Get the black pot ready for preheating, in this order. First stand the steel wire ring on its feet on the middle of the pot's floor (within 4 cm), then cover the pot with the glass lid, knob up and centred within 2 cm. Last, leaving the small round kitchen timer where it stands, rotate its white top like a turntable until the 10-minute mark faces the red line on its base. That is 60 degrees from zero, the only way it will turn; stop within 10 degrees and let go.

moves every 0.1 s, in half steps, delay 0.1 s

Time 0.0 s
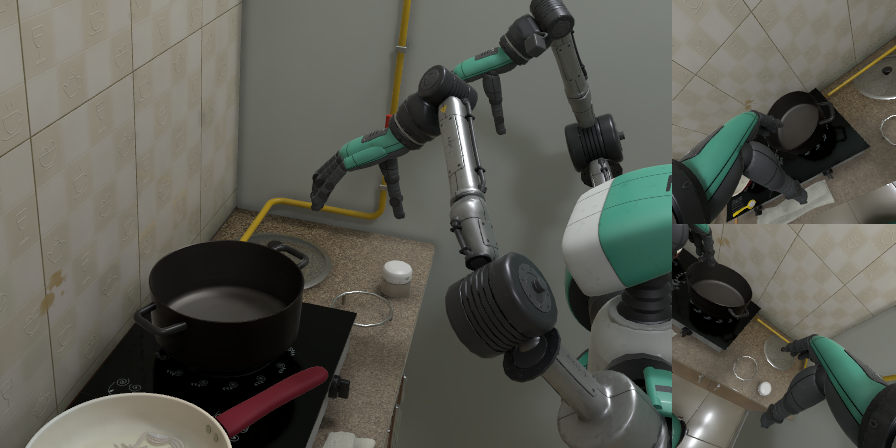C528 R561621584500600500403500523096t515488623i521606624m504606625r487607622l472604602e628637612 L516634525500600501597500477096t515512623i521394624m504394625r487393622l472396602e551620442

hold
Rt500499499i500502499
Rt500492497i500509496m500505498r500503499
Rt499485492i500518490m500514492r500509495l499505497
Rt500480487i500521486m500516489r500516490l499511492
Rt500483487i500517488m500515488r500517488l498518484
Ri500510490m500509492r500511491l499513487
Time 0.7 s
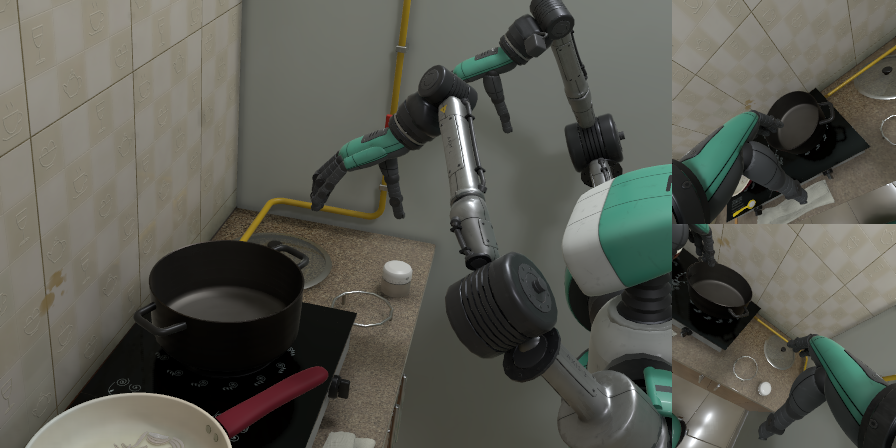C528 R561621584500600500403500523096t515472614i521623615m504620617r487619615l471612597e628637612 L516634525500600501597500477096t515512623i521394624m504394625r487393622l472396602e551620442

Rt500494494i500505494m500508493r500507494
Rm500505496r500506495l499504495
Rl499504496
R496508500 L502498490
R487522502l499503496e493518508 L505498478501500502500
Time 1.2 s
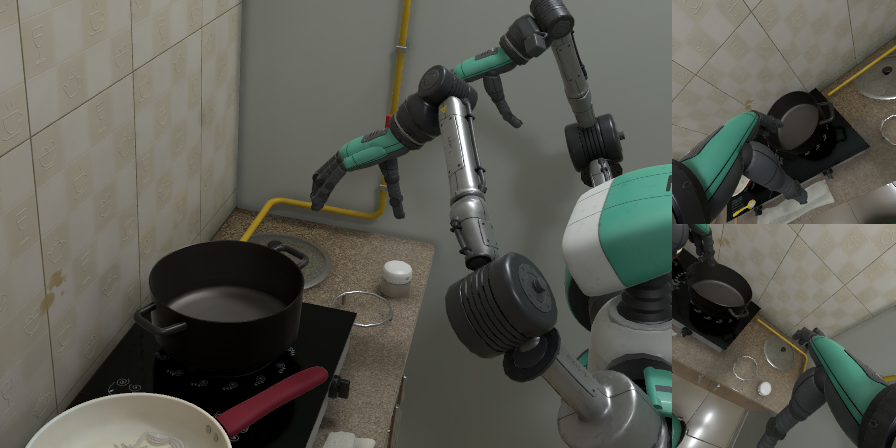C528 R561621584500600500403500523096t515464607i521630607m504630608r487631605l470623586e628637612 L516634525500600501597500477096t515512623i521394624m504394625r487393622l472396602e551620441

R478546504 L508498454502500504500
R464572509 L511496428501500506500
R455586509 L513494409502500508500
R453590508 L515494403502500508500e514510406
R453592508 L516494401501500506500
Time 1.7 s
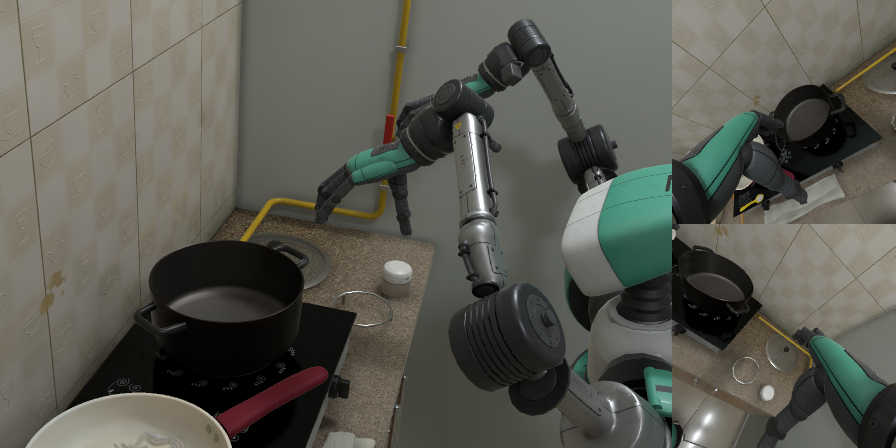C528 R552638586501600500403500523096t515464607i521630607m504630608r487631605l469625583e629647616 L518633507494600502597506477096t515512623i521394624m504394625r487393622l472396602e552623421

R453594510t500501501i500499501m500500501r500499501l500500501 L516494403499500507500
R454594511m500499501l501499501 L516494403499500507500
R452592511 L515494403501500506500
R452592511t500502501i500498501r500498501l501499502 L514494402502500508500e533536419
R452592511t500506504i500496502m500498501r500497502l500500501 L514496402502500508500e541536421
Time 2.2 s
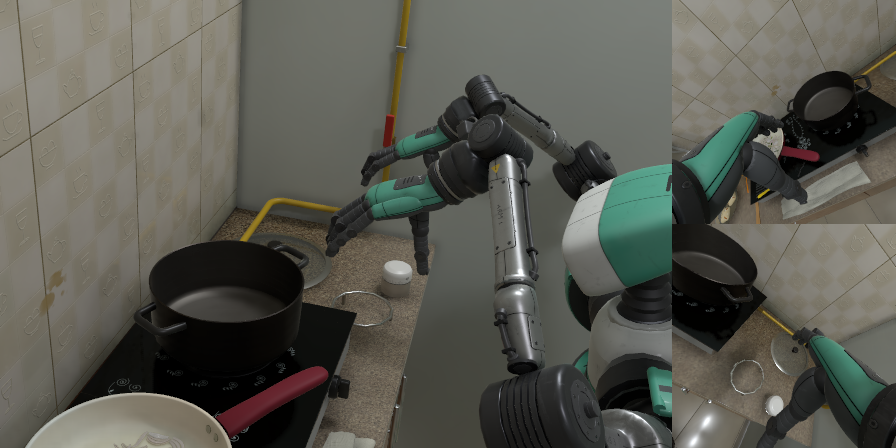C528 R539664589501600500403501523096t515465607i521629608m504630609r487630606l470622587e629656618 L522632481487599504596514478096t515512623i521394624m504394625r487393622l472396602e559631397

R453590510t500501501i500499501m500499500 L516494403501500506500
R455590509499500503500t500506504i500496502m500498501 L516494403499500507500
R462574508t500499500i500500501m500498502r500499501 L516496405499500507500
R474552506t500504502i500498501m500499501e495502498 L515496408501500506500
R486526503t500510506i500495503m500497502 L512496425501500506500
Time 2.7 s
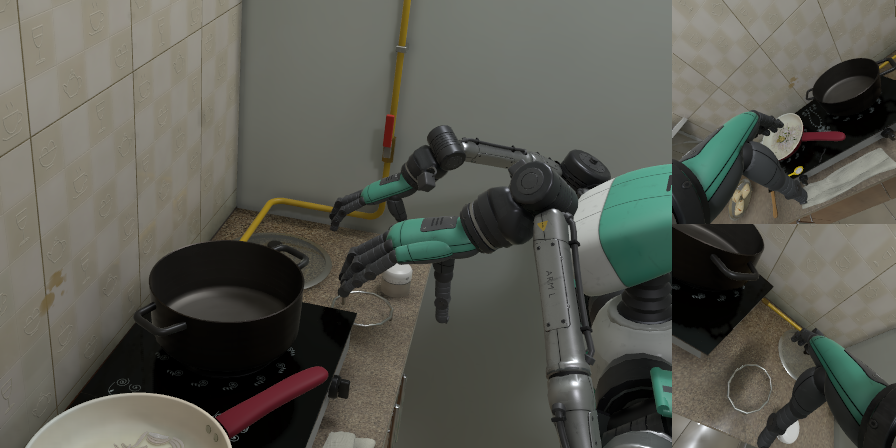C528 R528687591500600500403500523096t515469611i521625610m504627611r487627608l471621588e627659619 L525631454479598505595522478096t515512623i521394624m504394625r487393622l472396602e570644380

R496508500t500501500i500499500m501500500 L508496449
R499500503500500500500t500504503i500498502m500499501 L505498473
R501500502t500492496i500504499m500501501 L501498493500500500500
hold
hold
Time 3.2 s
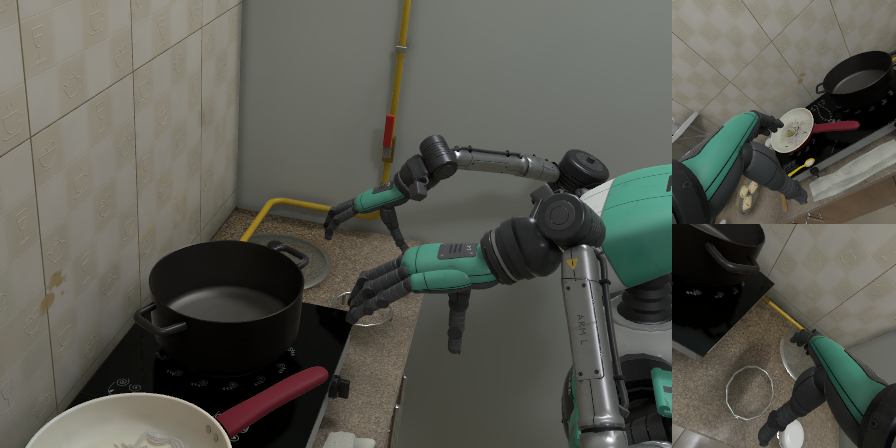C528 R527689592500600500403500523096t515471613i521625612m504626612r487627608l470621588e627659619 L527630445477597506594524478096t515512623i521394624m504394625r487393622l472396602e573648376

R500498500 L502500499
Rm500500499
hold
R500498500
hold
L502498499
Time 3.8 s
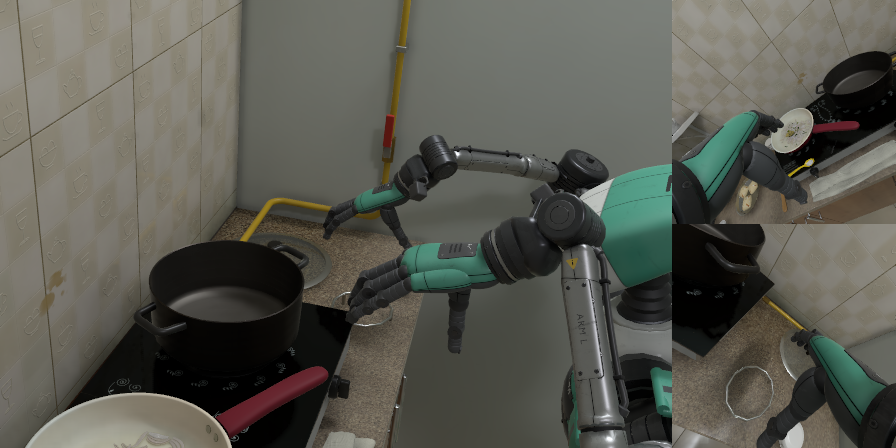C528 R526689592500600500403500523096t515467611i521626611m504627611r487627608l470621588e627659619 L527630445477597506594524478096t515512623i521394624m504394625r487393622l472396602e574648376

hold
hold
R500502500 L500502500
R498514501e493528504 L496514502e485518505
R498532501499500498500e485560505 L494530501499500498500e461544512
R496550502e484578508 L492548502e451564518
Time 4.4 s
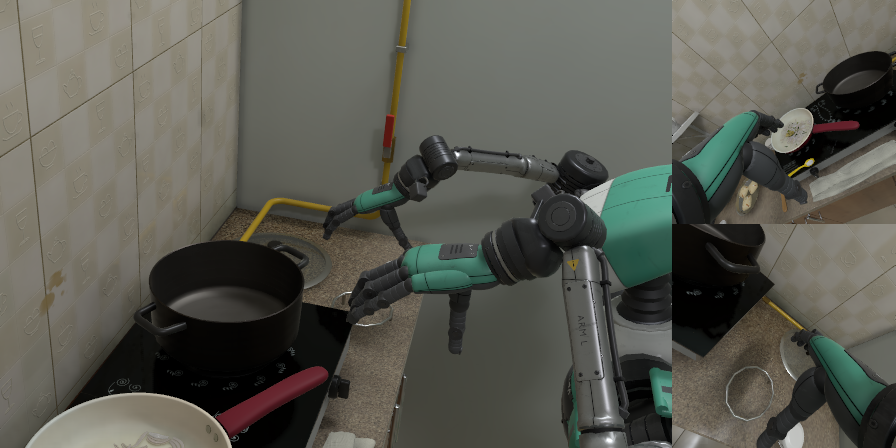C528 R527691592500600500403500523096t515467610i521626611m504627611r487627608l470621588e626665619 L527632445477597506594524478096t515512623i521394624m504394625r487393622l472396602e570653377

R495556503e487582506 L492554502e451572518
R498558501e489582505 L498556501e451574518
R502548499e489574505 L502548499e455564518
R504536500e489566505 L504538498e470550512
R504528500e487564504 L506530499e483538506
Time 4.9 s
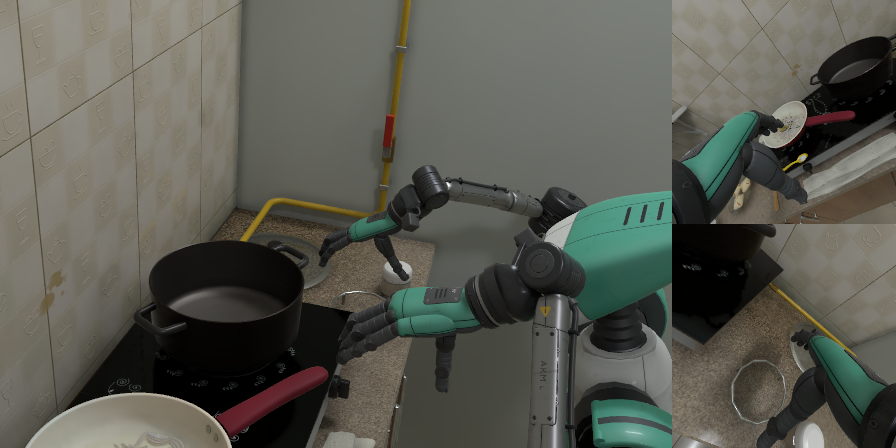C528 R526706592501600500403501523096t515467610i521626611m504627611r487627608l470621588e622686621 L525647445477597505595523478096t515512623i521394624m504394625r487393622l472396602e559671381

R503516501e484562504 L508520498e486528507
R504502498e487540502 L508504498501500502500e494512505
R504494498501500502500e494516501 L506496499
Re500502500
hold
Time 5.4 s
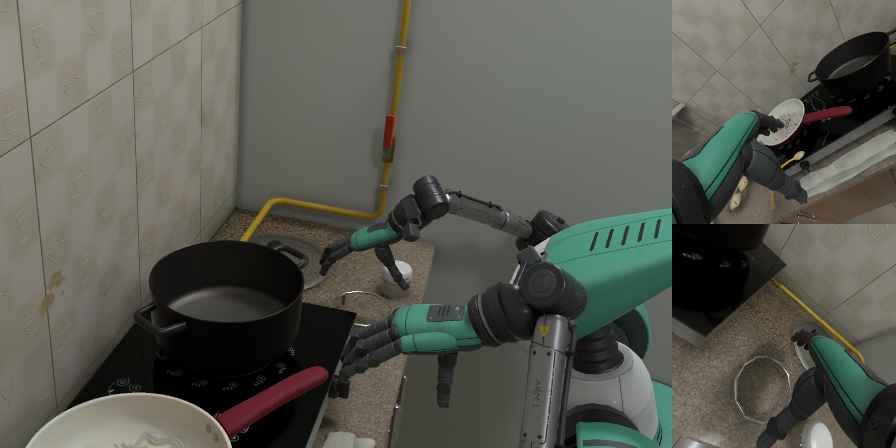C528 R526709592500600500403500523096t515467610i521626611m504627611r487627608l470621588e620695621 L527650445476597506594524478096t515512623i521394624m504394625r487393622l472396602e557674382

R498500501
R498506501
R500518500500498500500
R504534498500496500500
R506550499498494501500
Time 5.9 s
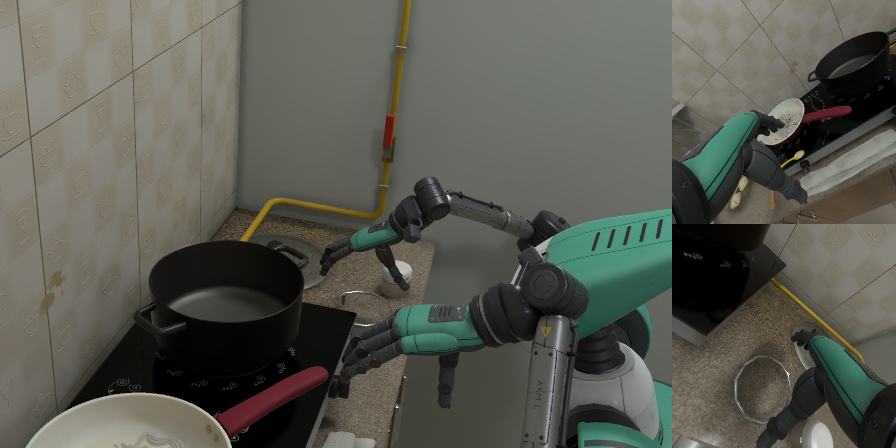C528 R527711592500600500402500522096t515467610i521626611m504627611r487627608l470621588e622695621 L527650444476597506594524478096t515512623i521394624m504394625r487393622l472396602e557674382

R506562499498494501500t500503502i500495503m500497502r500497502l501497503
R504556500500496500500t500509506i500489508m500492507r500492507l501492508
R504542498500496500500t500513508i500486509m500488509r500488509l501488510
R502522499i500487508m500488508r500488508l500488509
Ri500489506m500487507r500487507l500492506
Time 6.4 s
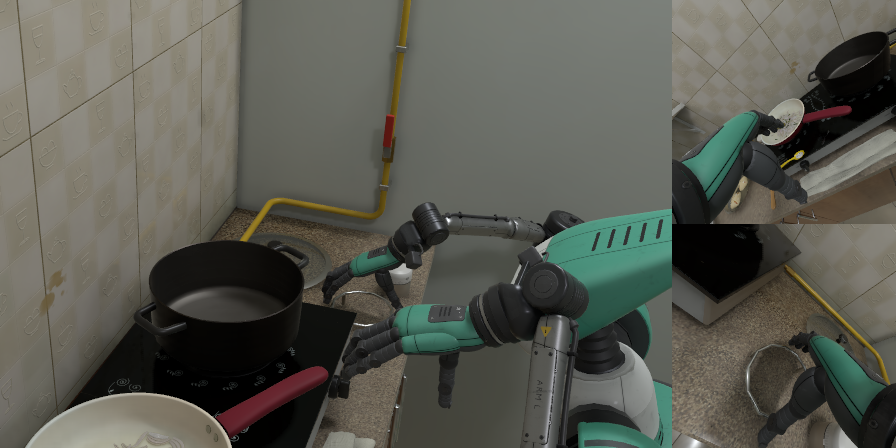C528 R528725591500600500402500517096t515477617i521615619m504617619r488617616l472611597e629694621 L527650444476597506594524478096t515512623i521394624m504394625r487393622l472396602e557674382

Rt500500501i500501500m500498501r500495503l500498501
Rt500497498i500499500m500502498
Rt500504501i500496501m500502498
Rt500508502i500492502m500498499
hold
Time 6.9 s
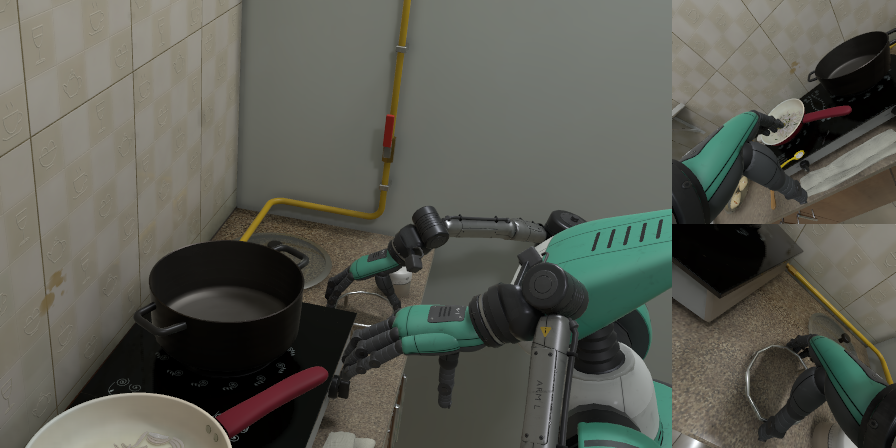C528 R528725591500600500402500517096t515478617i521612621m504614620r488610620l472604602e629694621 L527650444476597506594524478096t515512623i521394624m504394625r487393622l472396602e557674382

Rt500511503i500488504m500493503r500495502l500499500
R500498500t500509503i500487505
R499484498i499486505r500498501
R497466495t498509503r500498500
R494436492501498502500
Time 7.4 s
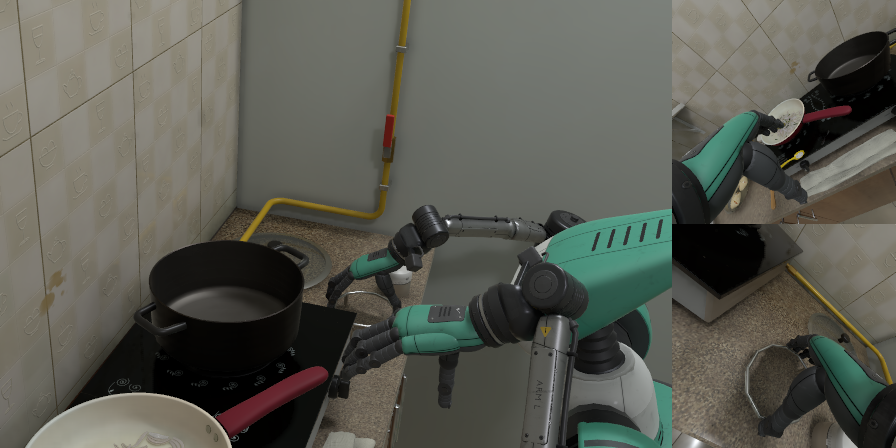C528 R528723591500600500402500517096t517480619i521611621m504612622r487608621l473600604e627694621 L527650445476597506594524478096t515512623i521394624m504394625r487393622l472396602e557674382

R491412491502498504500
R490400489500498504500t497509502r501500500
R489396487e437500498
R489396487501498502500
R489396487502498504500
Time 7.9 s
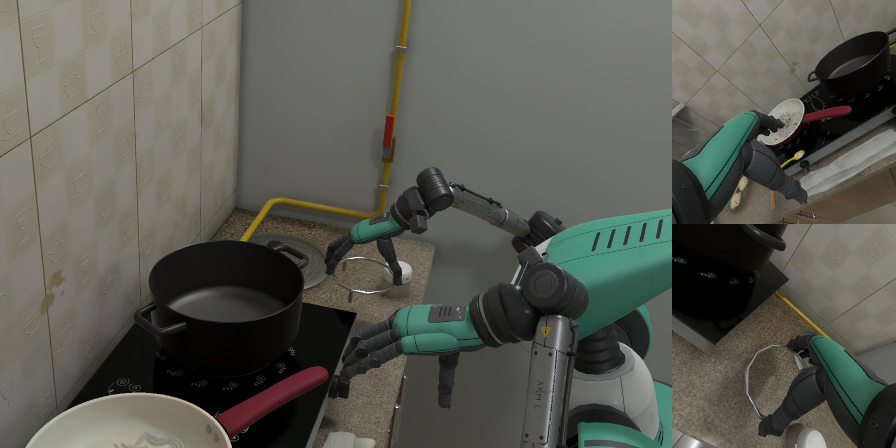C528 R525698588497600500401497516096t515480619i521612621m504612622r487609620l473600604e611694621 L527650445476597506594524478096t515512623i521394624m504394625r487393622l472396602e557674382

R485398483502498504500
R478402478500498504500
R468408467500498504500e419456467
R459416458502498504500e437442467
R451428446502498504500e440440460
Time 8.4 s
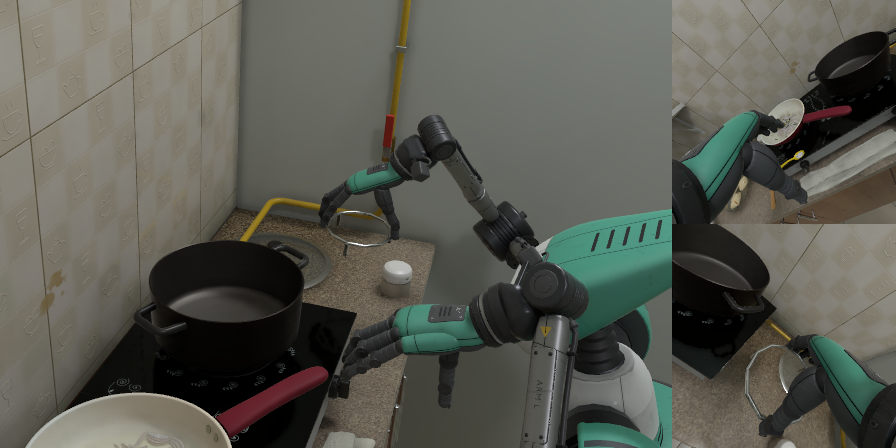C528 R518671582494600500401494514096t515480619i521612621m504612622r488609620l473600604e590684613 L527650445476597506594524478096t515512623i521394624m504394625r487393622l472396602e557674382

R443444439500498504500e442446455
R433460433500498504500t497508502i500486505m500495501r501498501e447450452
R430474430e447460448
R428488426500500504500
R427498425500498504500t498508502r500497501
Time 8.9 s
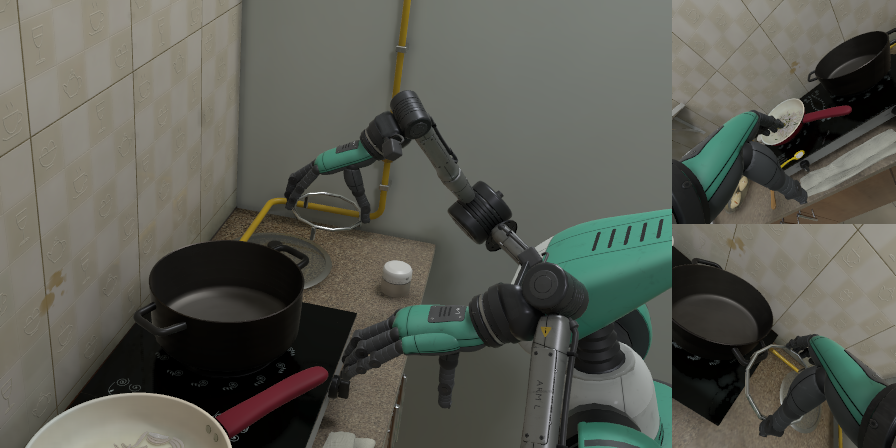C528 R503660567492600501401492513096t515480619i521612621m504612622r488609620l473600604e578673602 L527650444476597506594524478096t515512623i521394624m504394625r487393622l472396602e557674382

R427502425500498504500
R427504425
R425504426500500504500
R425504426500498504500t499508502
R428504426498498505500
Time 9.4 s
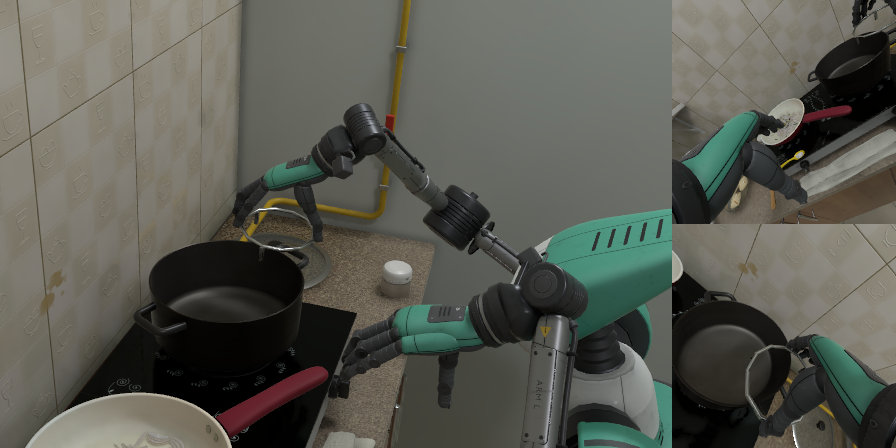C528 R481659545489599502401489512096t514480619i521611622m504612622r487609621l473600604e562667579 L527650444476597506594524478096t515512623i521394624m504394625r487393622l472396602e557674382

R433504433
R448504450
R466502468
R484502486t500507502i499486504r500497501
hold
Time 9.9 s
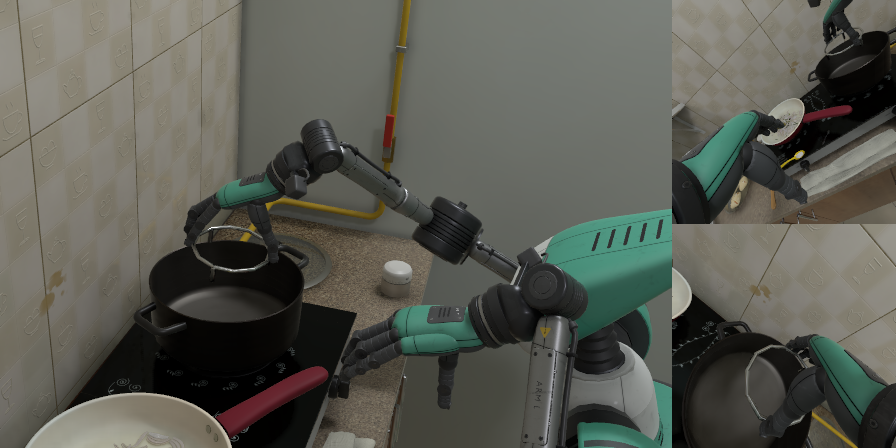C528 R467660531487599501401487511096t515480619i521611622m504612622r488609621l473601604e557664564 L527650444476597506594524478096t515512623i521394624m504394625r487393622l472396602e557674382

R500500500499500503500
hold
hold
R501510502502500499500e502502508
R501526502500500496500e503508514
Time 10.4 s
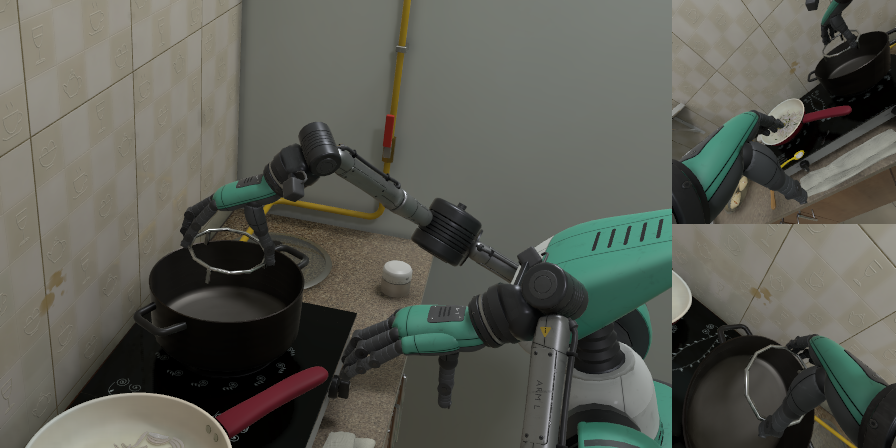C528 R466660531486599501402486511096t516479619i521611622m504611622r487608621l473601604e557664565 L527650444477597506594524478096t515512623i521394624m504394625r487393622l472396602e557674382

R501550502498500492500
R500572504499500489500
R502582504498500487500
R502584504498500487500
R503572501499500489500
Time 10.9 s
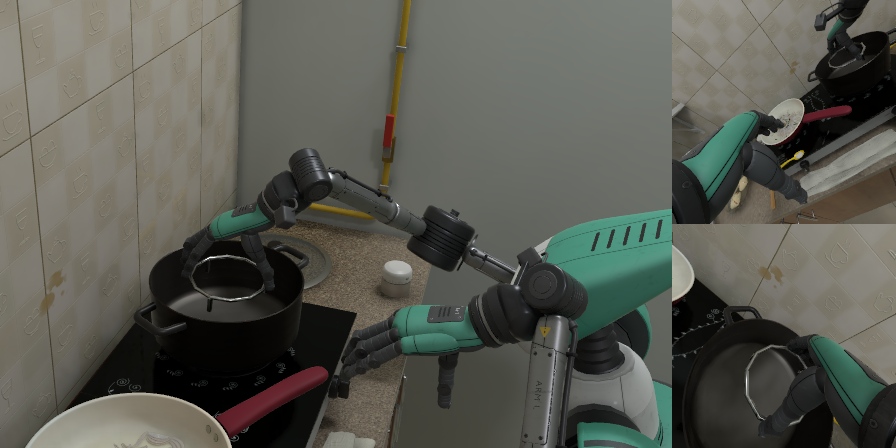C528 R467678531495600500401495511096t516479619i521611622m504611622r487608621l473601604e555674570 L527650444477597506594524478096t515512623i521394624m504394625r487393622l472396602e557674382

R501556502500500491500
R500538500t498508502m501496501r501497501
R502526499t502506502i499490503m500497500r501498501
R503516501t498502501i500497501m500499500r500499500l500501500
R501508502t500499500i500501500m500501500r500501500
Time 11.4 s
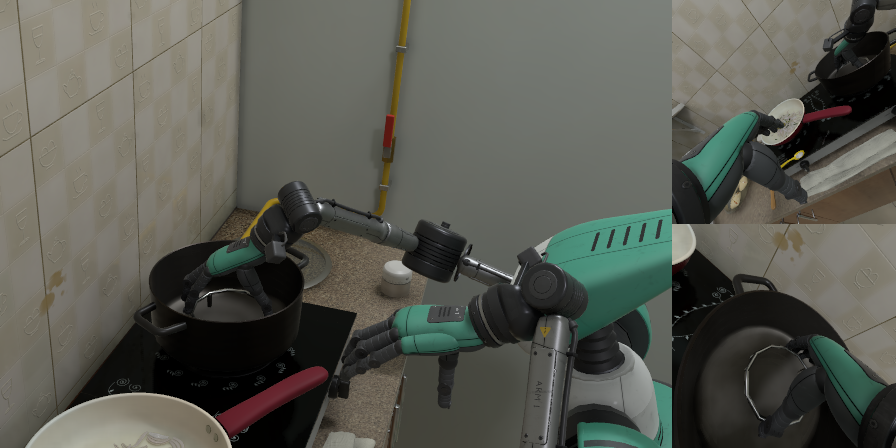C528 R467690531500600500401500511096t516479619i521611622m504611622r488608621l473601604e555679572 L527650444476597506594524478096t515512623i521394624m504394625r487393622l472396602e557674382

Rt499499499i500501499m500502499r500502499
Rt500499499i500502499m500502499r500503498l500501499
Rt500498498i500502498m500503498r500503498l500502499
Rt500496497i500507495m500506496r500507495l500506496
Rt501491494i500511492m500510493r500512492l500512492
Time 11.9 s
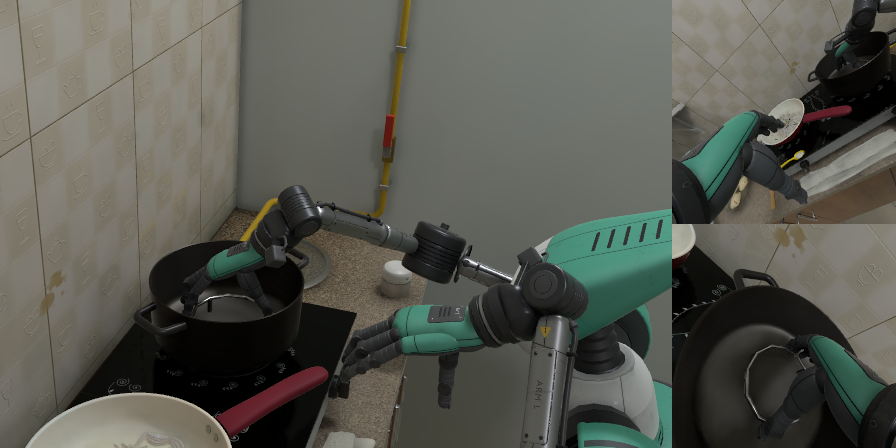C528 R467691531500600500401500511096t516476617i521614620m504615620r487611619l473604603e555679573 L527650444476597506594524478096t515512623i521394624m504394625r487393622l472396602e557674382

Rt498494496r500510493l499514489
Rt499496497r500509494
Rm500502498
Rl499504496
hold
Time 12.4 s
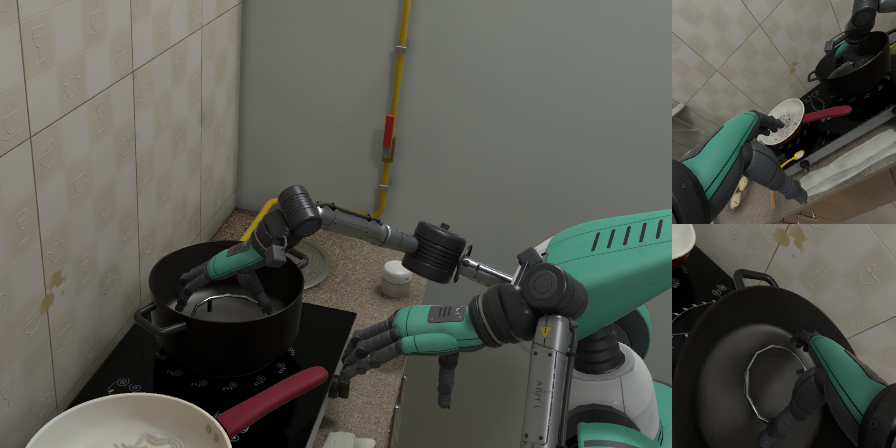C528 R467691531500600500401500511096t515469612i521624612m504624613r487625610l471619591e555679573 L527650444476597506594524478096t515512623i521394624m504394625r487393622l472396602e557674382

hold
R500492500
R502476499501502502500
R503452501500504504500
R505424502501506506500e508454485
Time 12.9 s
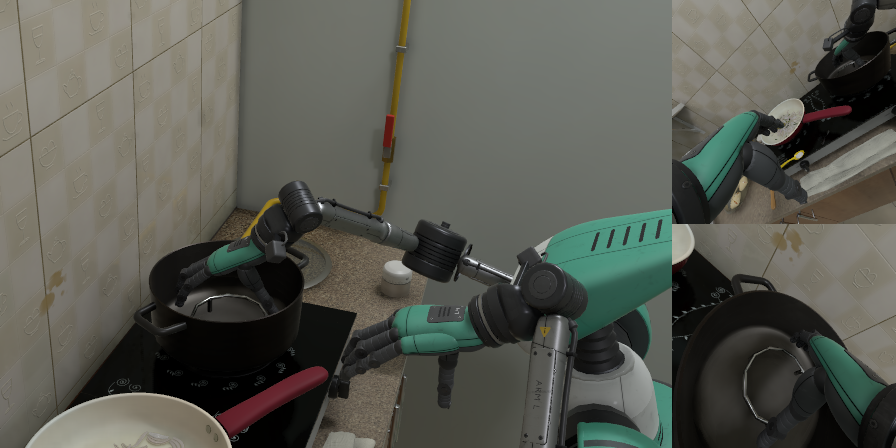C528 R467686532498600500401498513096t515469612i521624612m504624613r487625610l471621589e555677571 L527650444477597506594524478096t515512623i521394624m504394625r487393622l472396602e557674382

R508404507502506508500t500505503i500494504m500496503r500495504l501496504
R510398520501506511500t500509506i500488508m500491507r500489508l501491509
R514412542498506510500t500512507i500487509m500489508r500487509l501489510
R521444574496504506500i500488508m500488508r500487508l500489509
R525474599496500504500i500487506m500488506r500487505l500490507
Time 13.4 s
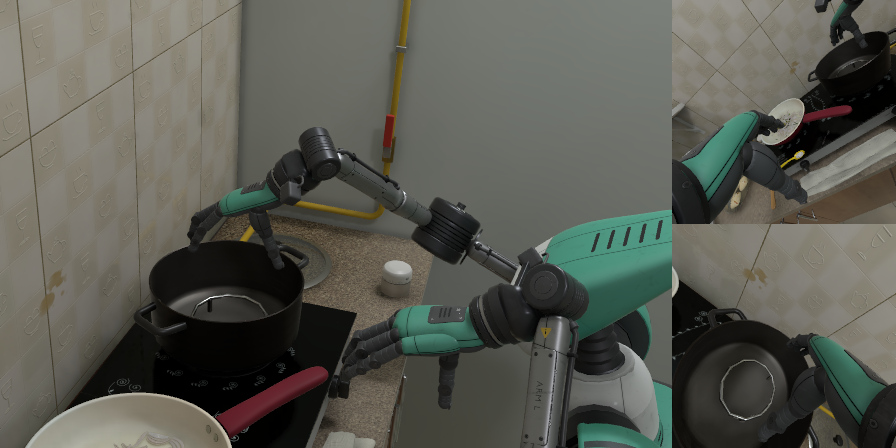C528 R470664538491600500402491518096t515478618i521613621m504615620r487614618l472611598e558666569 L527650444476597506594524478096t515512623i521394624m504394625r487393622l472396602e557674382

R527492609495498503500t500503502i500486504m500488504r500487502l500490506e532516582
R527498609494498501500t500505503i500489502m500488502r500489501l501490505
R529496608495500503500t500507503i500491500m500489500r500488500
R528500607495500503500t500510504i500490500m500488500r500488500l500497501
R528500607494498501500t500512502i500489500m500488500r500488500l500499501
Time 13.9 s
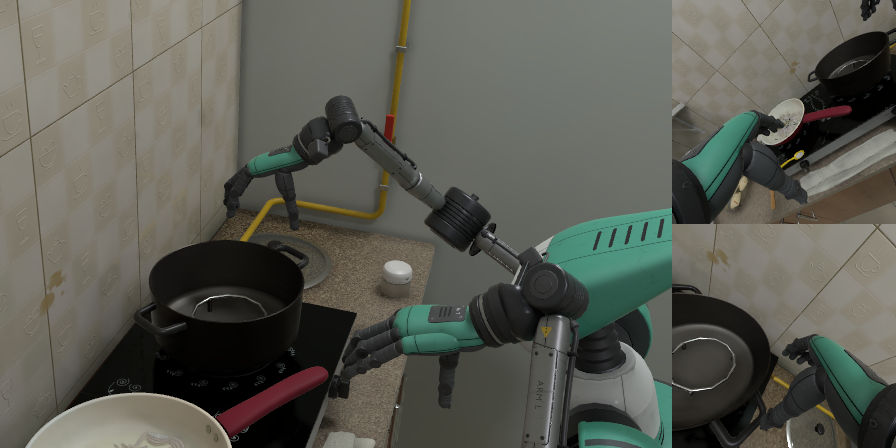C528 R478662570488599494402489517090t515489623i521592625m504594625r487592622l472596606e568672592 L527650444476597506594524478096t515512623i521394624m504394625r487393622l472396602e557674382

R526502607494498501500i500488500m500488500r500488500l500495502
R526506607493500504500t500510500i500495500m500489500r500495500l500490503e539516548
R524512607493500504500t500512500i500495500m500495500r500495500l500492502e539516543
R521522606493500504500t500513500i500497500m500496500r500498500l500491501e537524538
R518534603493500504500t500512500e533524535
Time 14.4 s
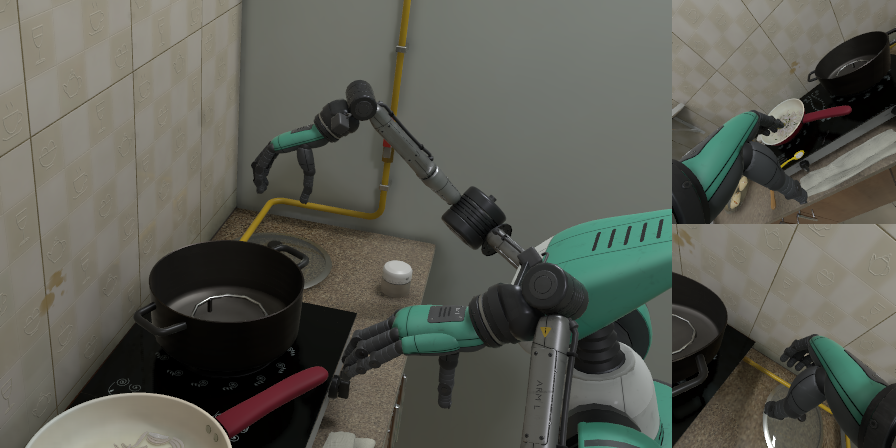C528 R485665599486598487402488517059t515507624i521581626m504581625r487581622l472586609e578677604 L527650444476597506594524478096t515512623i521394624m504394625r487393622l472396602e557674382

R513548598492500502500t500503500i500497500m500497500
R510560591490502503500i500499500m500499500
R503568583491502504500t500501500
R501578578491502504500t500509500i500497500m500499500
R499584570491502504500t500504500i500501500m500501500
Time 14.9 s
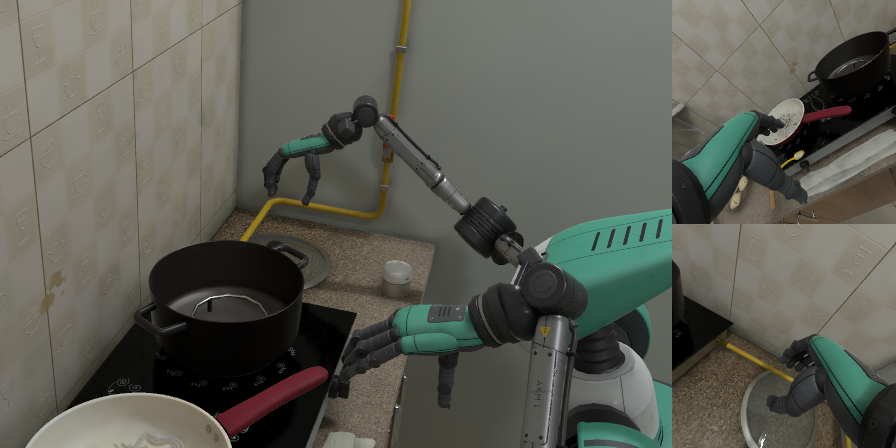C528 R487683623483596479403486519050t515513624i521578626m504579625r488580622l472582609e586687612 L527650445476597506594524478096t515512623i521394624m504394625r487393622l472396602e557674382

R496586564491502504500i500501500
R494586563491504504500
R494578556493504504500
R497556539495502503500
R498534523
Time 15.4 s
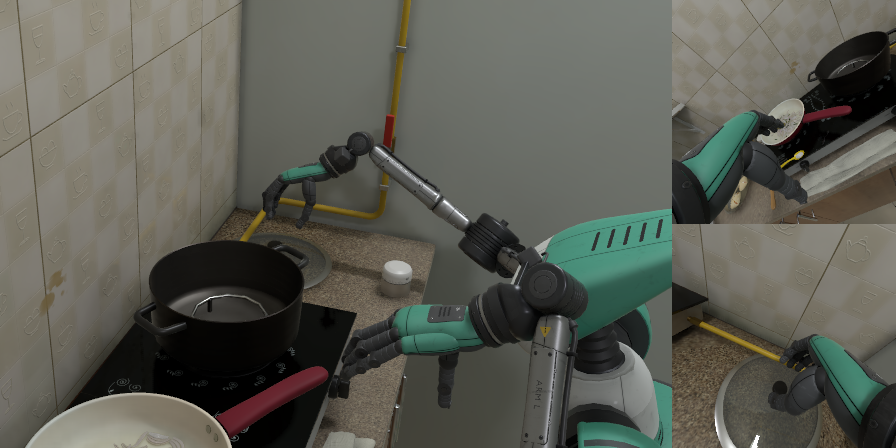C528 R486704638479594473404485522049t515515624i521579626m504579625r488580622l472582609e589696613 L527650445476597506594524478096t515512623i521394624m504394625r487393622l472396602e557674382

R498514510
hold
hold
R500508504
R495520509498500501500e500500500
R489534514
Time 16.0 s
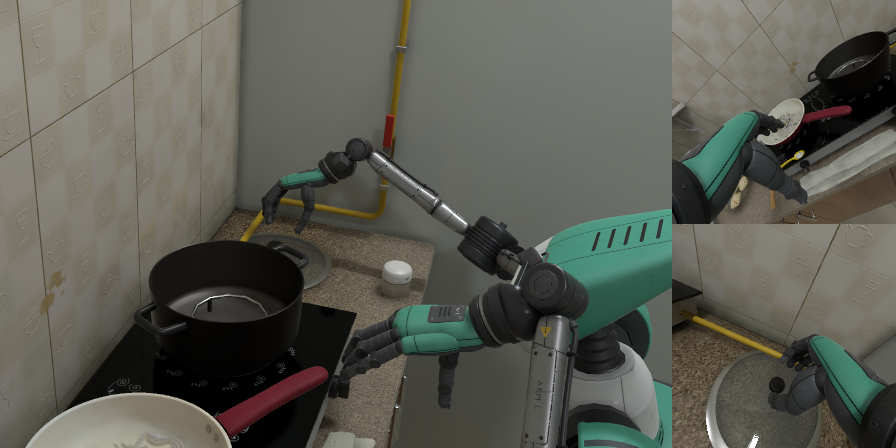C528 R486707640479594472404485522049t515515624i521579626m504579625r488580622l472582609e588696613 L527650444476597506594524478096t515512623i521394624m504394625r487393622l472396602e557674382

R486544521
R487546511
R489540501t500503500i500497500m500497500r500497500l500497500
R494530496t500508500i500491500m500492500r500492500l500491500
R496522496t500512500i500488500m500488500r500488500l500487500
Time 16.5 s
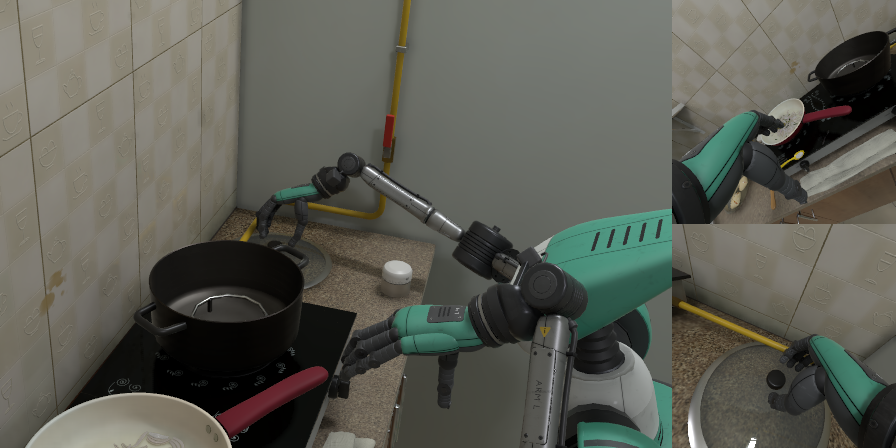C528 R483717643479593472404485522048t515515624i521579626m504579625r488580622l472582609e586699612 L527650445477597506594524478096t515512623i521394624m504394625r487393622l472396602e557674382

R498510496t500511500i500487500m500488500r500488500l500488500
Rt500511500i500489500m500488500r500488500l500489500
Rt500497500i500499500m500495500r500495500l500495500
Rt500505498i500495498m500500499r500495500l500496500
Rt501513496i499492497m500499498
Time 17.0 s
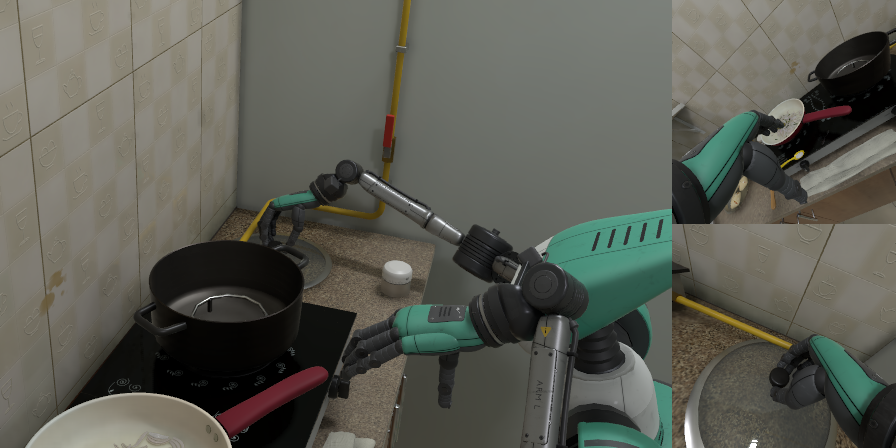C528 R482720642478593472404484522029t515523625i521568626m504565626r487563622l472564609e586700612 L527650444476597506594524478096t515512623i521394624m504394625r487393622l472396602e557674382

Rt502521494i499489497m500497498
R500500500t502521494
Rt502520495i500488497m500496499
Rt502519495
hold
R502498499m500495498
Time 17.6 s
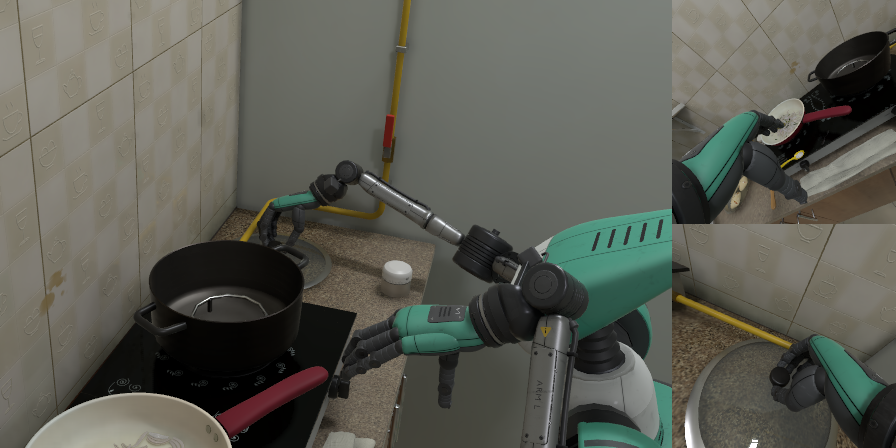C528 R482720642478593472404484522026t515526624i522567626m504566625r487560622l472563609e586700612 L527650444476597506594524478096t515512623i521394624m504394625r487393622l472396602e557674382

R507488496
R516480492
R540476478
R567482460
R582480450500498500500
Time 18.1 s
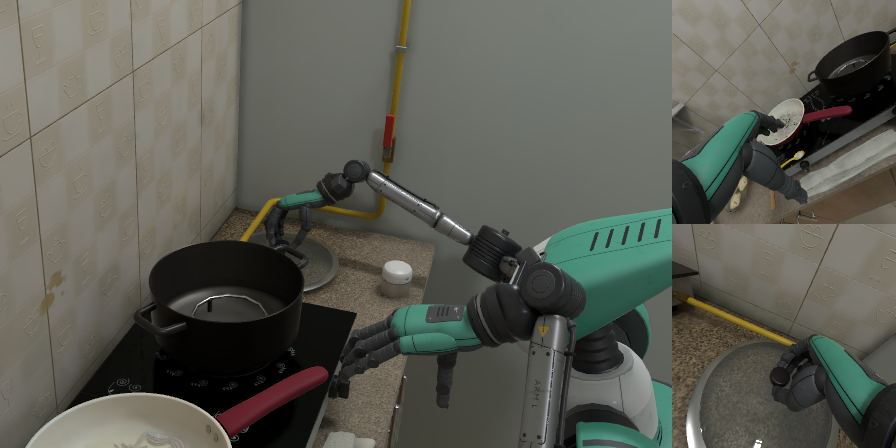C528 R490718637478594472404484522026t514526624i522568626m504566625r487560622l472563609e598703617 L527650445477597506594524478096t515512623i521394624m504394625r487393622l472396602e557674382

R582472444500496500500e601484528
R553444445
R521416452498496501500
R501398457
R497396459500496500500t504518495i499487496
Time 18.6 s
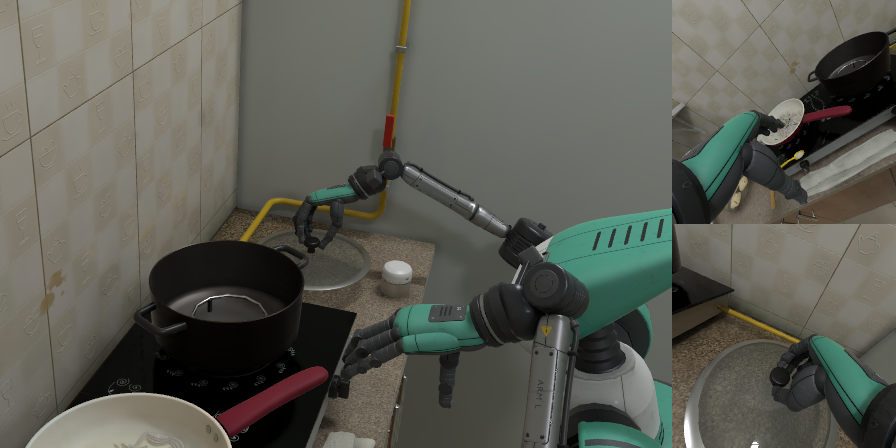C528 R501702624479594472403484520026t514526624i522568626m504566625r487560622l472563609e609698620 L527650444477597506594524478096t515512623i521394624m504394625r487393622l472396602e557674382

R498396461
R498398461500498500500
R498398461500498500500
R497398459500496500500e453458481
R493402454
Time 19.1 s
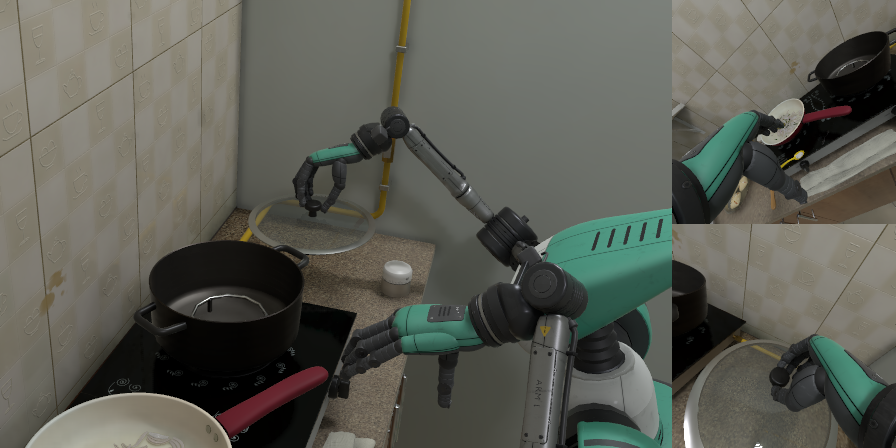C528 R500675613480594471403484517026t515525624i522567626m504566625r487560622l472563609e596690616 L527650445477597506594524478096t515512623i521394624m504394625r487393622l472396602e557674382

R489406447500498500500
R484416436500498500500
R481430425500496500500
R473448413
R467462407
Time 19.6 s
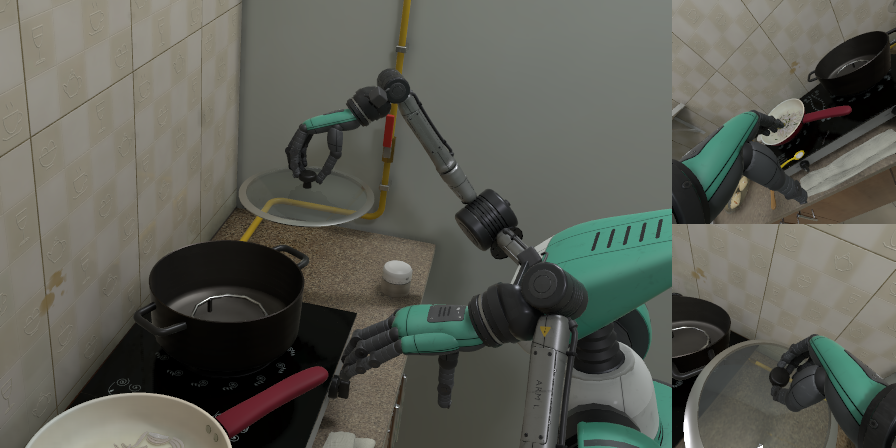C528 R495656597481594471402485515026t515525624i522567626m504565625r487560622l472563609e584680609 L527650445476597506594524478096t515512623i521394624m504394625r487393622l472396602e557674382

R464478404500498500500e465476466
R462490405
R459496404498498501500
R461498403
R463498402500498500500
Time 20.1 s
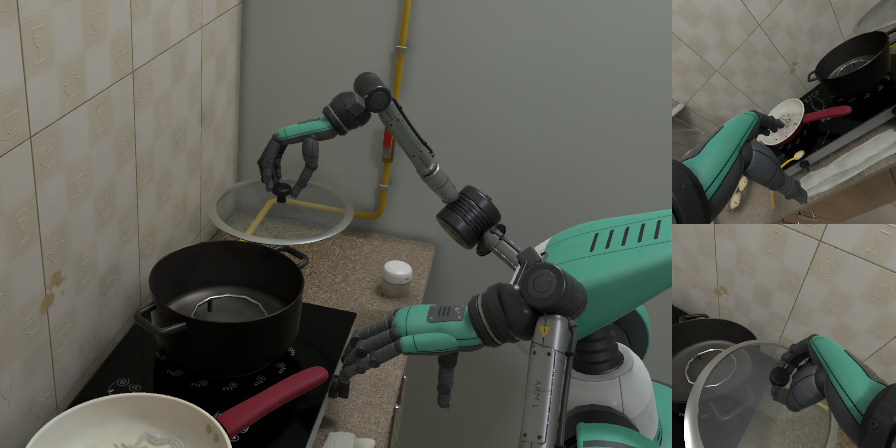C528 R483653569481594470402485514026t515525624i522567626m504565625r487560622l472563609e571674597 L527650445477597506594524478096t515512623i521394624m504394625r487393622l472396602e557674382

R463496402
R461496403
R461498403498498501500
R462498405e472480440
R465498410500498500500e476482438
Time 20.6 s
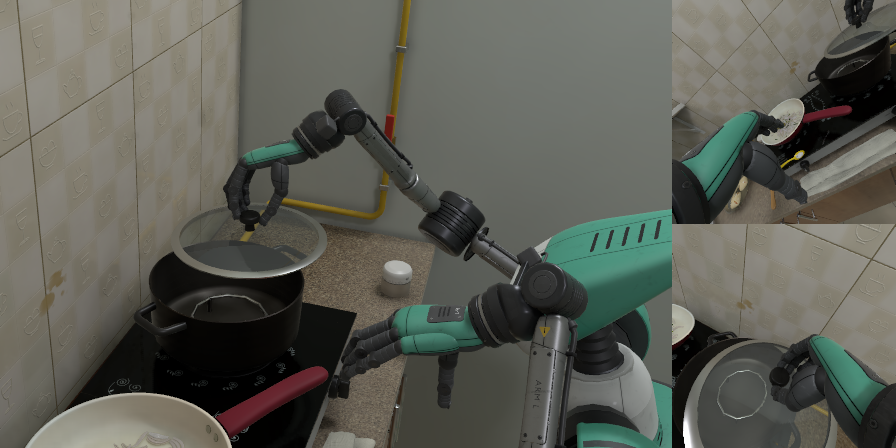C528 R473653545482594470402485512026t515525624i522567626m504565625r487560622l472563609e563670584 L527650444477597506594524478096t515512623i521394624m504394625r487393622l472396602e557674382

R473496433501498502500e483484448
R483500457e490494467
R493496481e496496484
Re500498496
hold
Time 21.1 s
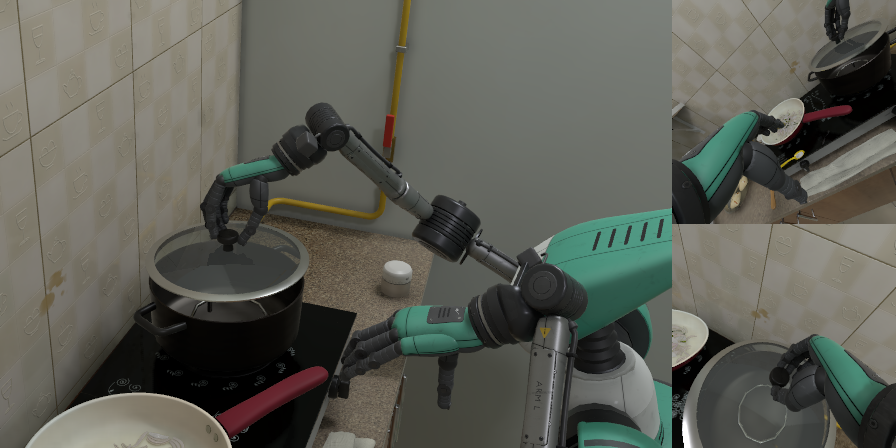C528 R467654532482594470402484511026t515525624i522567626m504565625r487560622l472563609e559667573 L527650445477597506595524478096t515512623i521394624m504394625r487393622l472396602e557674382

hold
hold
Rt501518495
R504496500
R504496500
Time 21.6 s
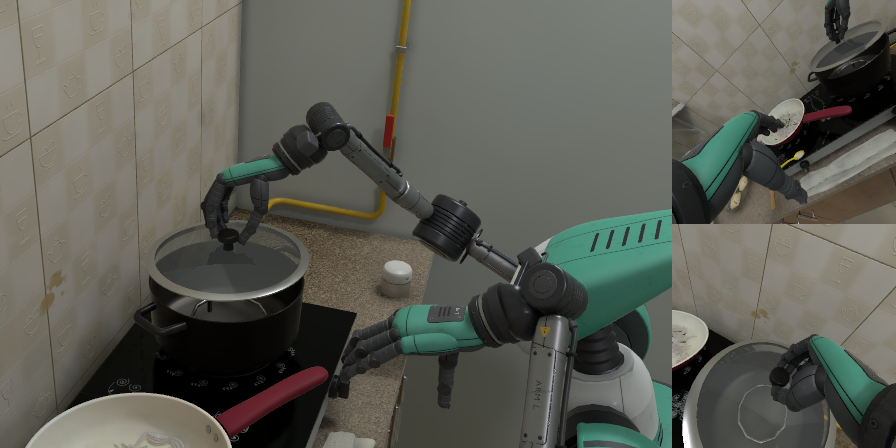C528 R467653532481594470402484511026t515525624i522567626m504565625r487560622l472563609e559667573 L527650444477597506594524478096t515512623i521394624m504394625r487393622l472396602e557674382

hold
hold
R504508500500500504500
R505522502502500508500
R505528506503500510500
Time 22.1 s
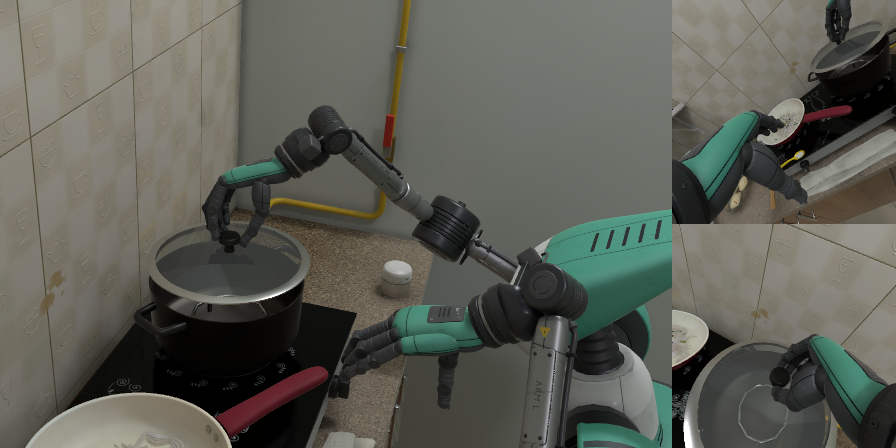C528 R467655531479593470402482511026t514525624i522567626m504565625r487560622l472563609e559668574 L527650444477597506594524478096t515512623i521394624m504394625r487393622l472396602e557674382

R504526504502500508500
R503524501
R502520499t502514497i499490497m500497499
R502512499t501505499i500497499m500499500
R503506501t500499500i500501500m500501500r500501500
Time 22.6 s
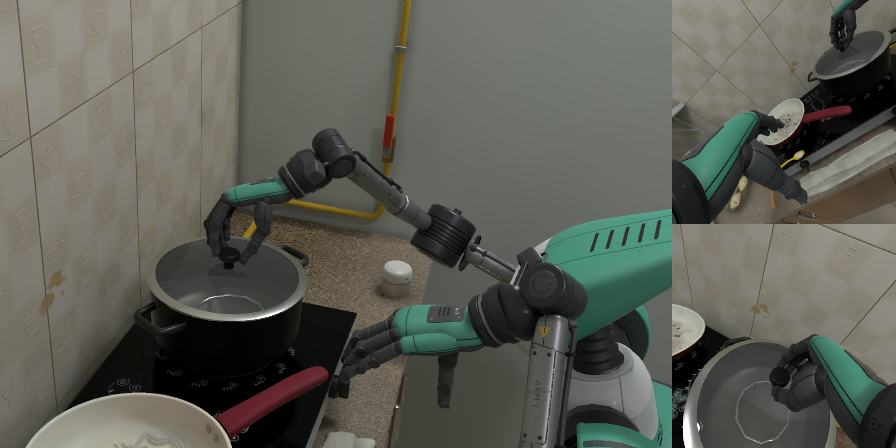C528 R467663532476593472403478511027t514525624i521568626m504566625r487560622l472563609e559676581 L527650444477597506594524478096t515512623i521394624m504394625r487393622l472396602e557674382

Rt500499500i500501500m500501500r500502500l500502500
Rt500498500i500502500m500502500r500503500l500503500
R500500500t500498500i500502500m500503500r500503500l500504500
Rt500495500i500506500m500506500r500507500l500507500
Rt501490500i500510500m500511500r500517500l500513500
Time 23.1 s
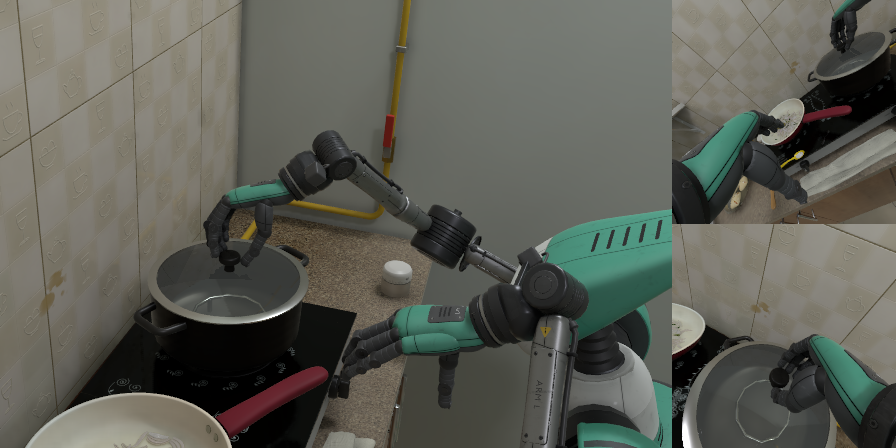C528 R468663532475593472403478511034t514521624i522572626m504570625r487565622l472568609e559676582 L527650444476597506594524478096t515512623i521394624m504394625r487393622l472396602e557674382

Rt501490500i500511499m500512500r500515500l500516500
R500500500501500502500m500509500r500511500l501512500
R498500501r500506500l501507500
hold
Ri499500500
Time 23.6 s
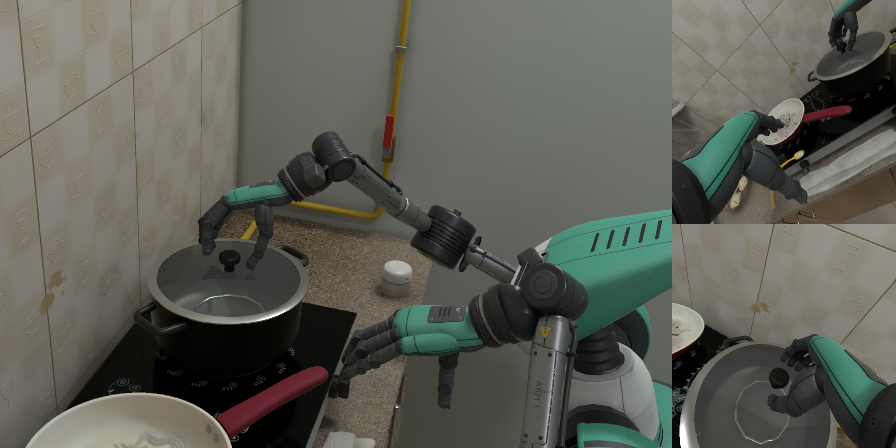C528 R467663532475593472403477511055t515512624i522582625m504582625r487582622l473585609e559676582 L527650444477597506594524478096t515512623i521394624m504394625r487393622l472396602e557674382

hold
hold
R504482503t500499500i500501500m500501500r500501500l500501500
R511466508t500498500i500502500m500503500r500503500l500502500
R531458522501500497500t500497500i500503500l500503500
R554460542504502496500e524482530
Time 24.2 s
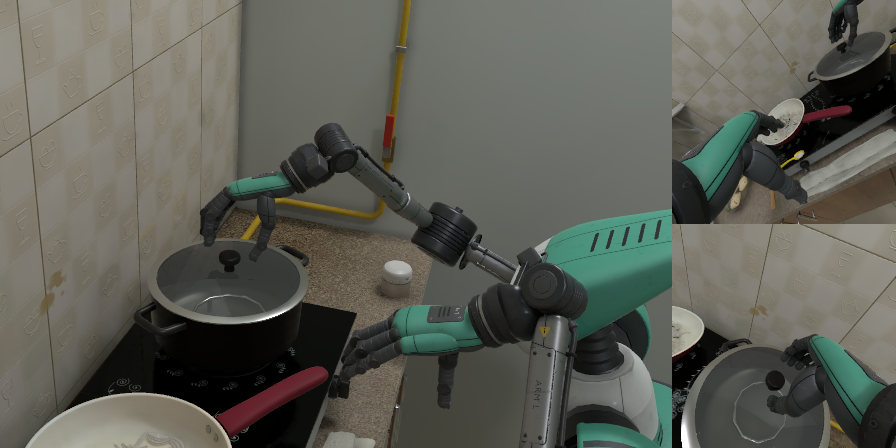C528 R470658535476593472403478511059t515510624i521584625m504584625r487585622l472587609e560673582 L527650444477597506594524478096t515512623i521394624m504394625r487393622l472396602e557674382

R572476556506502495500t500497500i500503500m500503500r500502500l500502500e534492550
R580498563508502494500e539504561
R586508565507500492500t500497500i500503500m500503500r500503500l500502499e546516566
R586512565507500492500e549516563
R584512566509502491500t500497500i500503500m500503500r500503500l500503499
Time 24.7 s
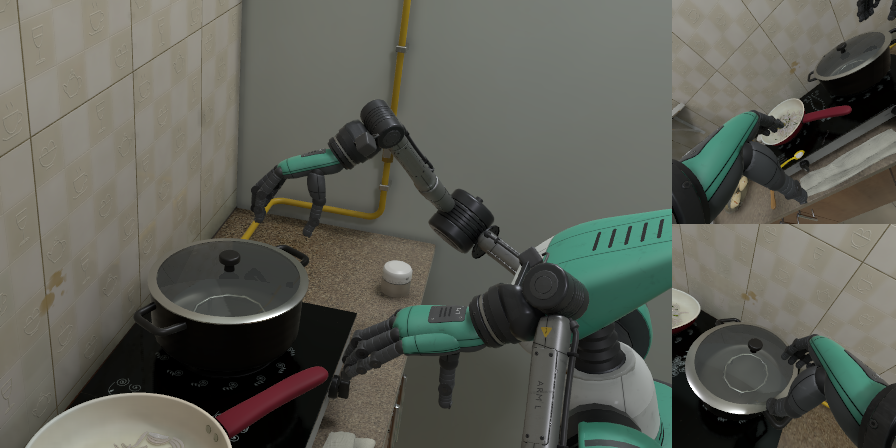C528 R492657551480596478402482511067t515506624i521588625m504588625r487588622l473588610e572675598 L527650444477597506595524478096t515512623i521394624m504394625r487393622l472396602e557674382

R584510566509502491500
R584514566509500491500t500497500i500503500m500503500r500503500l499505498
R580520567507500492500
R577528569507502492500t500496500i500503500m500503500r500504500l500503499
R574532568509502491500t500497500
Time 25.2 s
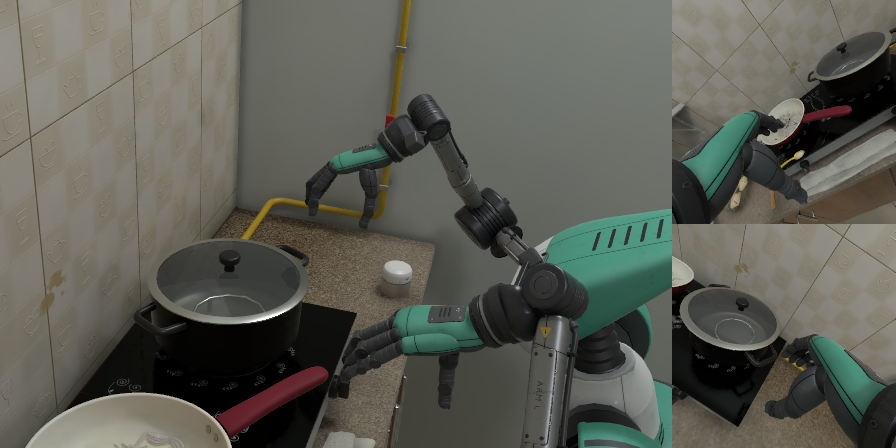C528 R514661569486598485402487512074t515502624i521592625m504591625r487592622l473590609e587680611 L527650444477597506594524478096t515512623i521394624m504394625r487393622l472396602e557674382

R570538570509500491500
R566544570507500492500l500502499
R561550570507502492500e592526532
R555556571507502492500e599520524
R548562570505502493500e605518517
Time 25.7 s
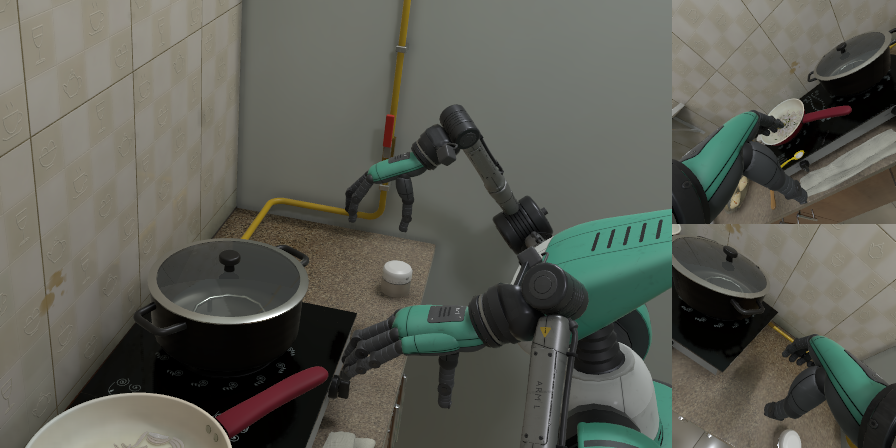C528 R530673586491599492401493513077t515500624i521593625m503593625r487594622l473592608e606686619 L527650445477597506594524478096t515512623i521394624m504394625r487393622l472396602e557674382

R545564567505502493500e609510508
R542570566505502493500
R540568567506500495500
R540568567506500495500
R537562562506502495500
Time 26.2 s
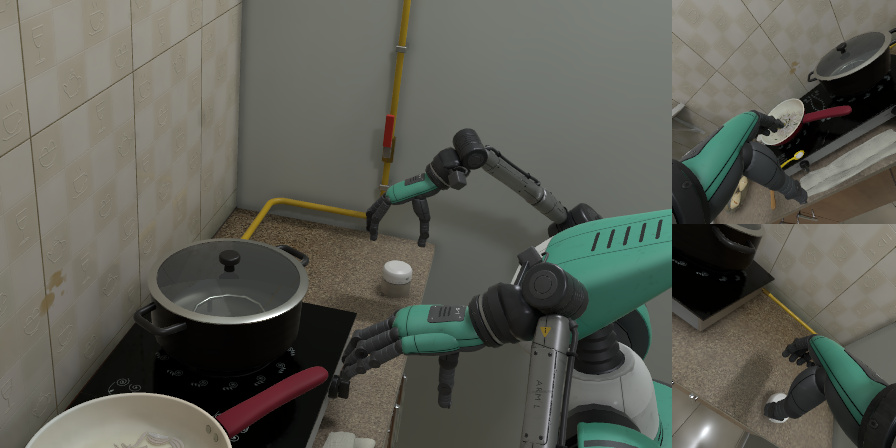C528 R544693607498600498401498513077t515500624i521593625m503593625r487594622l473592608e640688619 L527650445476597506594524478096t515512623i521394624m504394625r487393622l472396602e557674382

R528548547504502496500
R517532530
R509516513502500499500
hold
R500498500
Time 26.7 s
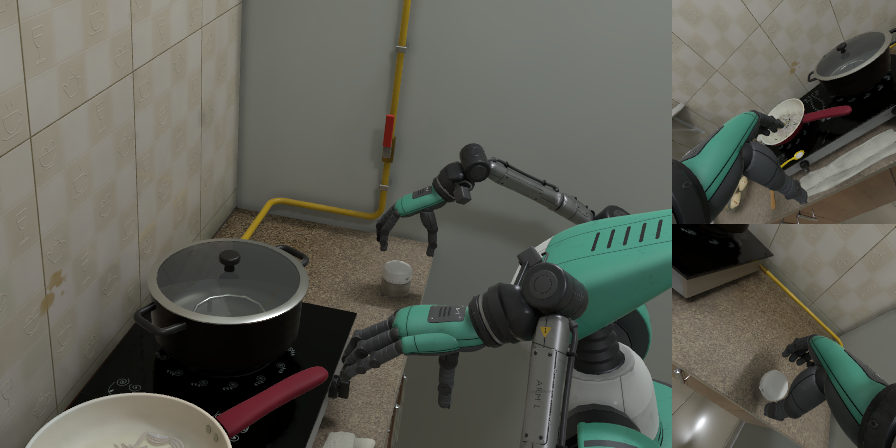C528 R549701614500600500401500514077t515500624i521593625m503593625r487594622l473592608e649687616 L527650444477597506594524478096t515512623i521394624m504394625r487393622l472396602e557674382

hold
hold
hold
R498508505
R495522513t500501500i500499500r500499499l499502499
R491538522
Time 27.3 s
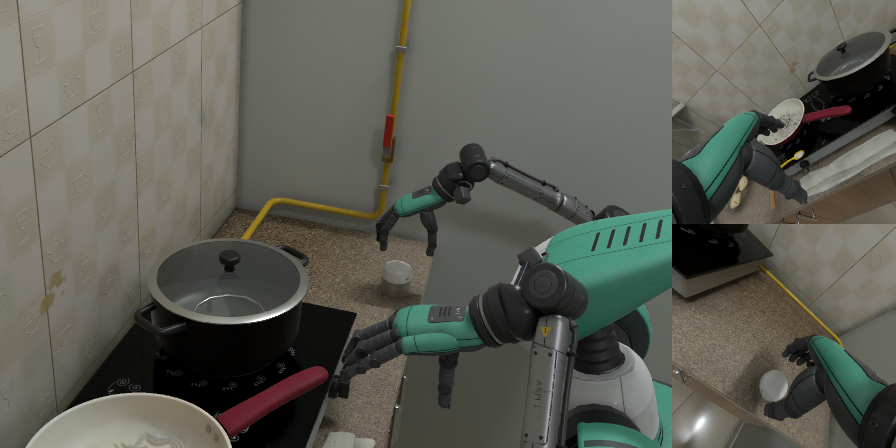C528 R548702615500600500401500514077t515500624i521593625m503593625r487594622l473592608e650687616 L527650444476597506594524478096t515512623i521394624m504394625r487393622l472396602e557674382

R489550528r500499500
R493552521
R496548511t500503500i500496500m501497500r500496500l500498501
R499538503t500509500i500490500m501491500r500491500l500492501
R502528499t500512500i500487500m500488500r500488500l499489500
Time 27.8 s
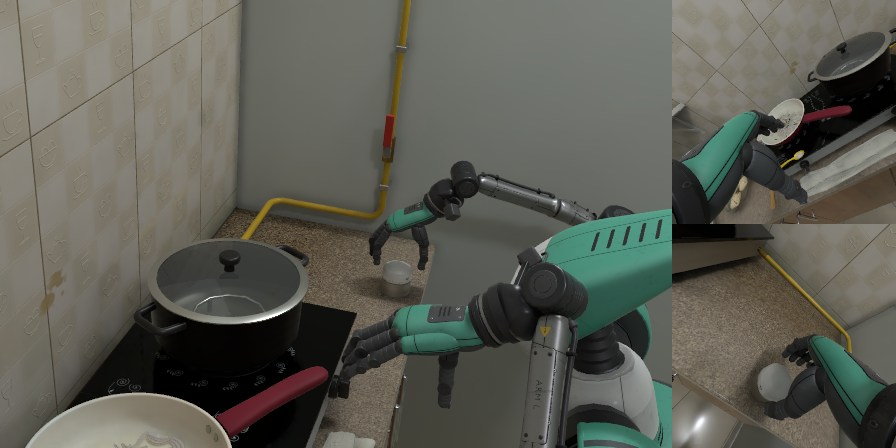C528 R546715620500600500401500514073t515502624i521590625m504591625r487591622l473589609e652686615 L527650445476597506594524478096t515512623i521394624m504394625r487393622l472396602e557674382

R502514499t500512500i500487500m500488500r500488500l499491499
R500504500t500511500m500488500r500488500l500492499
Rt500506500i500498500m500499500r500497500l500501500
Rt501521497i500492499m500497499l500502500
Rt502534493i500485498m500494498
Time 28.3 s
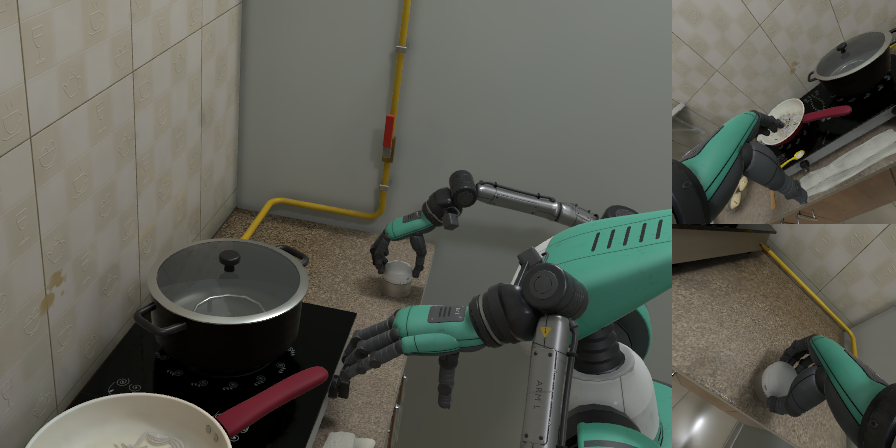C528 R546718620500600500401500514056t515510625i521580625m504582626r487576622l472578609e653686614 L527650444476597506594524478096t515512623i521394624m504394625r487393622l472396602e557674382

Rt503536492i499482497m500491498
Rt503537491i499478496m500487497r500499500l500499500
Rt503536491r500497500l500497500
R500502500
R500510500r501495499
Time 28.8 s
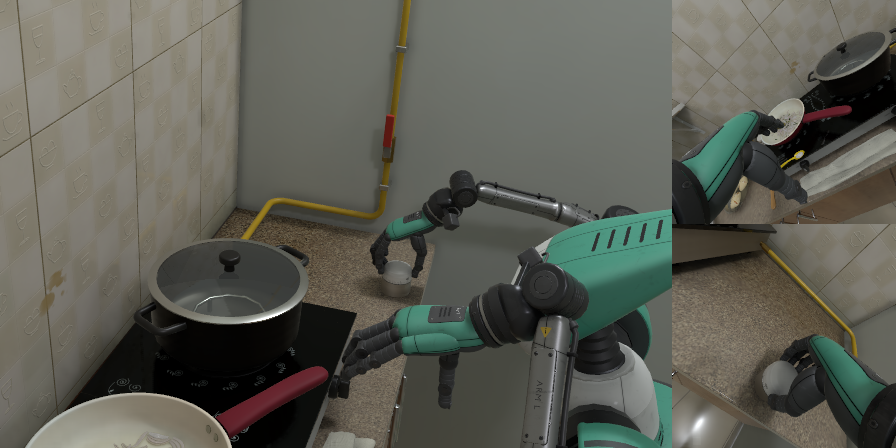C528 R547718620500600500401500514054t515513624i521581625m504583625r487577622l472577609e653686614 L527650444476597506594524478096t515512623i521394624m504394625r487393622l472396602e557674382

R500516500
R500520500
hold
R498522501
R498522501499502498500
R500524500499512498500
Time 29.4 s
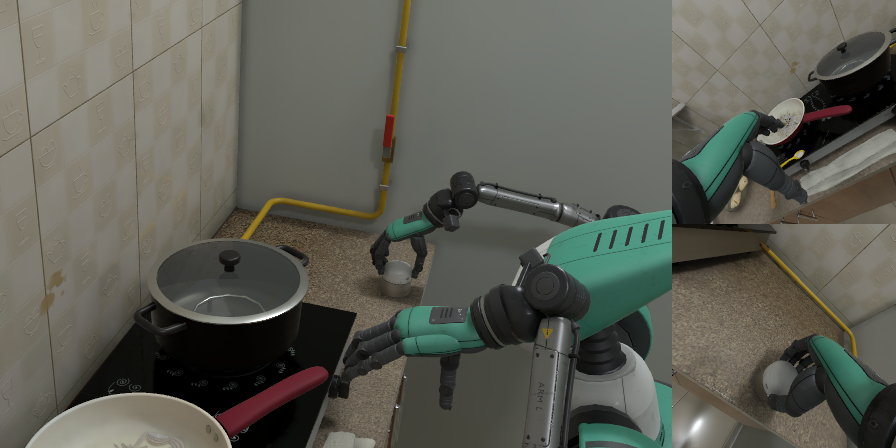C528 R546718620499600501401499514053t515513624i521580625m504582625r488576621l472577609e653685614 L527650444476597506594524478096t515512623i521394624m504394625r487393622l472396602e557674382

R498524501499524498500
R498522501498538496500
R498524501496548497500
R498524501497556499500
R498524501499562498500
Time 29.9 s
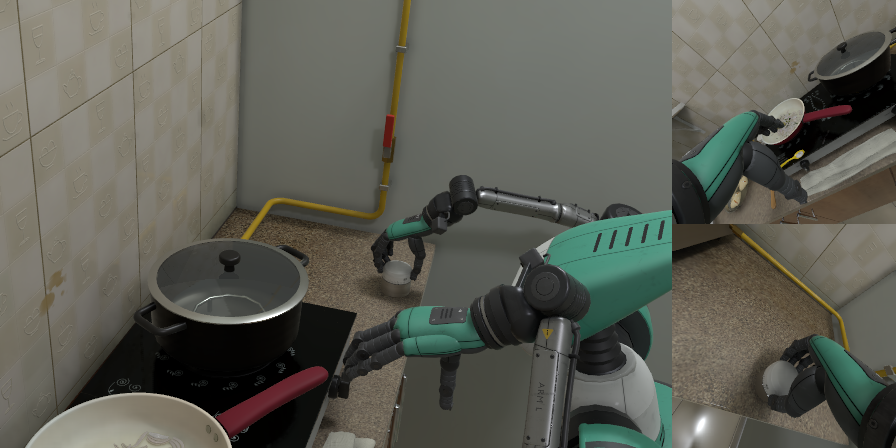C528 R546718620499600500410499544053t514513624i521580625m504582625r488576621l472577609e651684615 L527650444476597506594524478096t515512623i521394624m504394625r487393622l472396602e557674382

R499524503498564496500
R499524503498564496500
R499524503498560496500
R499524503498554496500
R499524503496544497500
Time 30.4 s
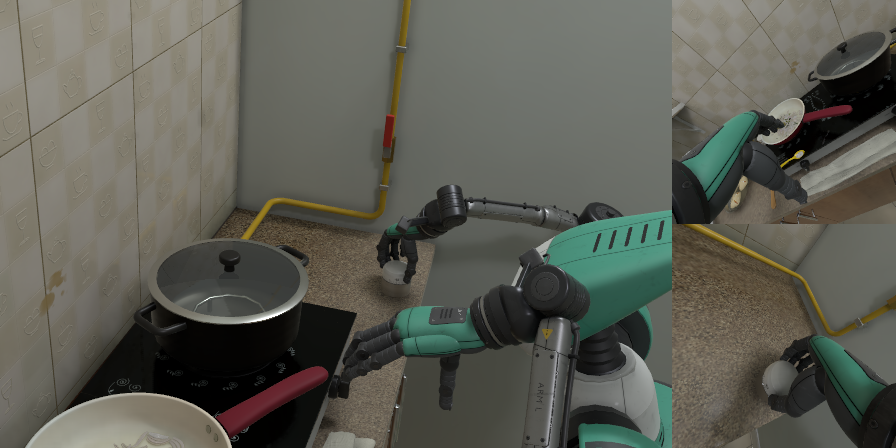C528 R545718621499600501448499585053t515513624i521580625m504582625r488576621l472577609e639688619 L527650444476597506594524478096t515512623i521394624m504394625r487393622l472396602e557674382

R501524502498532496500
R501524502498518496500
hold
hold
R499506503499500498500
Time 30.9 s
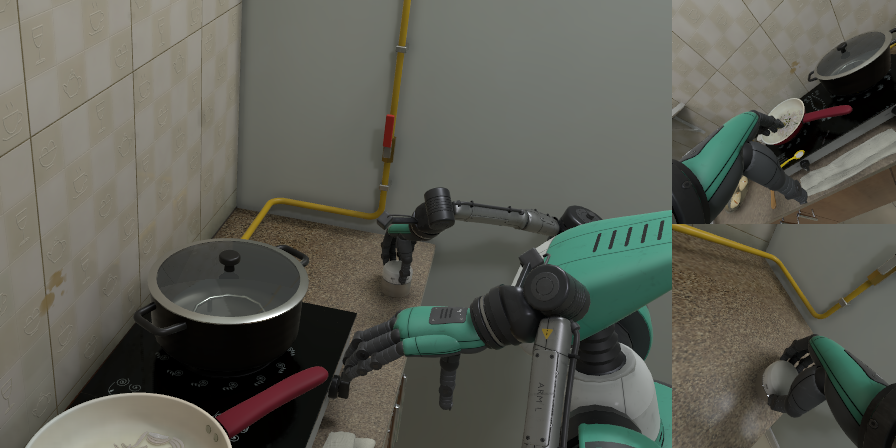C528 R545718621499600501466499594053t515513624i521580625m504582625r488576621l472577609e634690620 L527650444476597506594524478096t515512623i521394624m504394625r487393622l472396602e557674382

R500508500t502528494i499484498m500491499r500497500
R500508500t500510499i500495500m500497500r500499500
R502504499t500499500i500501500m500501500r500501500l500501500
Ri500501500m500501500r500502500l500502500
Rt500499500i500502500m500502500r500502500l500503500
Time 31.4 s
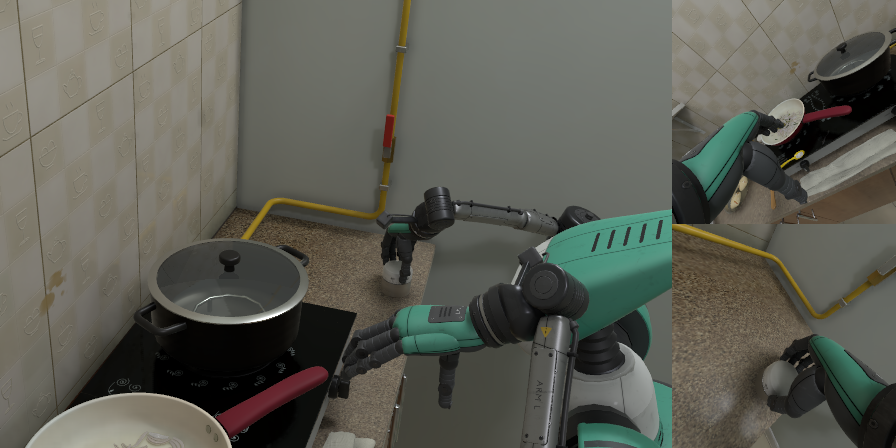C528 R545718621499600500466499594058t515510624i521582625m504584625r487577621l472577609e634691620 L527650444476597506594524478096t515512623i521394624m504394625r487393622l472396602e557674382

R500502500499500498500t500498500i500502500m500502500r500503500l500503500
Rt500494500i500505500m500506500r500507500l500507500
Rt500491500i500508500m500508500r500512500l500513499
R500498500t500494500i500506500m500505500r500511500
R500486500t500498500m500501500
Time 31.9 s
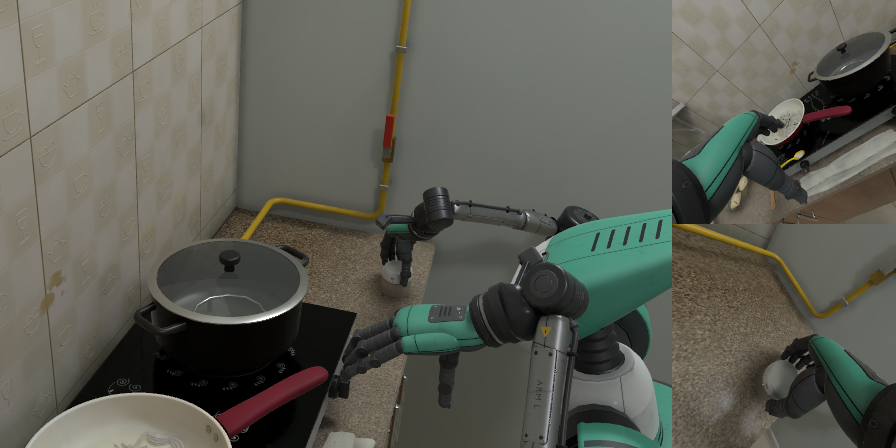C528 R545718621500600500466500594073t515502624i521590625m504591625r487588622l472591608e634691621 L527650444476597506594524478096t515512623i521394624m504394625r487393622l472396602e557674382

R503470501t500499500i500502500m501500500r500503500l500502499
R508448507500496500500 L500500500
R515428517500490500500t500498500i499502500m500502500r500503500l501501500
R527424531500480500500t500497500i499504500m500504500r500504500l500504499
R539428543500472500500t500498500i500502500m500503500r500503500l500502499
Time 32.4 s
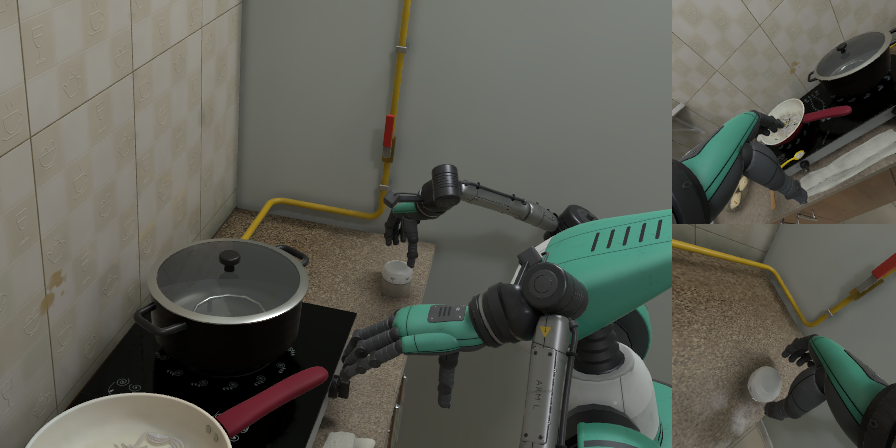C528 R548705623500600500461500592076t515501624i521592625m504592625r487593622l472594607e633690621 L527650444476597506594524478096t515512623i521394624m504394625r487393622l472396602e557674382

R545432549500470500500t500495500i500505500m500505500r500505500l500504498
R543438546500472500500t500498500i500502500m500502500r500502500l500502499
R530456534501478502500t500496500i500505500m500504500r500504500l500504498
R520472522501486502500l500502499
R510486511500494500500i500502500
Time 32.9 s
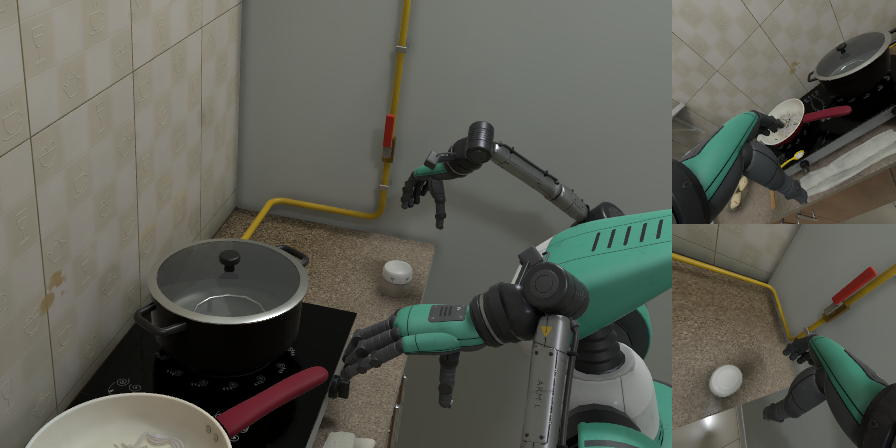C528 R558690634500600500440500580087t515495624i521599625m504598625r487598622l472598605e645686617 L527650444476597506594524478096t515512623i521394624m504394625r487393622l472396602e557674382

Rl500501500
hold
hold
hold
hold
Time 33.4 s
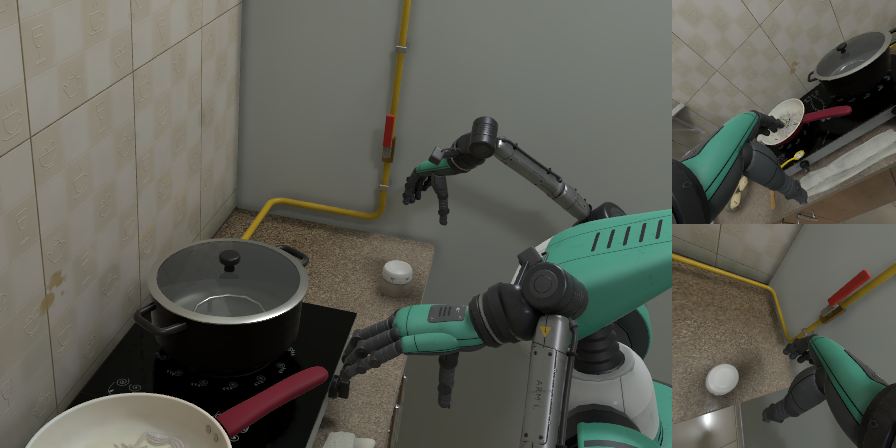C528 R558689635500600500439500579090t515494624i521599625m504599625r487599622l472600605e646686617 L527650444476597506594524478096t515512623i521394624m504394625r487393622l472396602e557674382

hold
hold
hold
hold
hold
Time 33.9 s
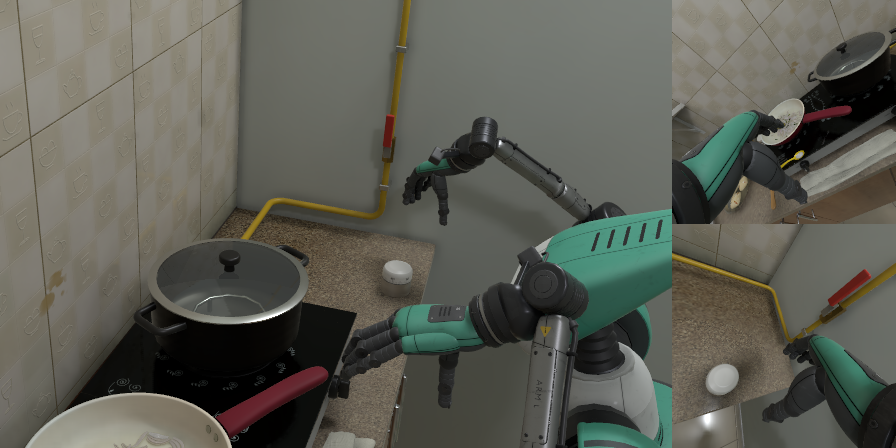C528 R558689635500600500439500579090t515494624i521599625m504599625r487599622l472600605e646686617 L527650445476597506594524478096t515512623i521394624m504394625r487393622l472396602e557674382

hold
hold
hold
hold
hold
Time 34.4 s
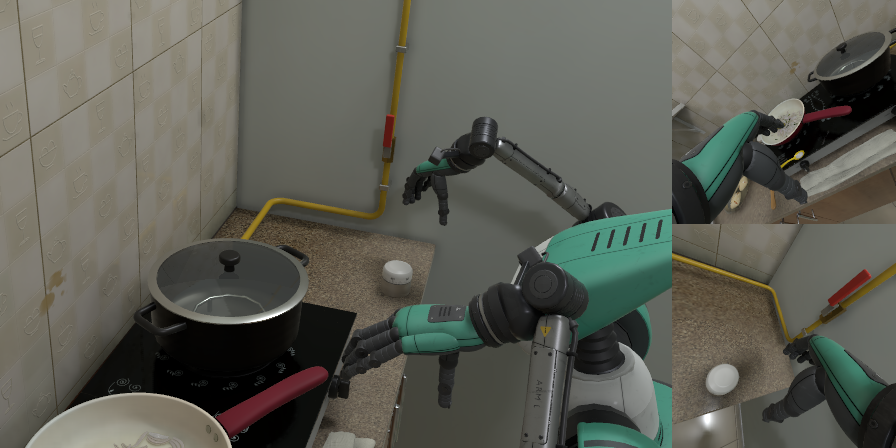C528 R558689635500600500439500579090t515494624i521599625m504599625r487599622l472600605e646686617 L527650445476597506594524478096t515512623i521394624m504394625r487393622l472396602e557674382

hold
hold
hold
hold
hold
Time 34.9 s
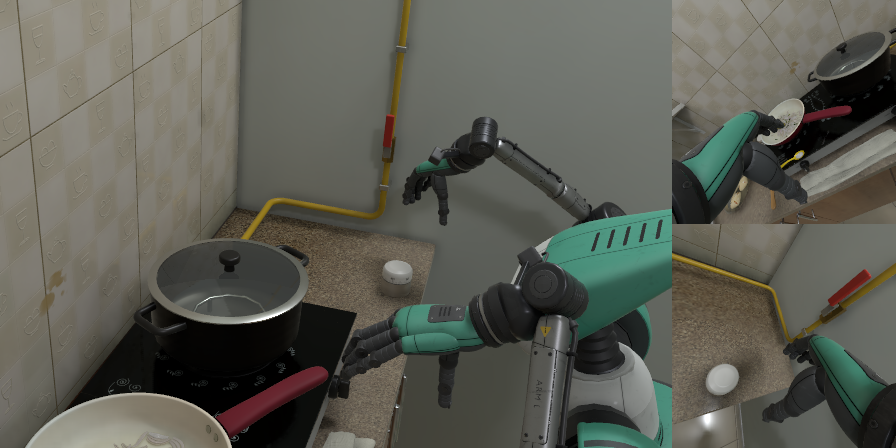C528 R558689635500600500439500579090t515494624i521599625m504599625r487599622l472600605e646686617 L527650445476597506594524478096t515512623i521394624m504394625r487393622l472396602e557674382

done
